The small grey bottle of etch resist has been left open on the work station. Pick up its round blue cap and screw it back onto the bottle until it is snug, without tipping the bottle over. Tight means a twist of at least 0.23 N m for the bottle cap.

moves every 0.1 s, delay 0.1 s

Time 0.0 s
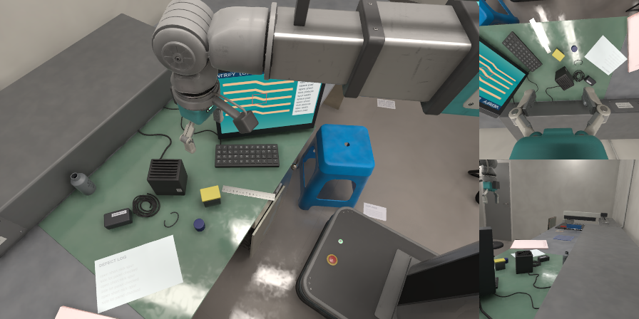C558 R483600325500600500445500417070e508552322

hold
R499500499500497500500
R497500497500492500500
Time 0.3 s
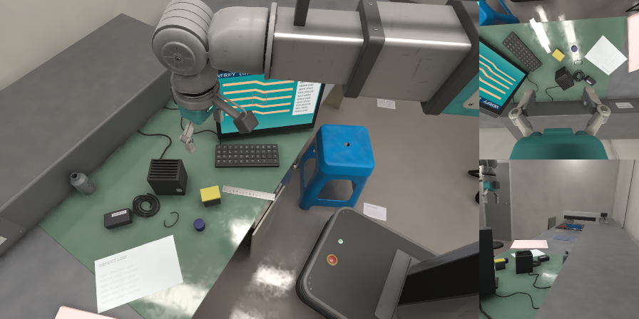C558 R483600325500600500445500417070e508552322

R494500494500485500500
R491500491500478500500
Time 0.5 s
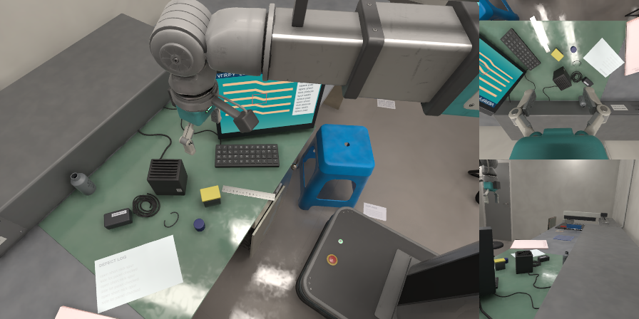C558 R482600324500600500452500412070e507552322

R488500488500472500500
R486500486500467500481
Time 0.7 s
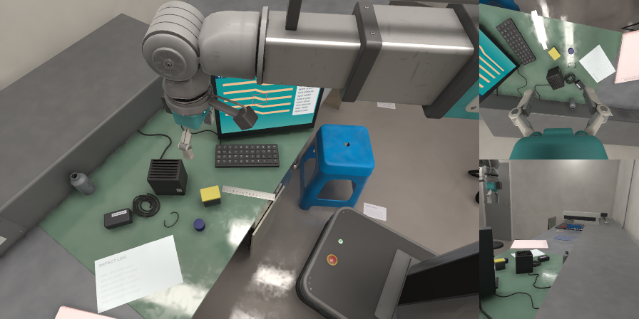C558 R480600322500600500469500405070e505552320

R485500485500464500500
R485500485500464500500
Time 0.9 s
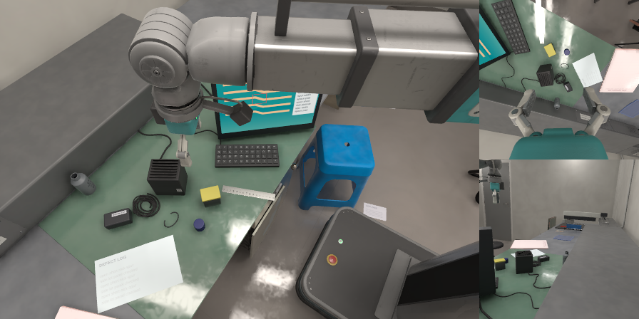C558 R477600319500600500495500400069e502552318

R486500486500467500500
R488500488500471500500
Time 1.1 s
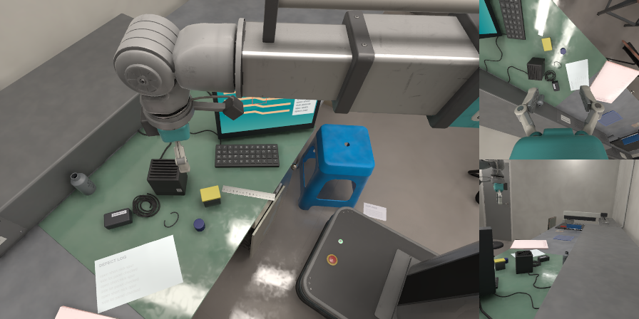C558 R474600315500600500522500402058e499552315

R491500491500477500500
R494500493500483500500
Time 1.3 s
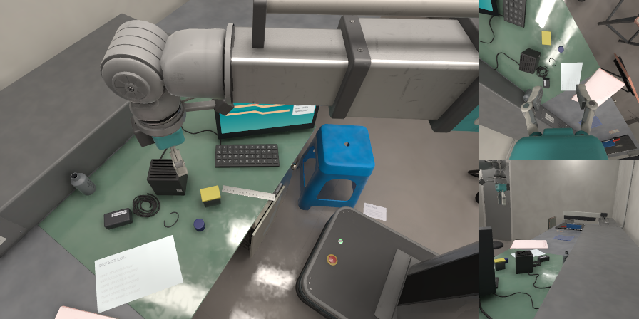C558 R471600313500600500541500409051e496552313

R496500496500490500500
R498500498500495500500
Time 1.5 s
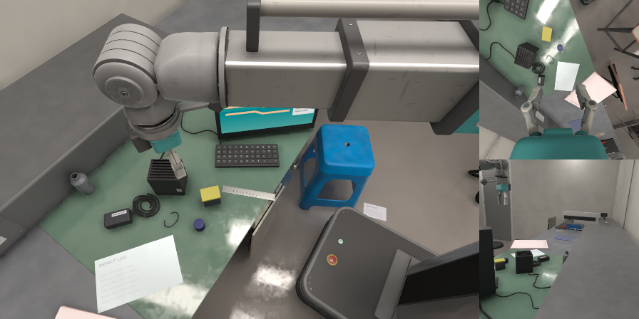C558 R470600312500600500551500414051e495552311

hold
hold
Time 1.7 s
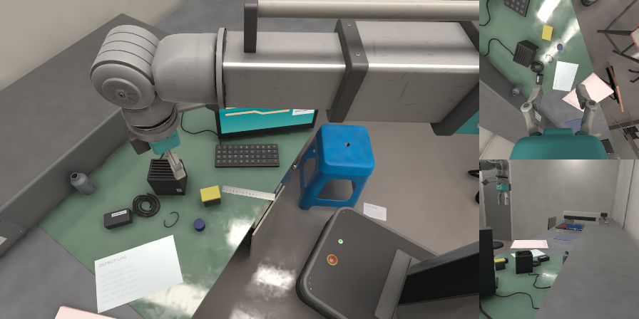C558 R470600311500600500553500415051e494552311

hold
R500501500
R500504500
R500508500e500508501
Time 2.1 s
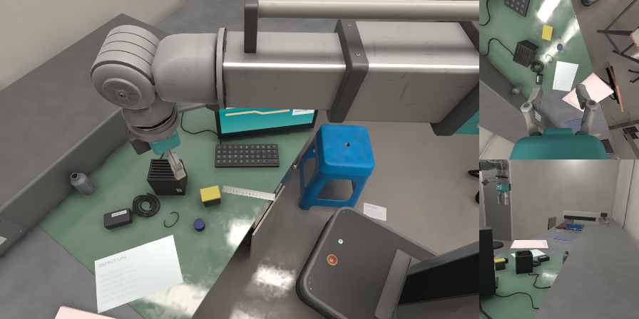C558 R470601311500600500553500415051e494552311

R500512500e500512501
R500516500e500516500
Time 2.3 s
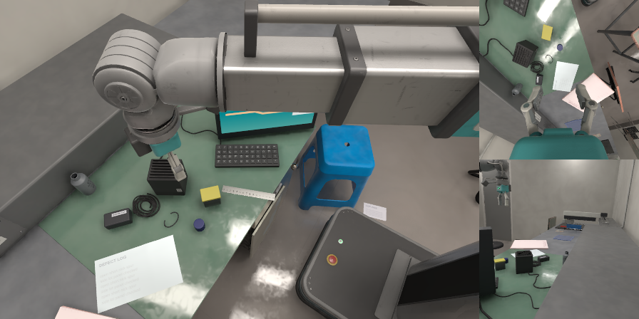C558 R470602311500600500553500415051e494553311

R500520500e500519500
R500524500e500522500
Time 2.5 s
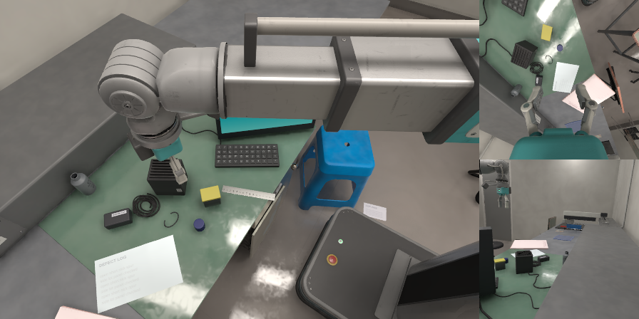C558 R470606311500600500553500415051e494557311

R500527500e500522500
R500529500e500522501
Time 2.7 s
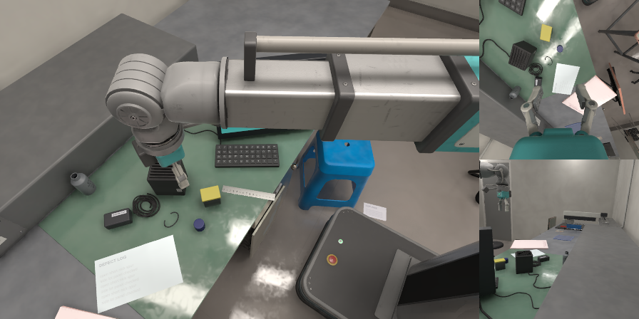C558 R470610311500600500553500415051e494562311

R500529500e500522501
R500528500e500522500
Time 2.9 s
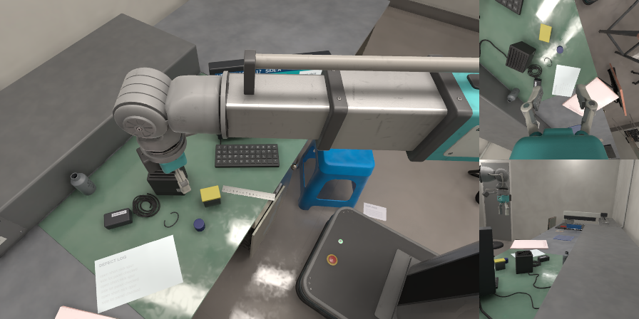C558 R470614311500600500553500415051e494567311

R500529500e500522500
R500528500e500522500
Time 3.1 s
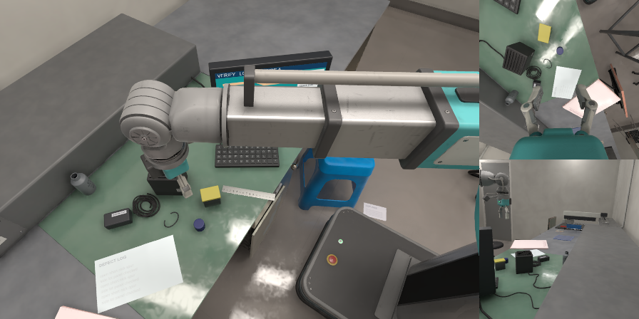C558 R470620311500600500553500415051e494572311

R500528500e500522500
R500528500e500522500
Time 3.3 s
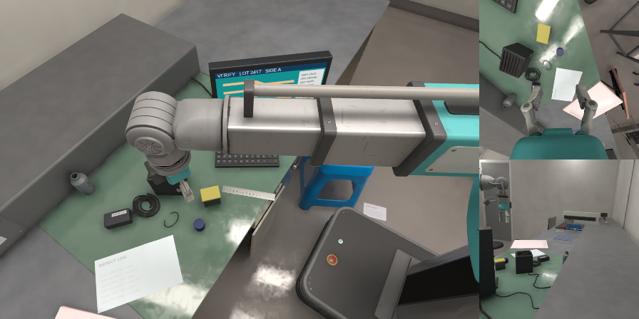C558 R470625311500600500553500415051e494577311

R500528500e500522500
R501528500e500522500
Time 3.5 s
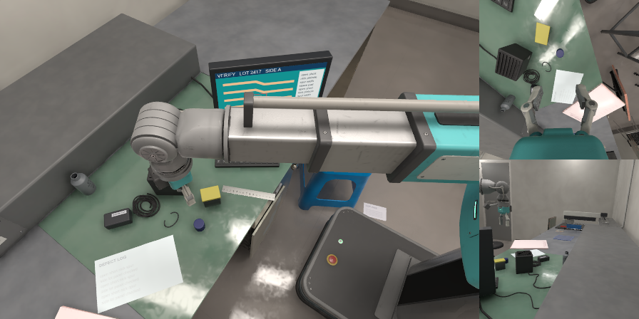C558 R470630311500600500553500415051e494582311

R501528500e500522500
R500528500e500522500
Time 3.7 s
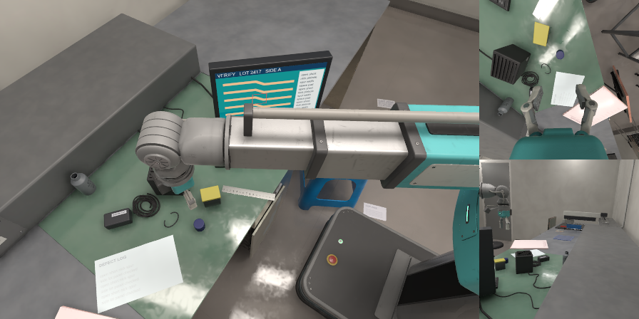C558 R470635311500600500553500415051e494587311

R500528500e500522500
R500528500e500522500
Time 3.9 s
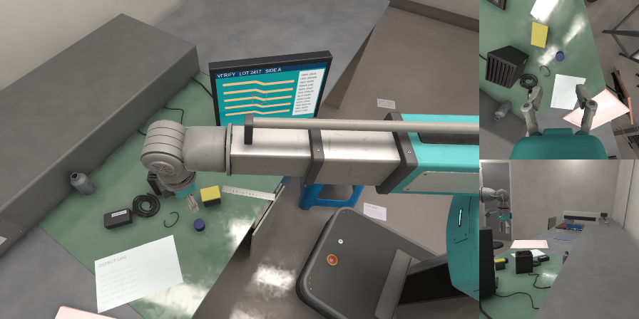C558 R470640311500600500553500415051e494592311

R500528500e500522500
R500529500e500522500
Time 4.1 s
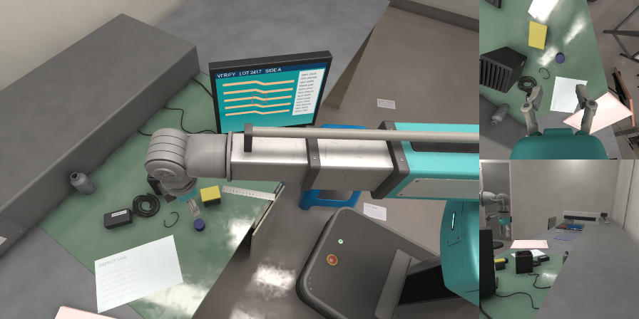C558 R470645311500600500553500415051e494597311

R500528500e500522500
R500529500e500522500
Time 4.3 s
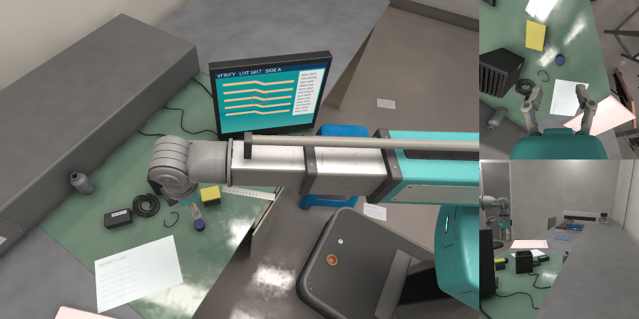C558 R470650311500600500553500415051e494602311

R500529500e500522500
R500528500e500522500
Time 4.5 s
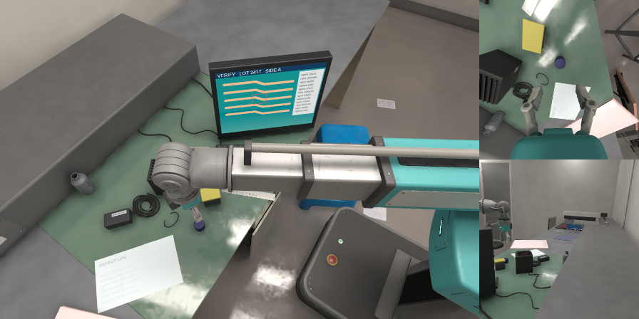C558 R470655311500600500553500415051e494607311

R500528500e500522500
R500528500e500522500
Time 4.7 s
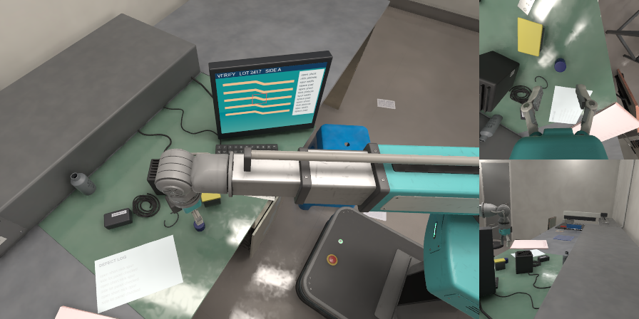C558 R470660311500600500553500415051e494612311

R500528500e500522500
R500527500e500522500
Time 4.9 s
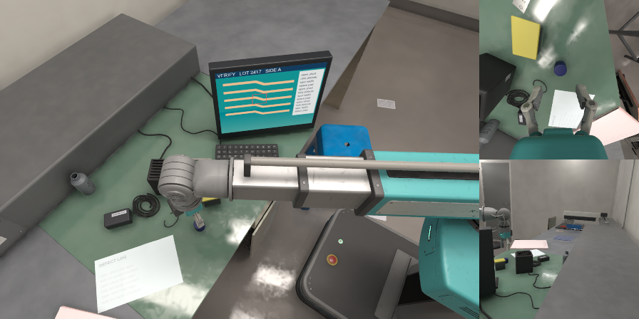C558 R470665311500600500553500415051e494617311

R500524500e500522500
R500519500e500519500
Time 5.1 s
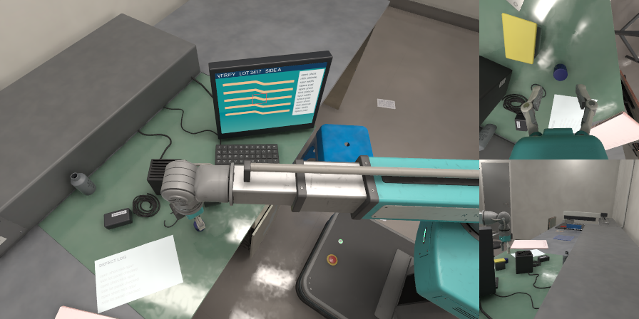C558 R470670311500600500553500415051e494622311

R500512500e500513500
R500506500e500506500
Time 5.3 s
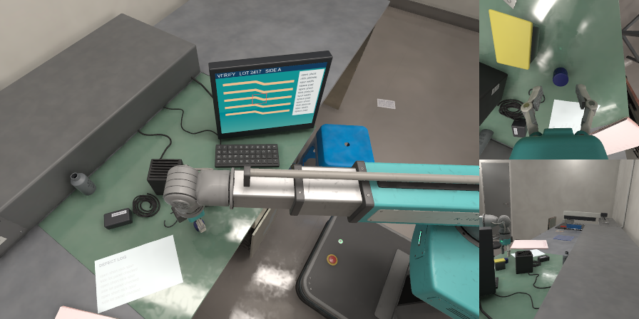C558 R470674311500600500553500415051e494626311

hold
hold
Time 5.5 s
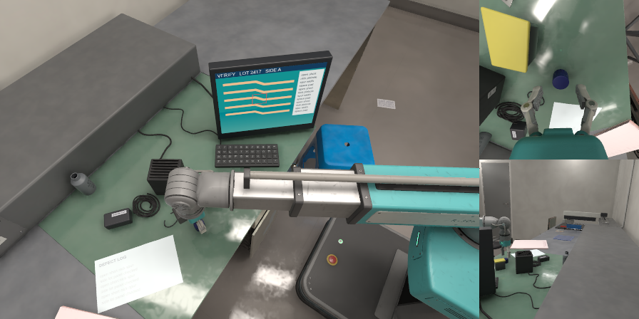C558 R470676311500600500553500415051e494628311

hold
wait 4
R500502500
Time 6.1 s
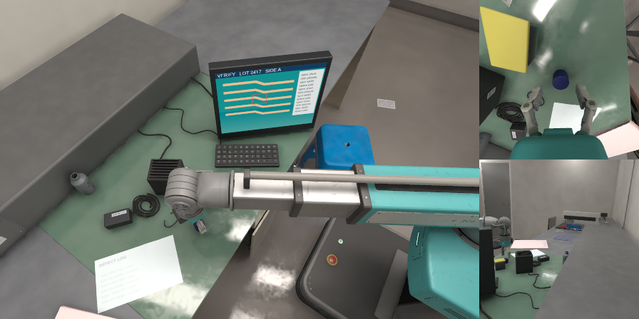C558 R470677311500600500553500415051e494628311

R500508500e500508500
R500515500e500516500
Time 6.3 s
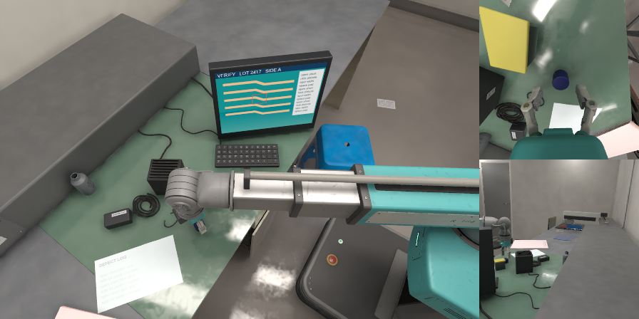C558 R470677311500600500553500415051e494628311

R500519500e500519500
R500516500e500516500
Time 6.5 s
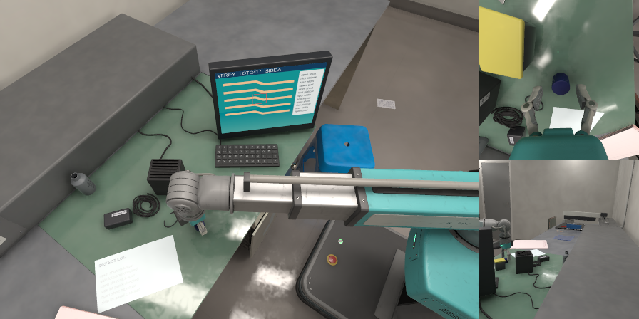C558 R470681311500600500553500415051e494631311

R500508500e500508500
hold
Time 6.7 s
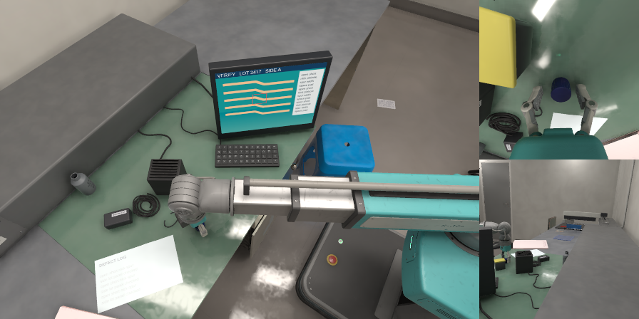C558 R470684311500600500553500415051e494635311

hold
hold
hold
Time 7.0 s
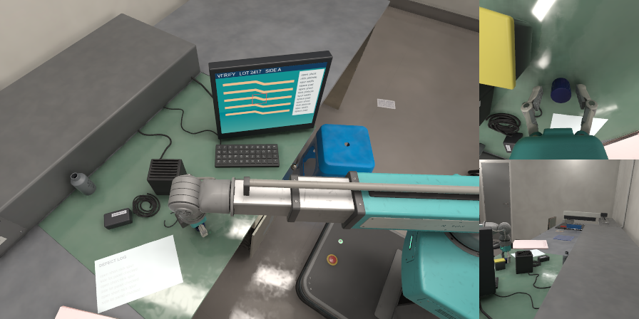C558 R470684311500600500553500415051e494635311

R502500499
R503500498500500500460
R502500499500500500460
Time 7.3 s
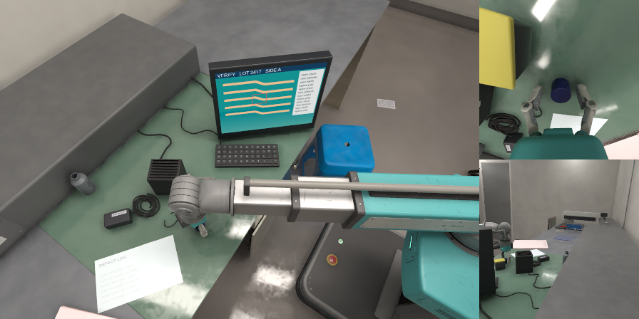C558 R470684311500600500553500415051e494635311

R500500500500500500460
R500500500500500500460
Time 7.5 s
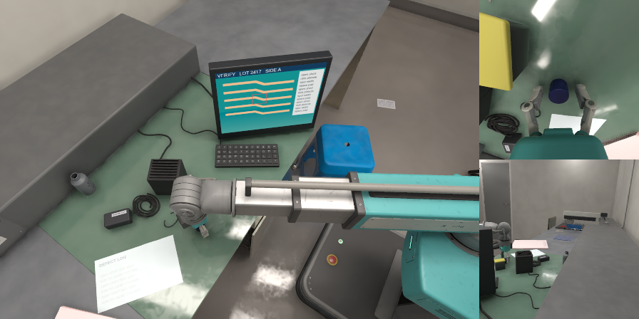C558 R470684311500600500553500415047e495635310

R500500500500500500460
hold
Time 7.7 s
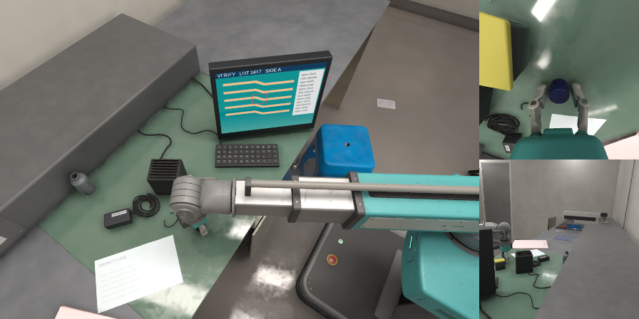C558 R470684311500600500553500415032e495635310

hold
hold
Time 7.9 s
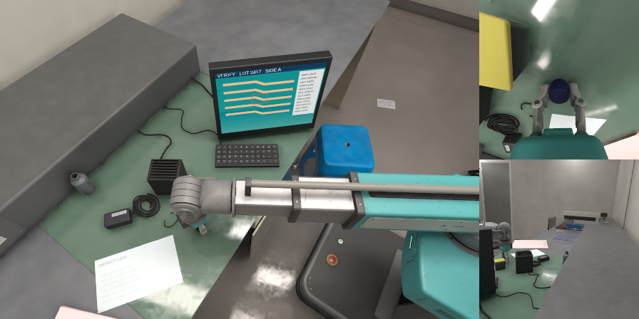C558 R470684311500600500553500415029e495635310

hold
hold
R500498500
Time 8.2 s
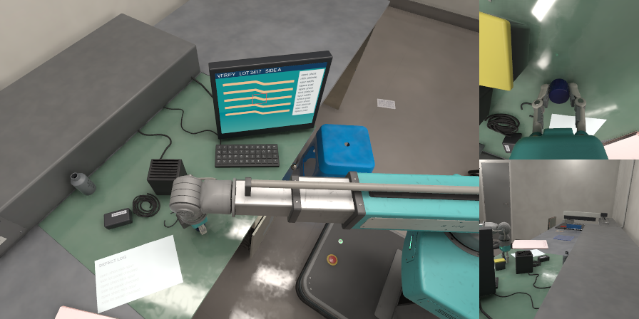C558 R470684311500600500553500415028e495635310

R500493500e500493500
R500486500e500487500
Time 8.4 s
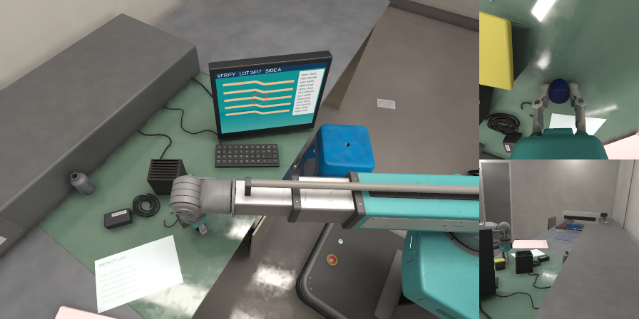C558 R470684311500600500553500415028e495635310

R500480500e500481500
R500475500e500478500
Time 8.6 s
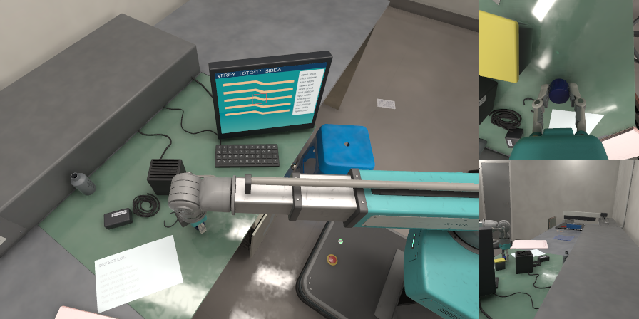C558 R470680311500600500553500415028e495632310

R500470500e500478500
R500470500e500478500
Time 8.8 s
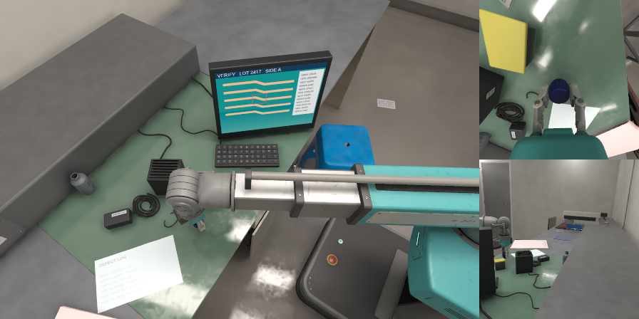C558 R470675311500600500553500415028e495627310

R500472500e500478500
R500471500e500478500
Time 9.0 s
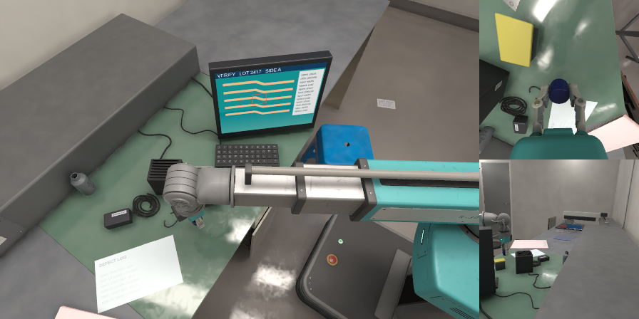C558 R470671311500600500553500415028e495622310

R500471500e500478500
R500471500e500478500
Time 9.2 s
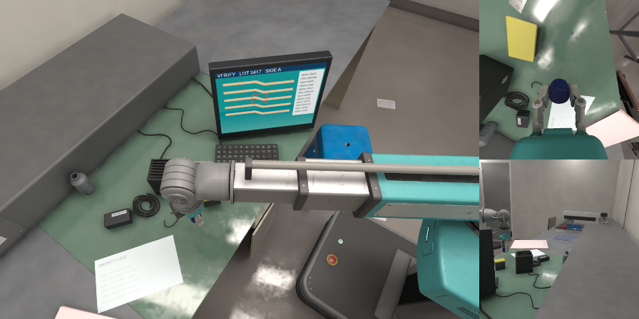C558 R470665311500600500553500415028e495617310

R500471500e500478500
R500471500e500478500
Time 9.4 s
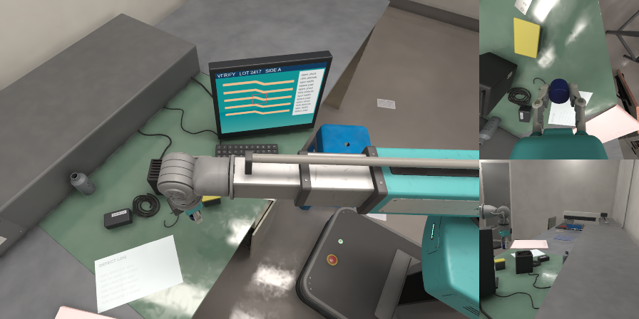C558 R470660311500600500553500415028e495612310

R500472500e500478500
R500477500e500478500
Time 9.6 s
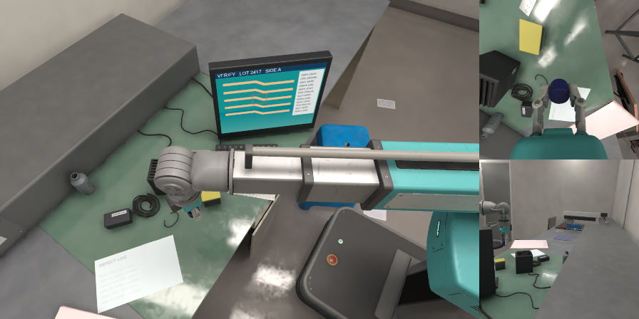C558 R470656311500600500553500415028e495607310

R500484500e501484500
hold
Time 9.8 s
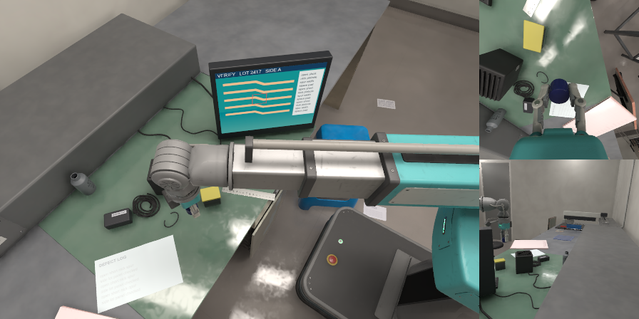C558 R470650311500600500553500415028e495602310

hold
hold
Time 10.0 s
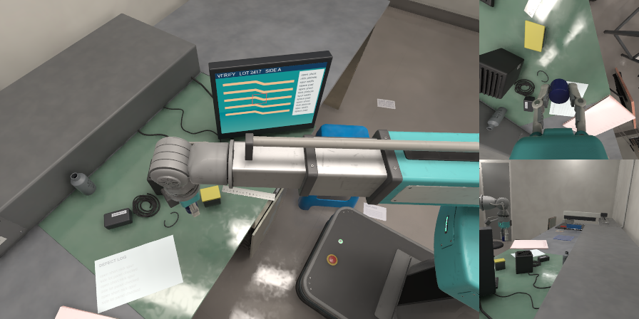C558 R470650311500600500553500415028e495601310

hold
R499499500500499500500
R494499502500495500500
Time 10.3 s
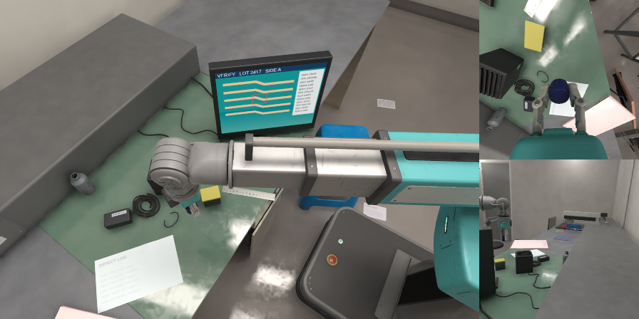C558 R470650311500600500553500415028e495601310

R486500505500490500500
R475500509500482500500
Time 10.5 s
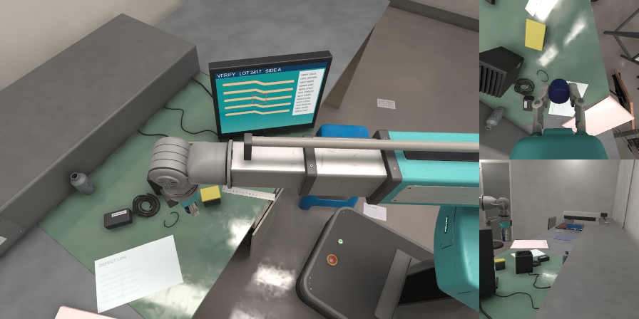C558 R469650311500600500556500417028e494601311

R466500511500476500500
R458500514500470500500
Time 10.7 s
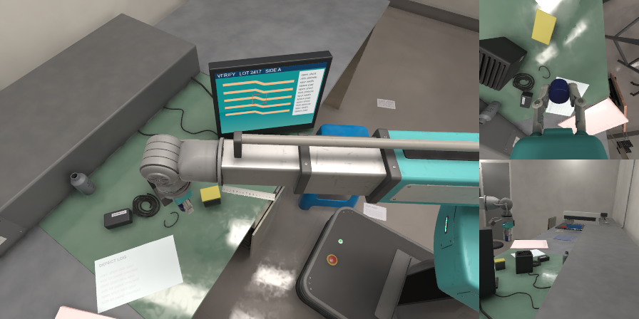C558 R466650312500600500562500422028e489601312

R454500516500466500500
R452500517500465500500
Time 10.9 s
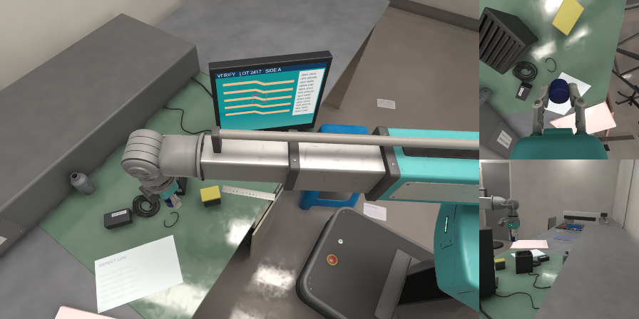C558 R455650316500600500581500441028e480601315

R452500517500465500500
R452500516500464500500
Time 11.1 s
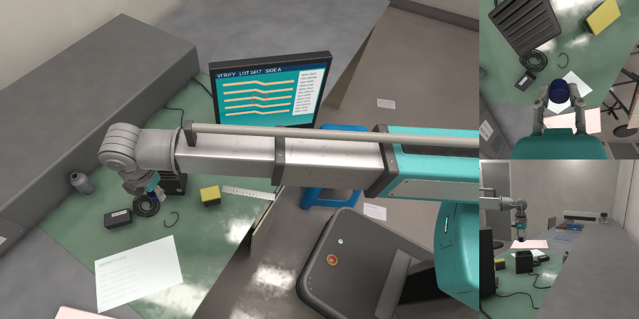C558 R444650320500600500593500464028e469601318

R452500516500464500500
R453500516500464501500
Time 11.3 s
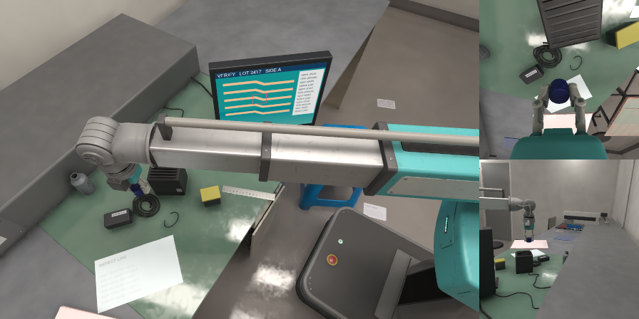C558 R434650323501600500600499490028e458601322

R453500517500464501500
R453500517500465500500
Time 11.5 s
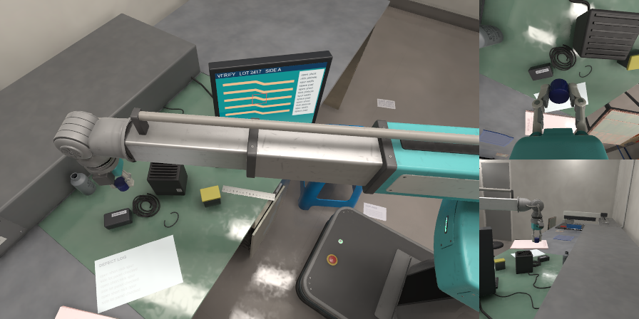C558 R426650326501600500599499511028e448601325

R453500516500465500500
R453500516500464500500
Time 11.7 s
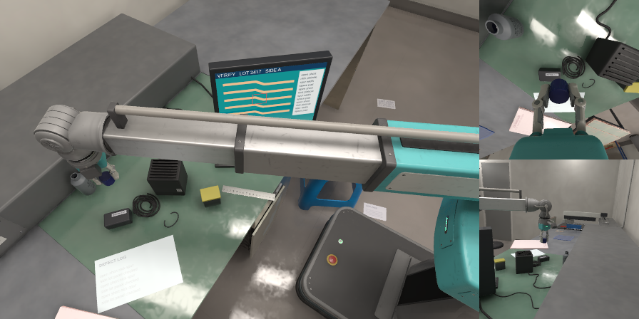C558 R416650329500600500593500537028e437601328

R454500516500465500500
R459500514500469500500
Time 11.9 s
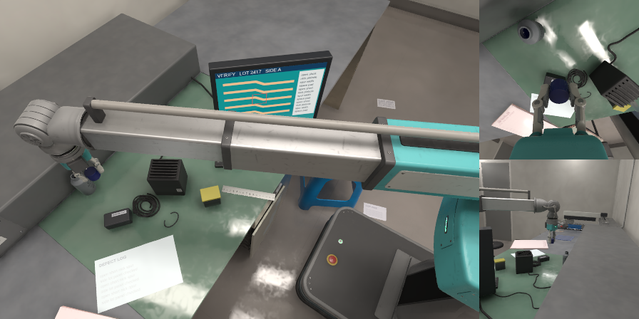C558 R405650333500600500580500560028e427601331

R466500512500474501500
R474500509500480501500
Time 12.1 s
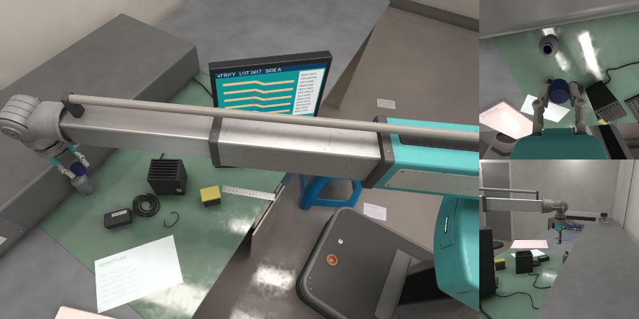C558 R393650337501600500558500581028e417601334

R482500506500486500500
R490500503500492500500
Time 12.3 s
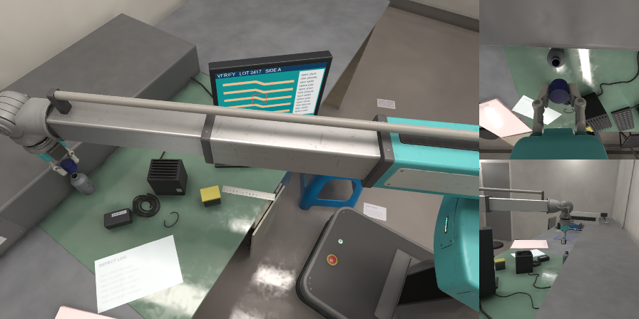C558 R388650338500600500547500588028e412601336

R496499501500496500500
hold
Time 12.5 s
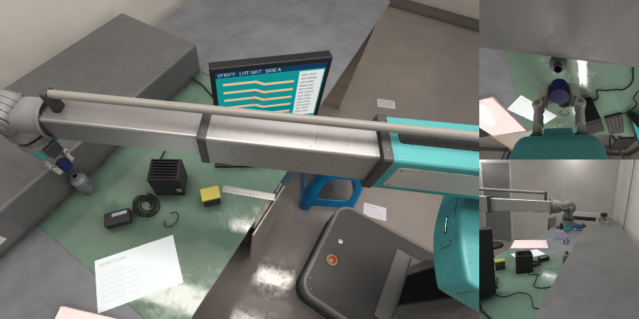C558 R384650340500600500538500592028e409601337

hold
hold
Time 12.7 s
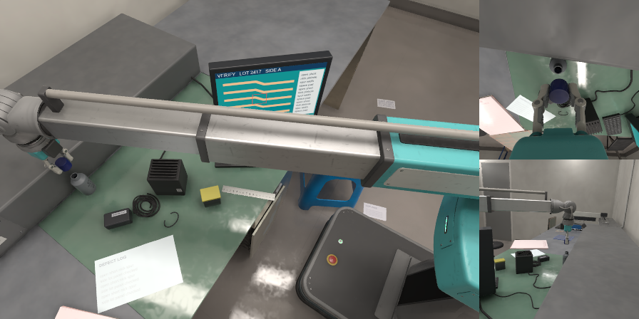C558 R384650340500600500537500593028e409601337

R500499500
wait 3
R498500500
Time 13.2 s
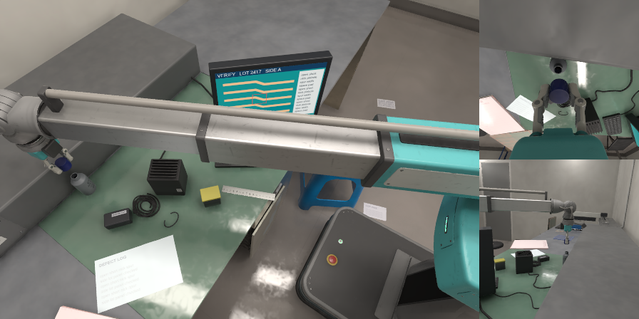C558 R384650340500600500537500593028e409601337

R495500500
hold
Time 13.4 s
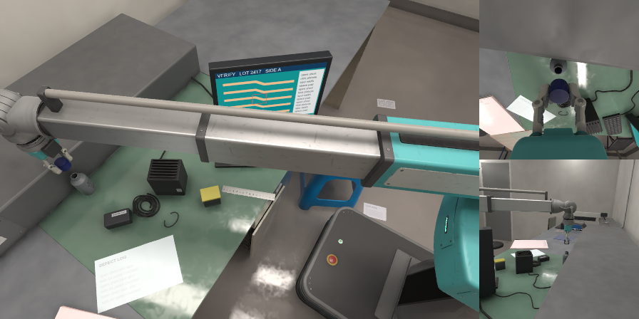C558 R383650340500600500537500593028e408601337

hold
hold
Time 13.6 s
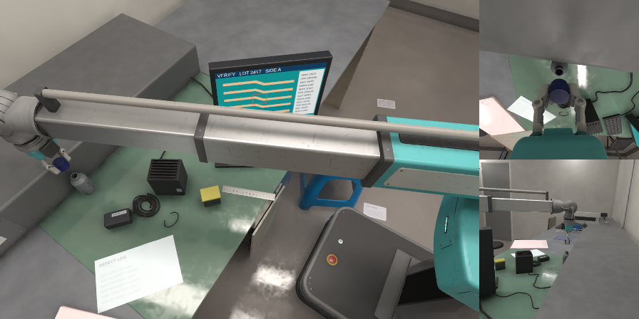C558 R383650340500600500537500593028e407601337

R500502500
R500509500e500509500
R500517500e500517500
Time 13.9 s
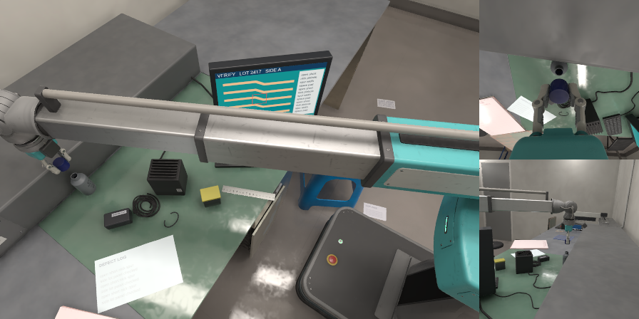C558 R383650340500600500537500593028e407601337

R500523500e500521500
R500525500e500522500
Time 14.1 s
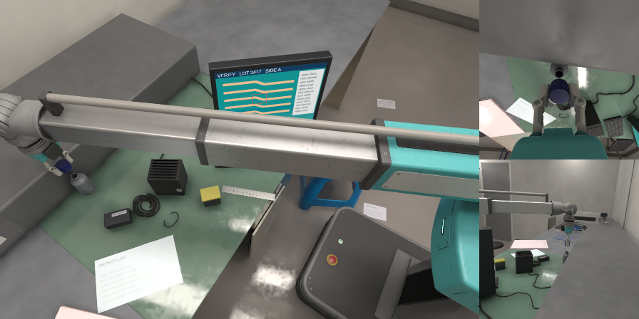C558 R383653340500600500537500593028e407605337

R500522500e500522500
R500517500e500517500
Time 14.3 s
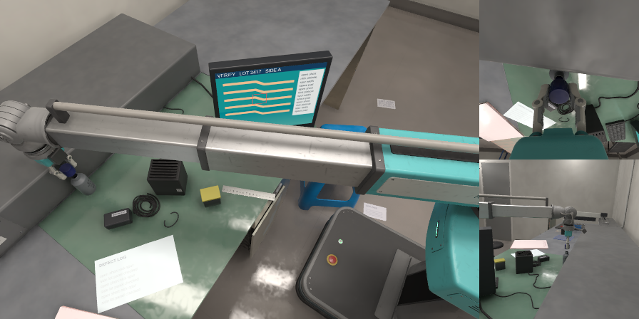C558 R383657340500600500537500593028e407610337

hold
hold
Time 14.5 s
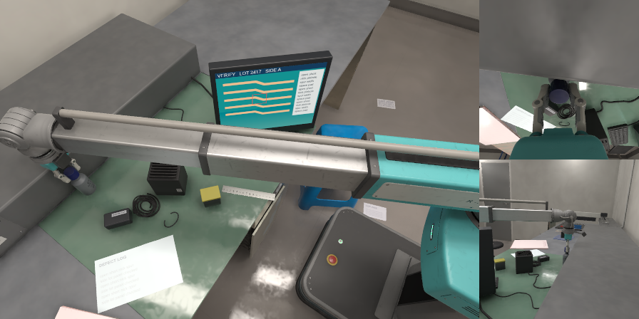C558 R383662340500600500537500593028e407614337

hold
R500500500
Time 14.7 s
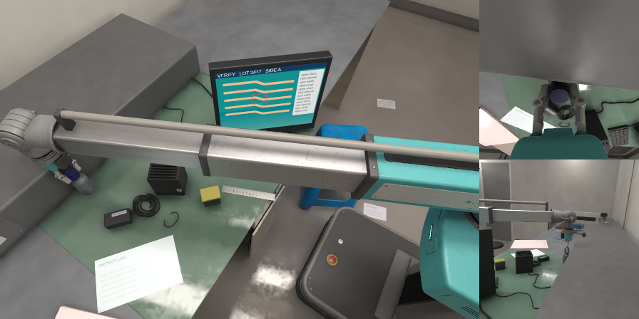C558 R383663340500600500537500593028e407614337

hold
hold
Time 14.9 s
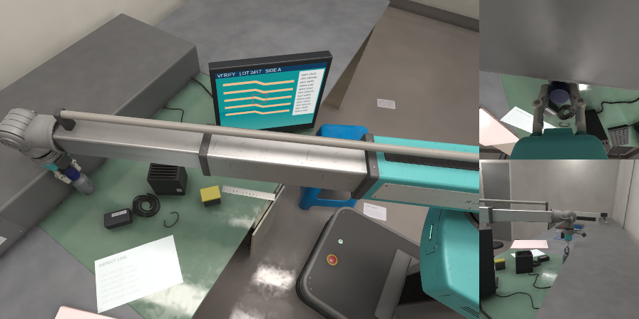C558 R383663340500600500537500593028e407614337

hold
R501501500
R501503500
R500504500
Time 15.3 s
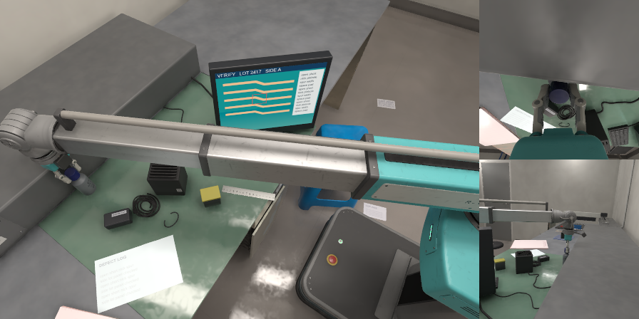C558 R383663340500600500537500593028e407614337

R500503500
R500502500
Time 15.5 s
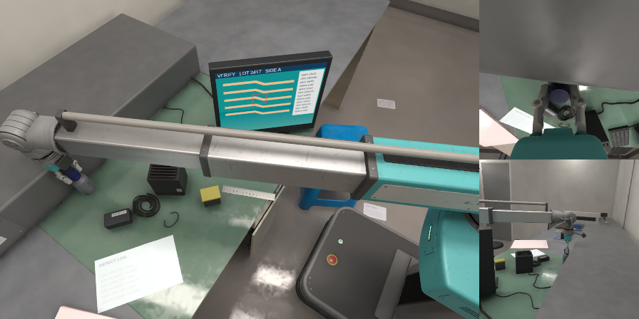C558 R383664340500600500537500593028e407615337

hold
hold
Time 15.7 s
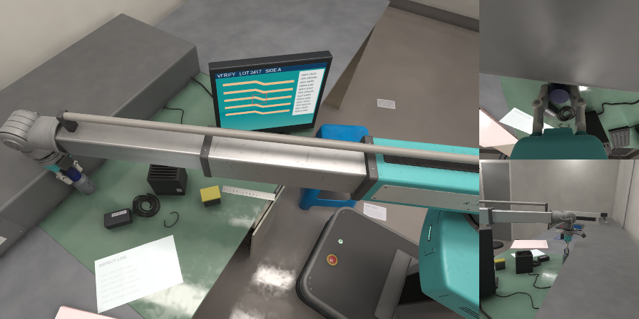C558 R383664340500600500537500593028e407616337

R499502500500502500500
R499502500500512500500
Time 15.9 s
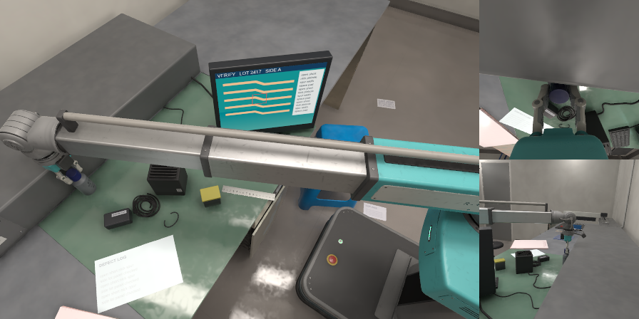C558 R383664340500600500537500593028e407616337

R499502500500525500500
R499502500500536500500
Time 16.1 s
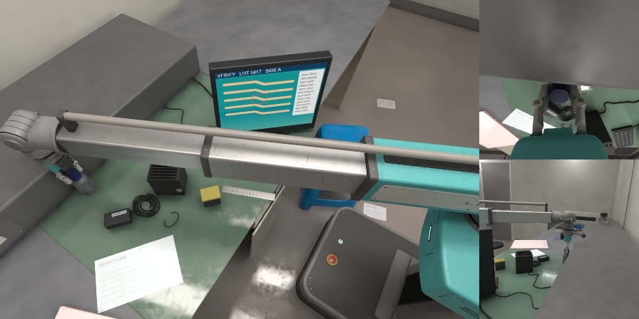C558 R383664340500600500544500590028e407616337

R499502500500543500500
R499501500500546500500
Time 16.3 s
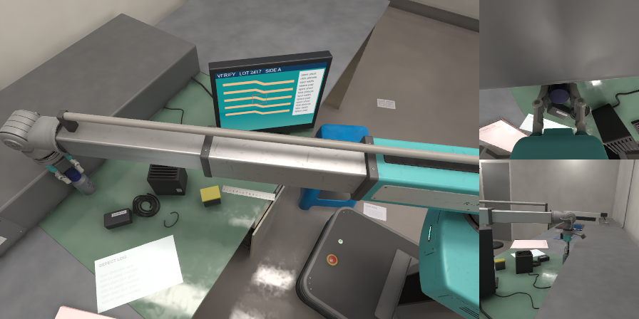C558 R383664340500600500559500581028e407616337

R499501499500547500500
R499501499500546500500
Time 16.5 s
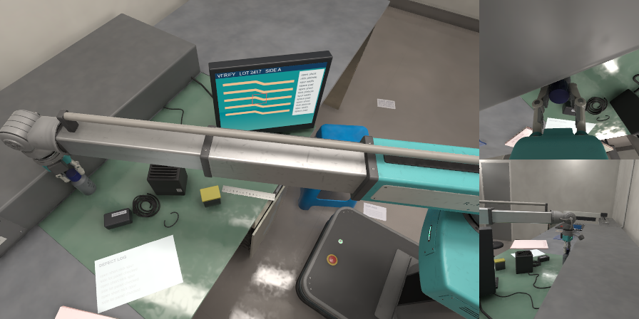C558 R383664340500600500587500550028e407616337

R499501499500546500500
R499501499500547500500
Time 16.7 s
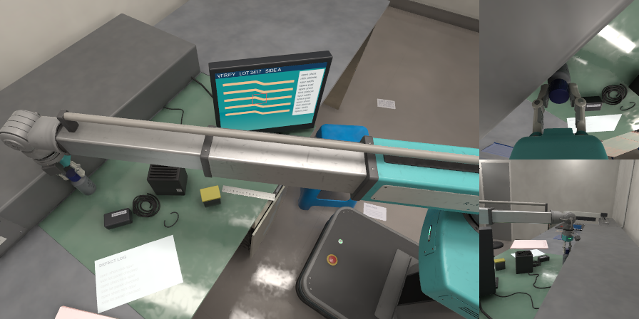C558 R383664340500600500598500518028e407616337

R499501499500547500500
R499501499500547500500
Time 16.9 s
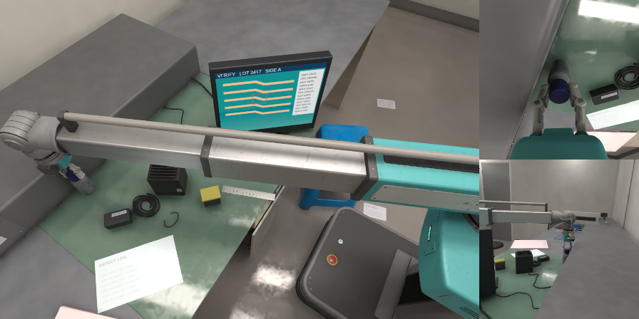C558 R383665340500600500599500483028e408616337

R498501499500546500500
R498501500500540500500
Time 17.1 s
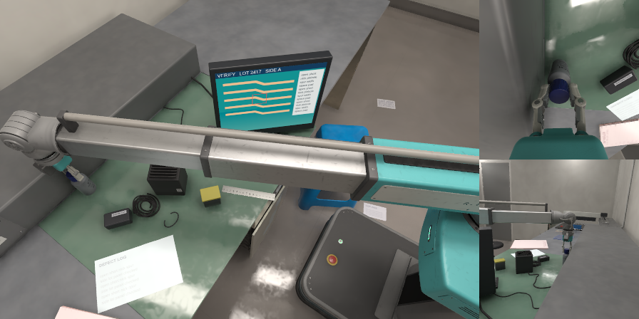C558 R383665340500600500587500450028e408616337

R499501500500532501500
R499501501500518501500
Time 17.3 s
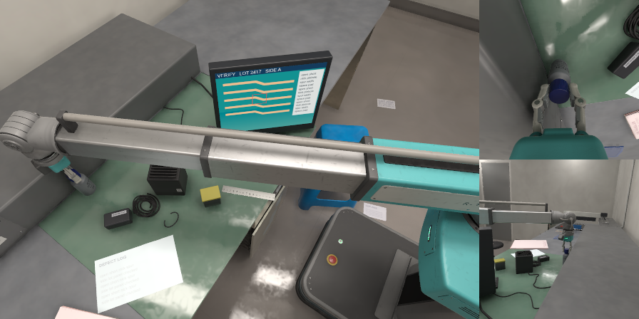C558 R383665340501600500568500427028e407616337

R499500501500506500500
hold
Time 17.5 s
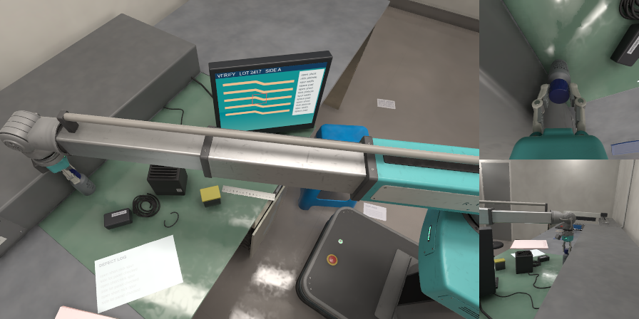C558 R383665340500600500556500417028e408616337

hold
hold
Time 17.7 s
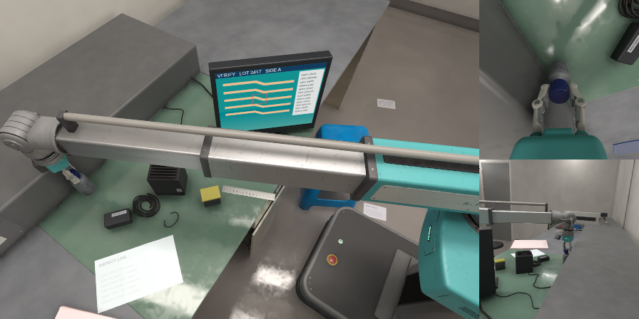C558 R383665340500600500556500417028e407616337

R499501500
R499502500
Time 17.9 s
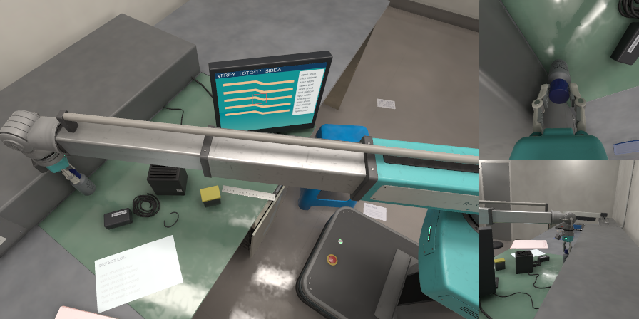C558 R383665340500600500555500417028e407616337

hold
hold
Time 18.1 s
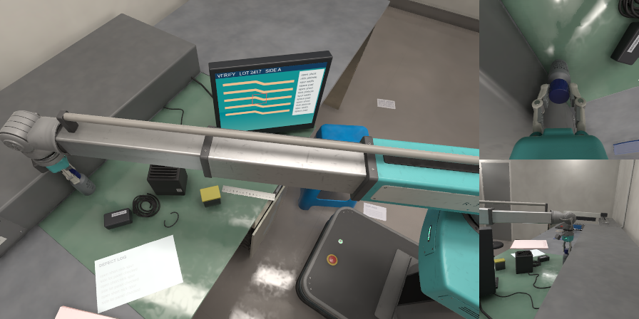C558 R383665340500600500555500417028e407616337

hold
R499502500500514500500
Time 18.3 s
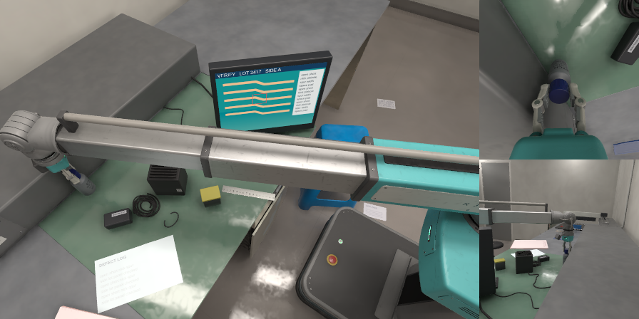C558 R383665340500600500555500417028e407616337

R499502500500529500500
R499502500500540500500
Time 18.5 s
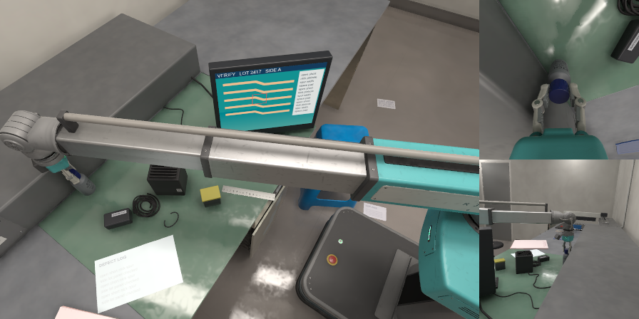C558 R383665340500600500549500413028e407616337

R499502501500546500500
R499502501500548500500
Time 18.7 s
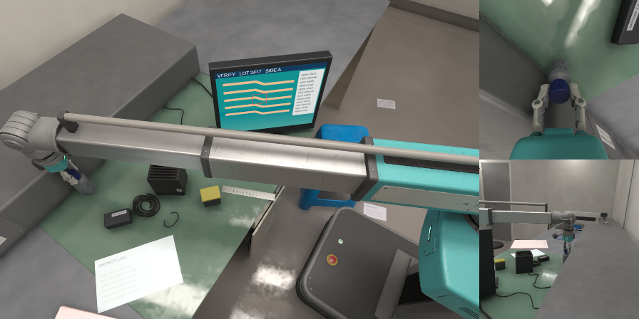C558 R383665339500600500522500402028e407616337

R499502501500549500500
R500502501500549500500
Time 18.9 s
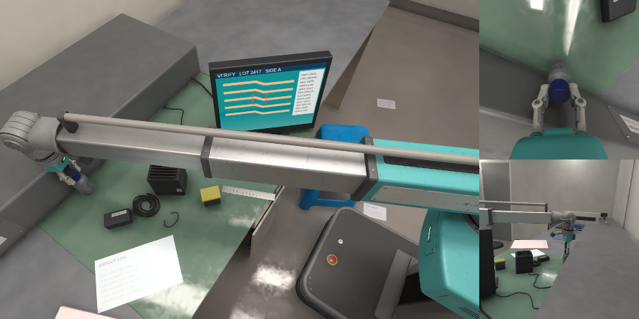C558 R383665339500600500487500401028e407616337

R500501501500549500500
R500501501500549500500
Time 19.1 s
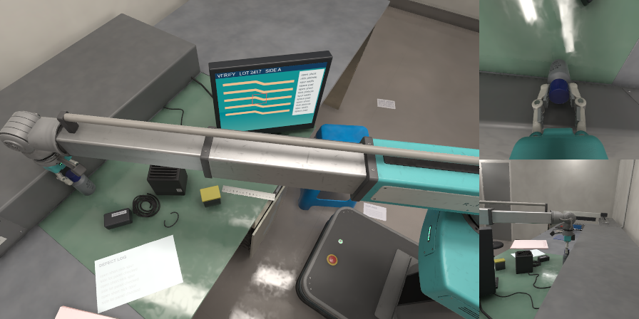C558 R383665339500600500452500412028e407616337

R500501501500550499500
R500501501500545499500
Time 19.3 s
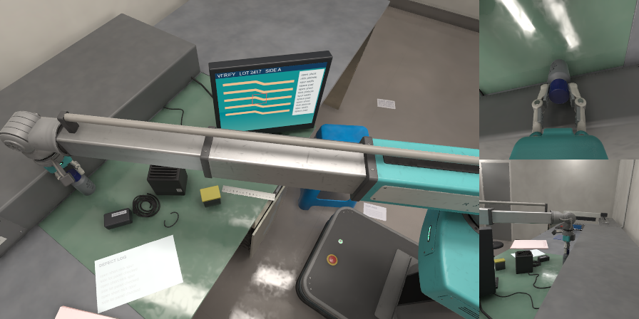C558 R383665339500600500424499435028e408616337

R500501501500538500500
R501501501500526500500
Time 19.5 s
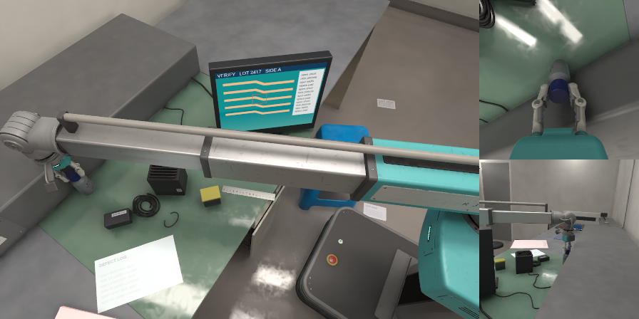C558 R383665339500600500407500464028e407616337

R501501501500512500500
hold
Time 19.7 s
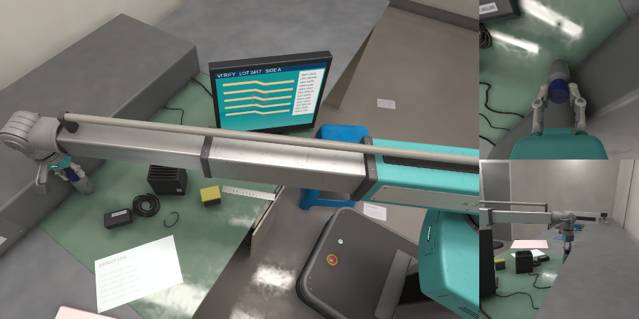C558 R383665339500600500401499484028e408616337

hold
R499501500500500500500
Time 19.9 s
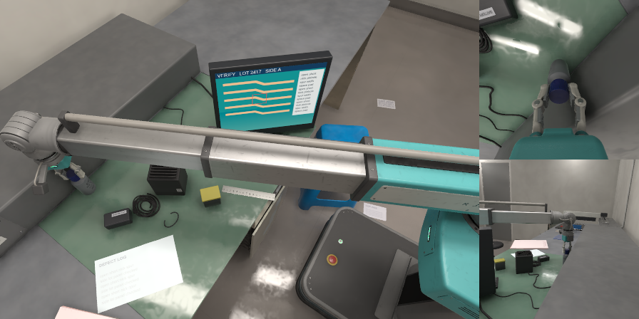C558 R383665339499600500401499487028e408616337

hold
hold
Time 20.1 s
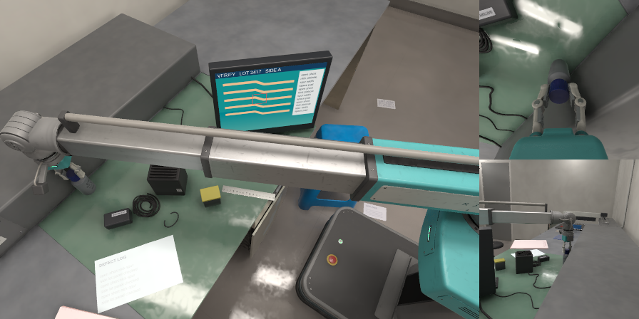C558 R383665339499600500401499487028e408616337

hold
R500501500500500500510
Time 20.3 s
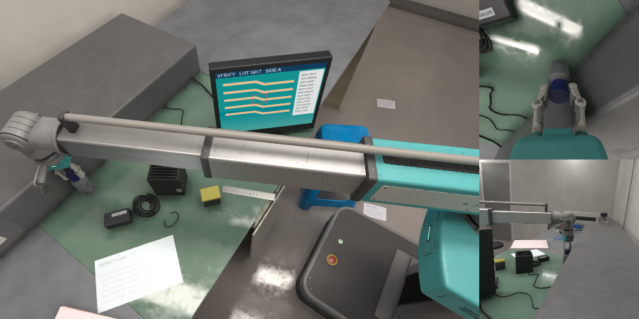C558 R383665339499600500401499487028e408616337

hold
hold
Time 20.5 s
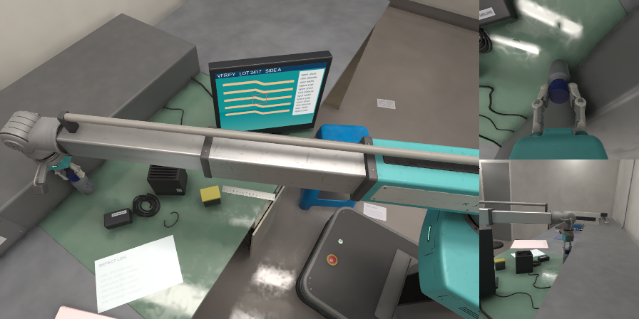C558 R383665339499600500401499487029e408616337

hold
hold
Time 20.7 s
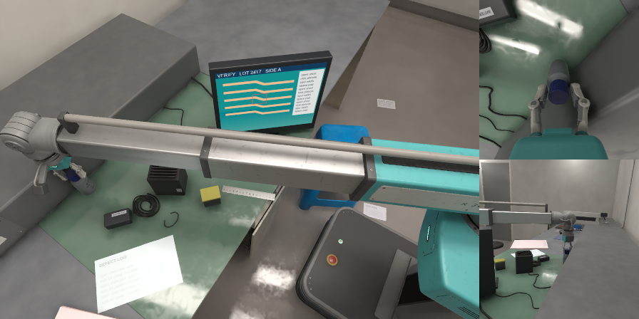C558 R383665339500600500401500487038e408616337

hold
R500497500
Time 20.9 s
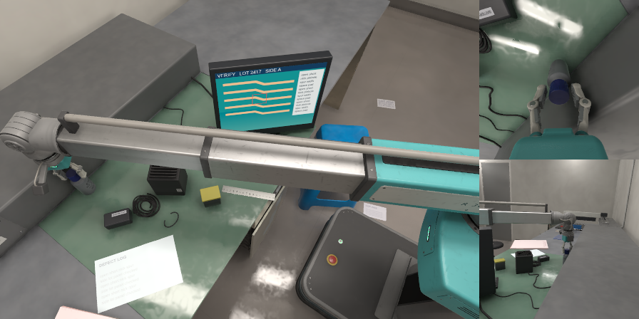C558 R383665339499600500401499487038e408616337

R500492500e500492500
R500485500e500485500
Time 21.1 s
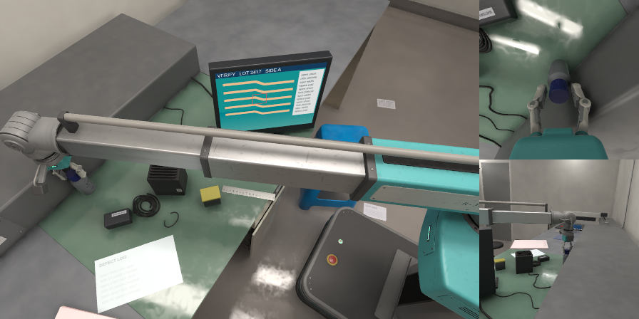C558 R383665339499600500401499487038e408616337

R500482500e500482500
R500485500e500485500
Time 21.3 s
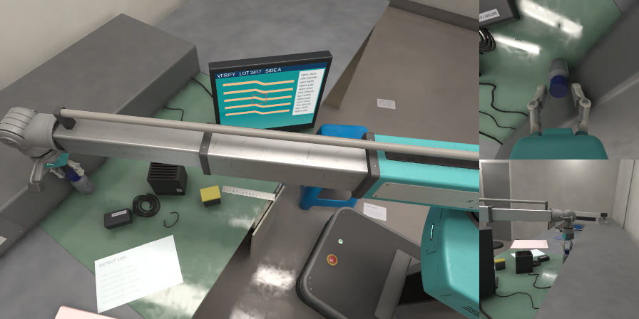C558 R383661339499600500401499487038e408613337

R500493500
hold
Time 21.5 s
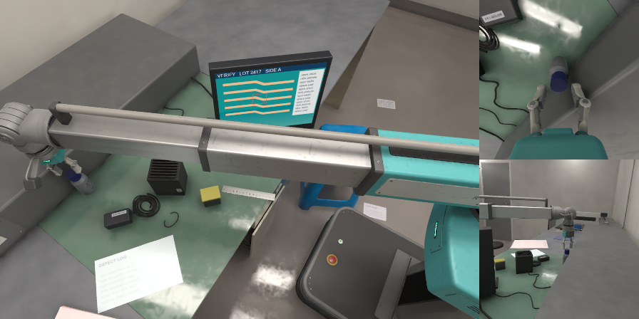C558 R383658340499600500401499487038e408610337

hold
hold
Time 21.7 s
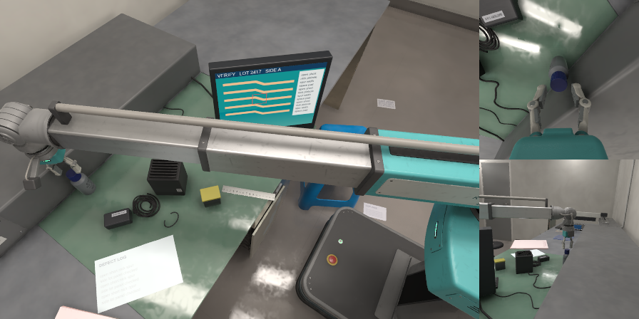C558 R383658340499600500401499487038e408609337

R501499500500500500483
hold
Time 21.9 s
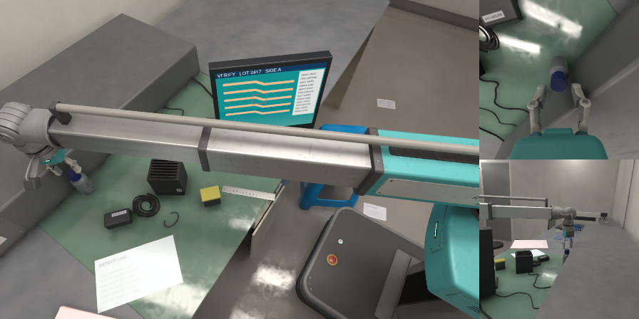C558 R383658340499600500401499487038e408610337

hold
hold
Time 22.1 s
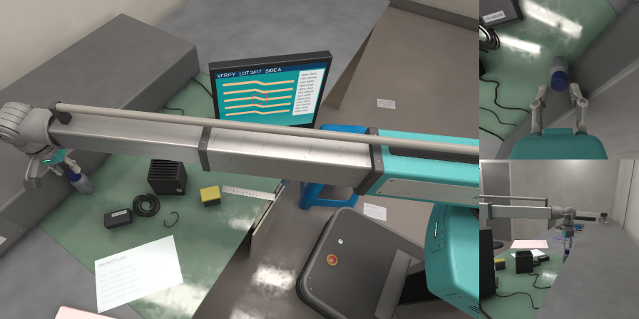C558 R383658340499600500401499487029e408609337

hold
hold
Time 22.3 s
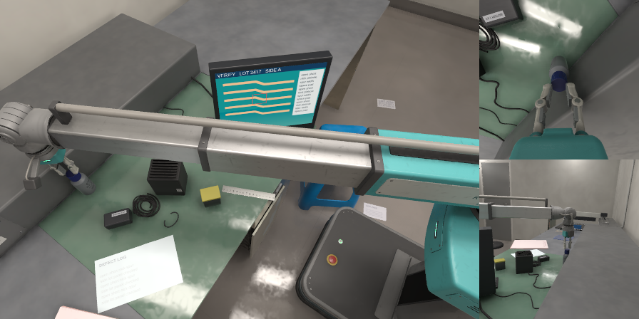C558 R383658340499600500401499487021e408609337

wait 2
R500500500
R500503500e500503501
R500507500e500507501
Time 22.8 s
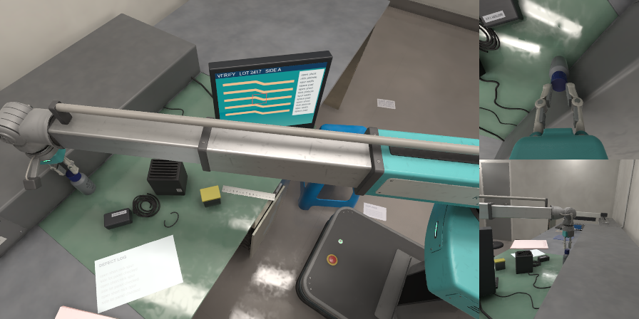C558 R383658340499600500401499487021e408609337

R500507500e500507501
hold
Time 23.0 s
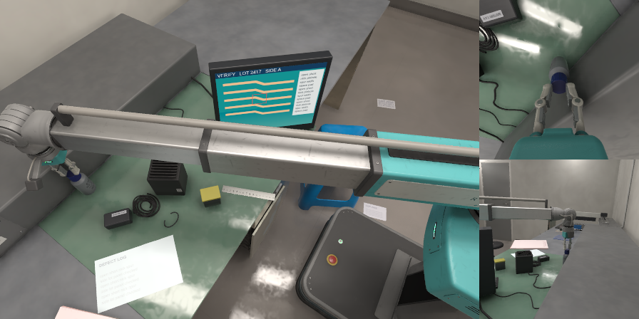C558 R383660340499600500401499487022e408611337

R499503500500500500497
hold
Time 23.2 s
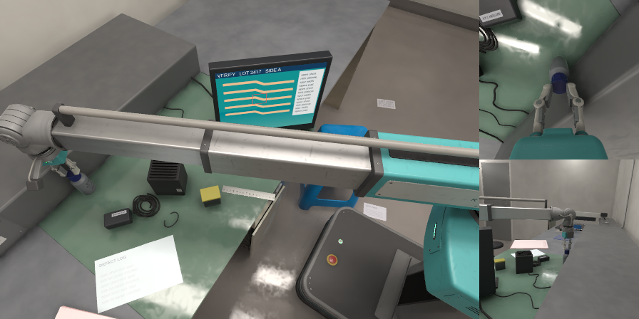C558 R383660340499600500401499487023e408612337

R499502500500500499500
hold
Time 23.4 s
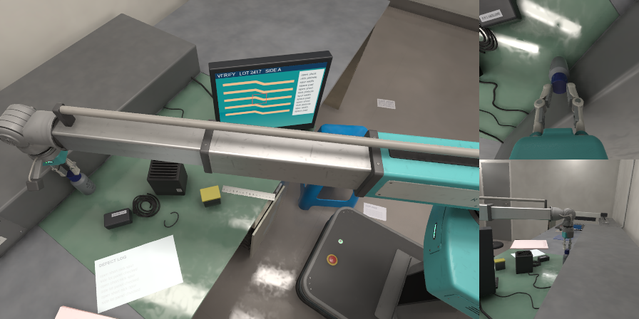C558 R383660340498600500401498487023e408612337

hold
hold
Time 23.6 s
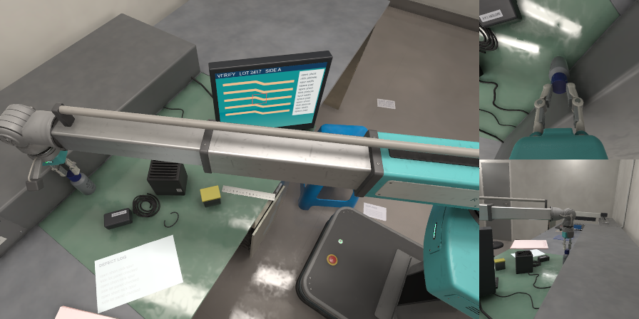C558 R383660340499600500401499487022e408611337

hold
R500503500
R500504500
R499505500
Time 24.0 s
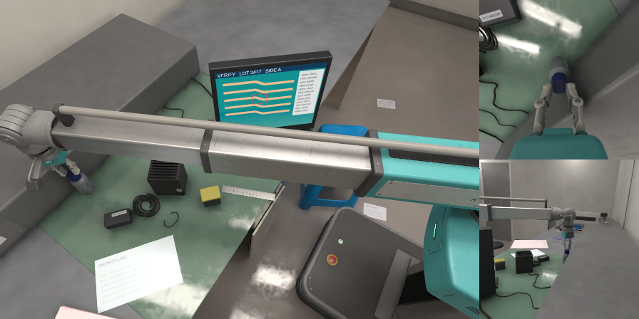C558 R383660340499600500401499487022e408612337

hold
hold
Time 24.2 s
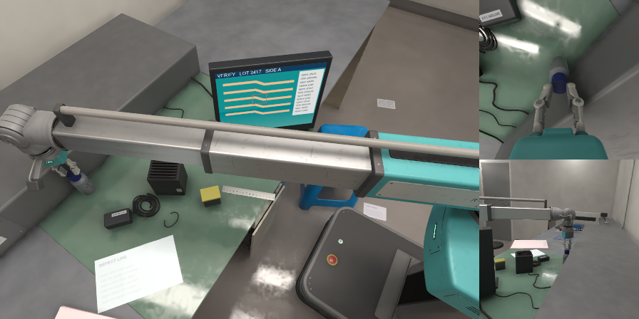C558 R383660340498600500401498487023e408612337

hold
R498504500500506498500
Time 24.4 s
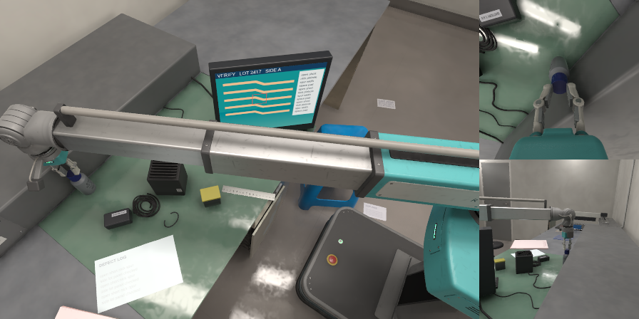C558 R383660340498600500401498487024e408612337

R498504501499512498500
R498504501499517498500
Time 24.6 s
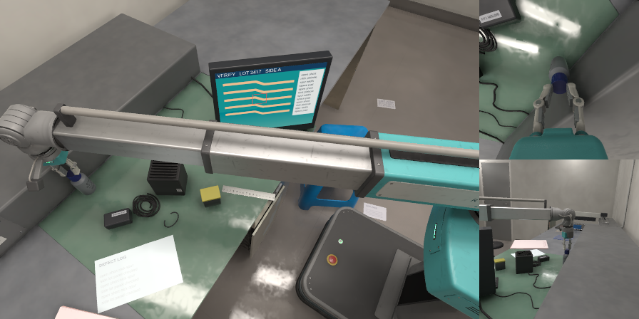C558 R383660340498600500400498490024e408612337

R498504501500520499500
R498504501500519499500
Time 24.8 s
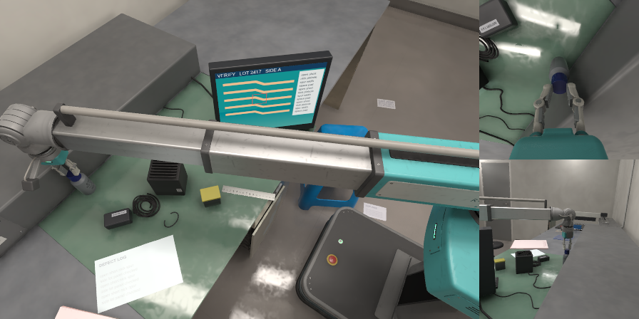C558 R383660340498600499400498502023e408612338

R498504501500515498500
R498504501500509498500
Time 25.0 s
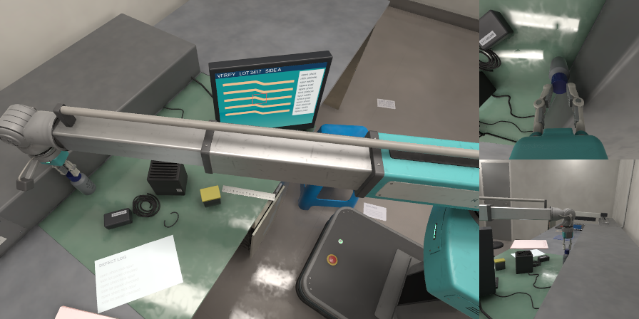C558 R383660339498600500401498516023e408612337

hold
hold
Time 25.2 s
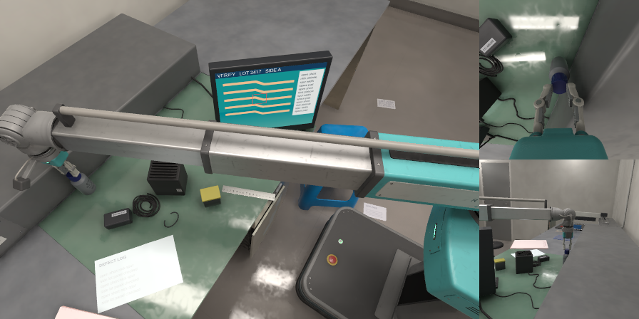C558 R383660339498600500403498522023e408612337

R498504501499507499500
R498504501499513499500
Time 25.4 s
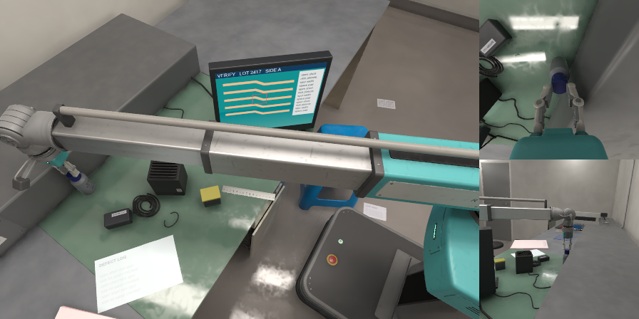C558 R383660339498600500403498523023e408612337

R498504501500515499500
R498504501500514499500
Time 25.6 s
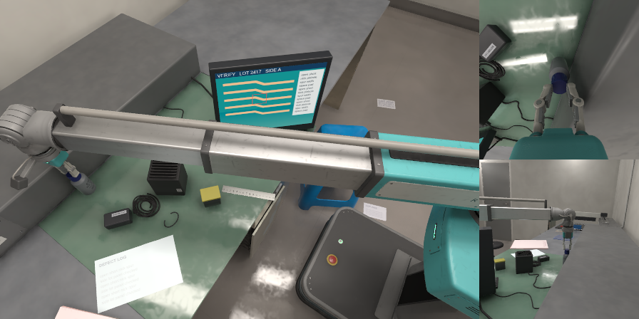C558 R383660339498600500405498532023e408612337

R498504501499509499500
hold
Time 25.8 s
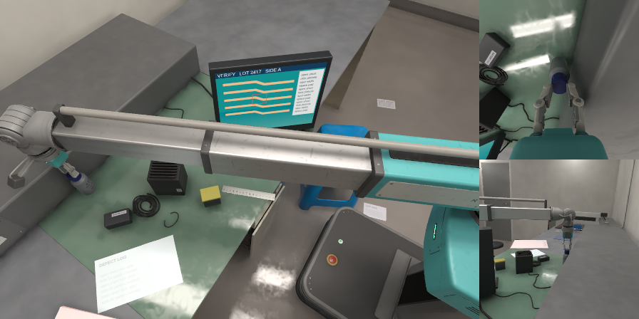C558 R383660340498600500409498541023e408612337

hold
hold
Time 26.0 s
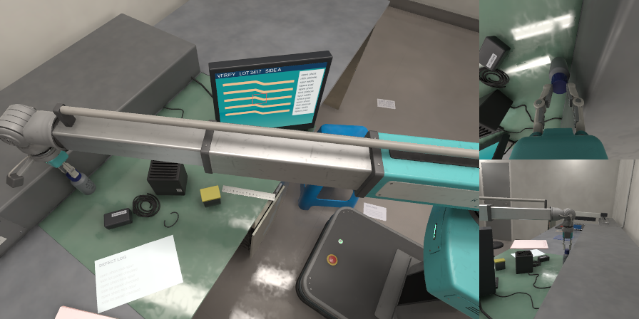C558 R383660340498600500410498543023e408612337

R498500500e499496500
R498492500e499489500
R498482500500501499500e498481500
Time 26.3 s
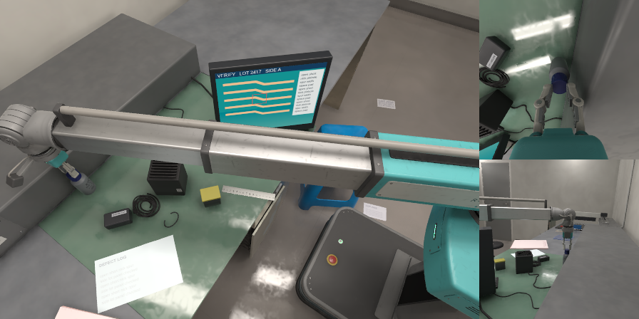C558 R383660340498600500410499543022e408612337

R500472500e499477500
R501468500e500477500
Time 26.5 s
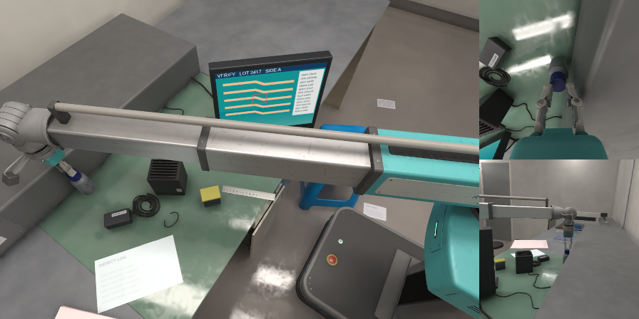C558 R382657340499600500410499544020e407608337

R500507500e500496500
Re500516500
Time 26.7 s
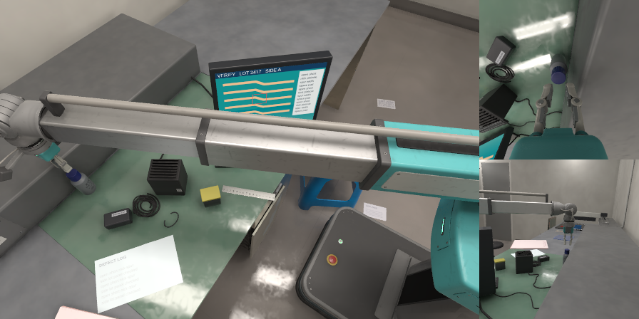C558 R382651340499600500410499544020e407602337

hold
hold
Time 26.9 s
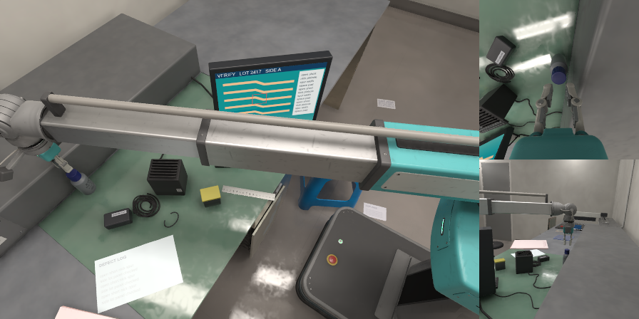C558 R383654340499600500410499544020e407606337

hold
R500498500
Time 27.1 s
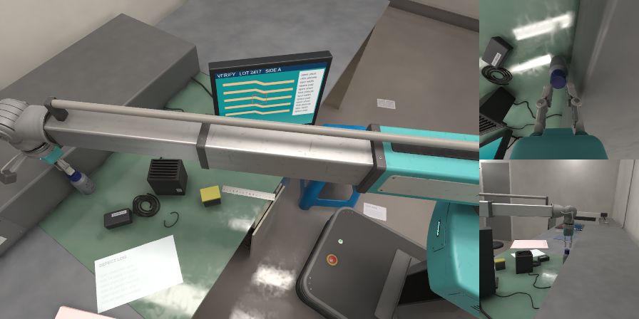C558 R382656340499600500410499544020e407607337

R499494500e500494500
R500485500e500486500
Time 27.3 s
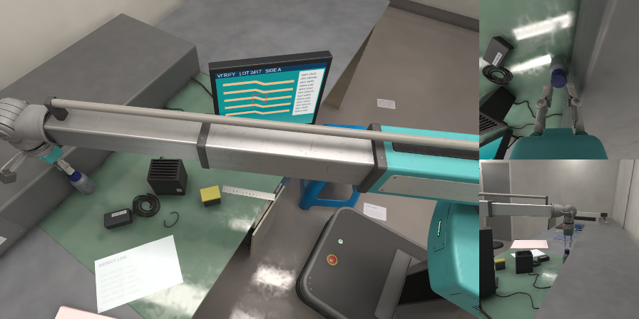C558 R382656340499600500410499544020e407607337

R501477500e500480500
R501472500e500478500
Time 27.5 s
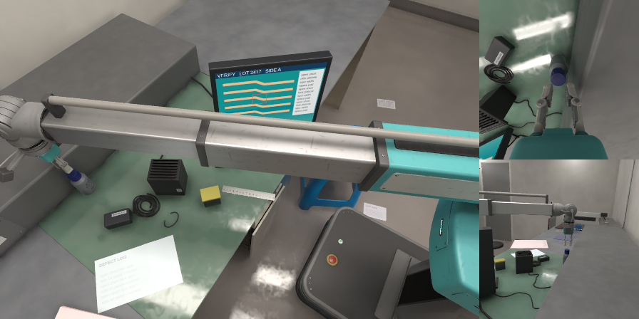C558 R382653340499600500410499544020e407604337

R500471500e500478500
R500471500e500478500
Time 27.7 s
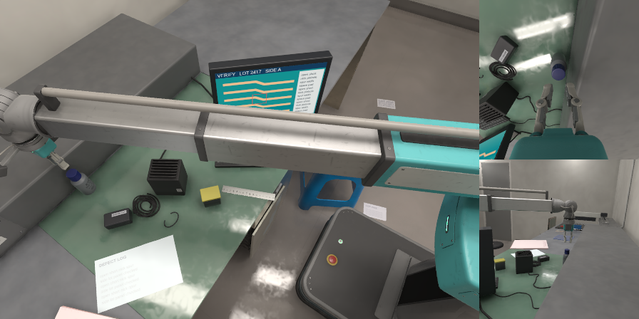C558 R383648340499600500410499544020e407599337

R500473500e500478500
R500478500e500478500
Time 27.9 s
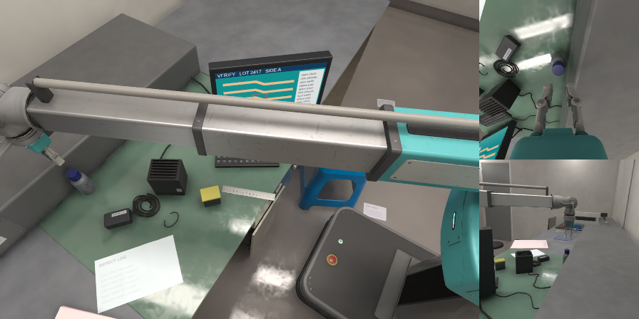C558 R382644340499600500410499544020e407594337

R500486500e500487500
hold
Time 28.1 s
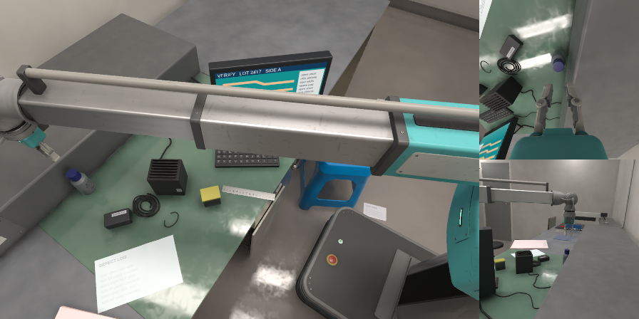C558 R382638340499600500410499544020e407589337

hold
hold
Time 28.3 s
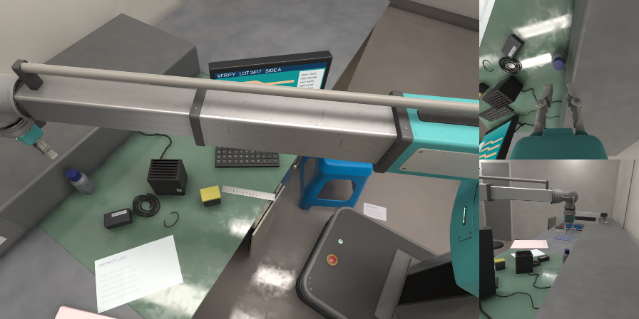C558 R382636340499600500410499544020e407588337

hold
R500500500500500500540
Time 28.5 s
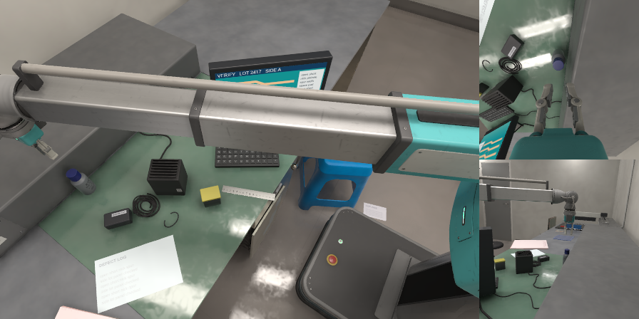C558 R382637340499600500410499544020e407588337

R500500500500500500540
R500500500500500500540
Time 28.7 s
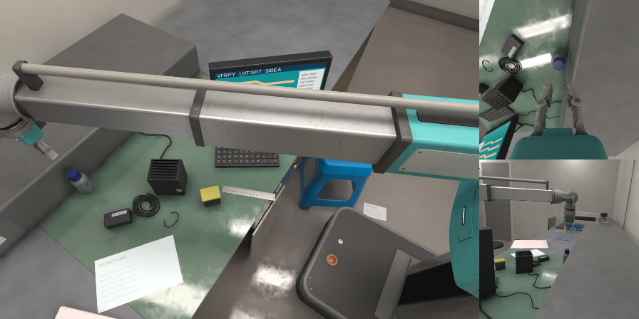C558 R382637340499600500410499544023e407588337

R500500500500500500539
hold
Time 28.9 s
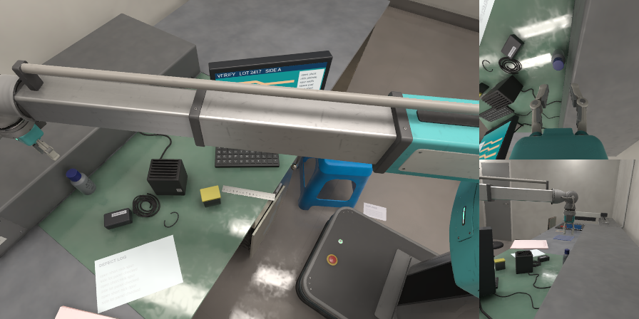C558 R382637340499600500410499544037e407588337

hold
hold
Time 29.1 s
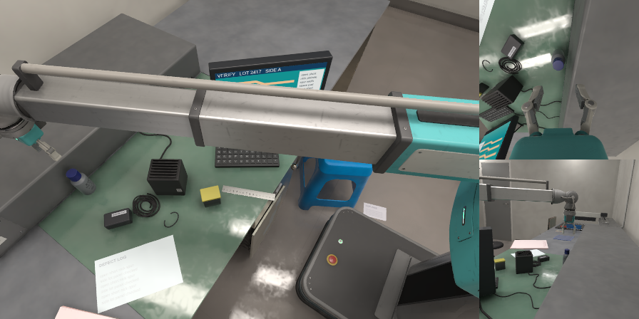C558 R382637340499600500410500544054e407588337

hold
hold
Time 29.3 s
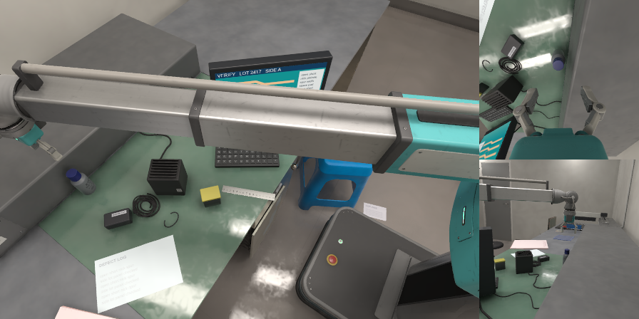C558 R382637340499600500410500544064e407588337

hold
hold
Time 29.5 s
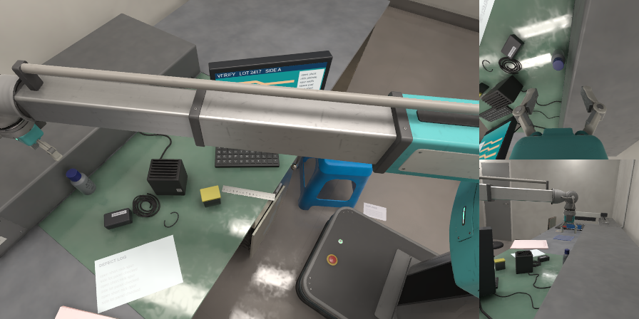C558 R382637340499600500410500544065e407588337

hold
hold
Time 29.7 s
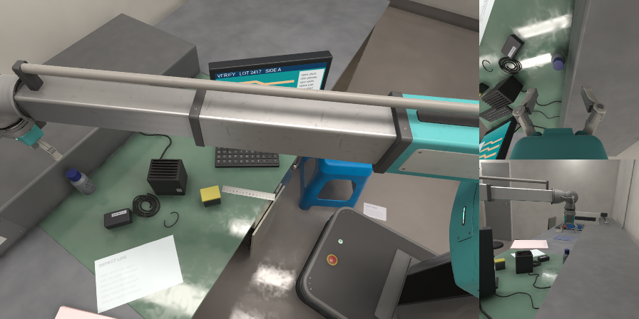C558 R382637340499600500410499544065e407588337

hold
hold
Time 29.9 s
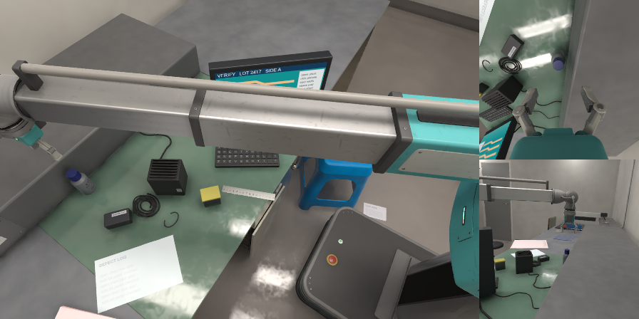C558 R382637340499600500410499544065e407588337

hold
hold
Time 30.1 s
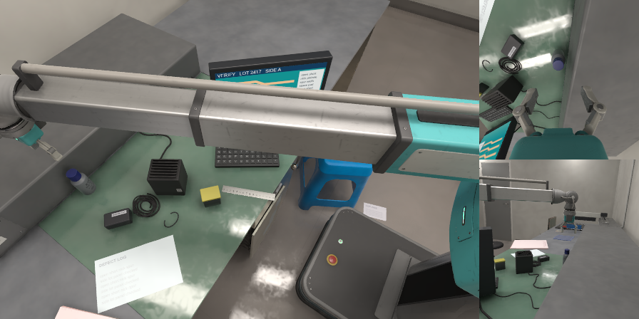C558 R382637340499600500410499544065e407588337

done
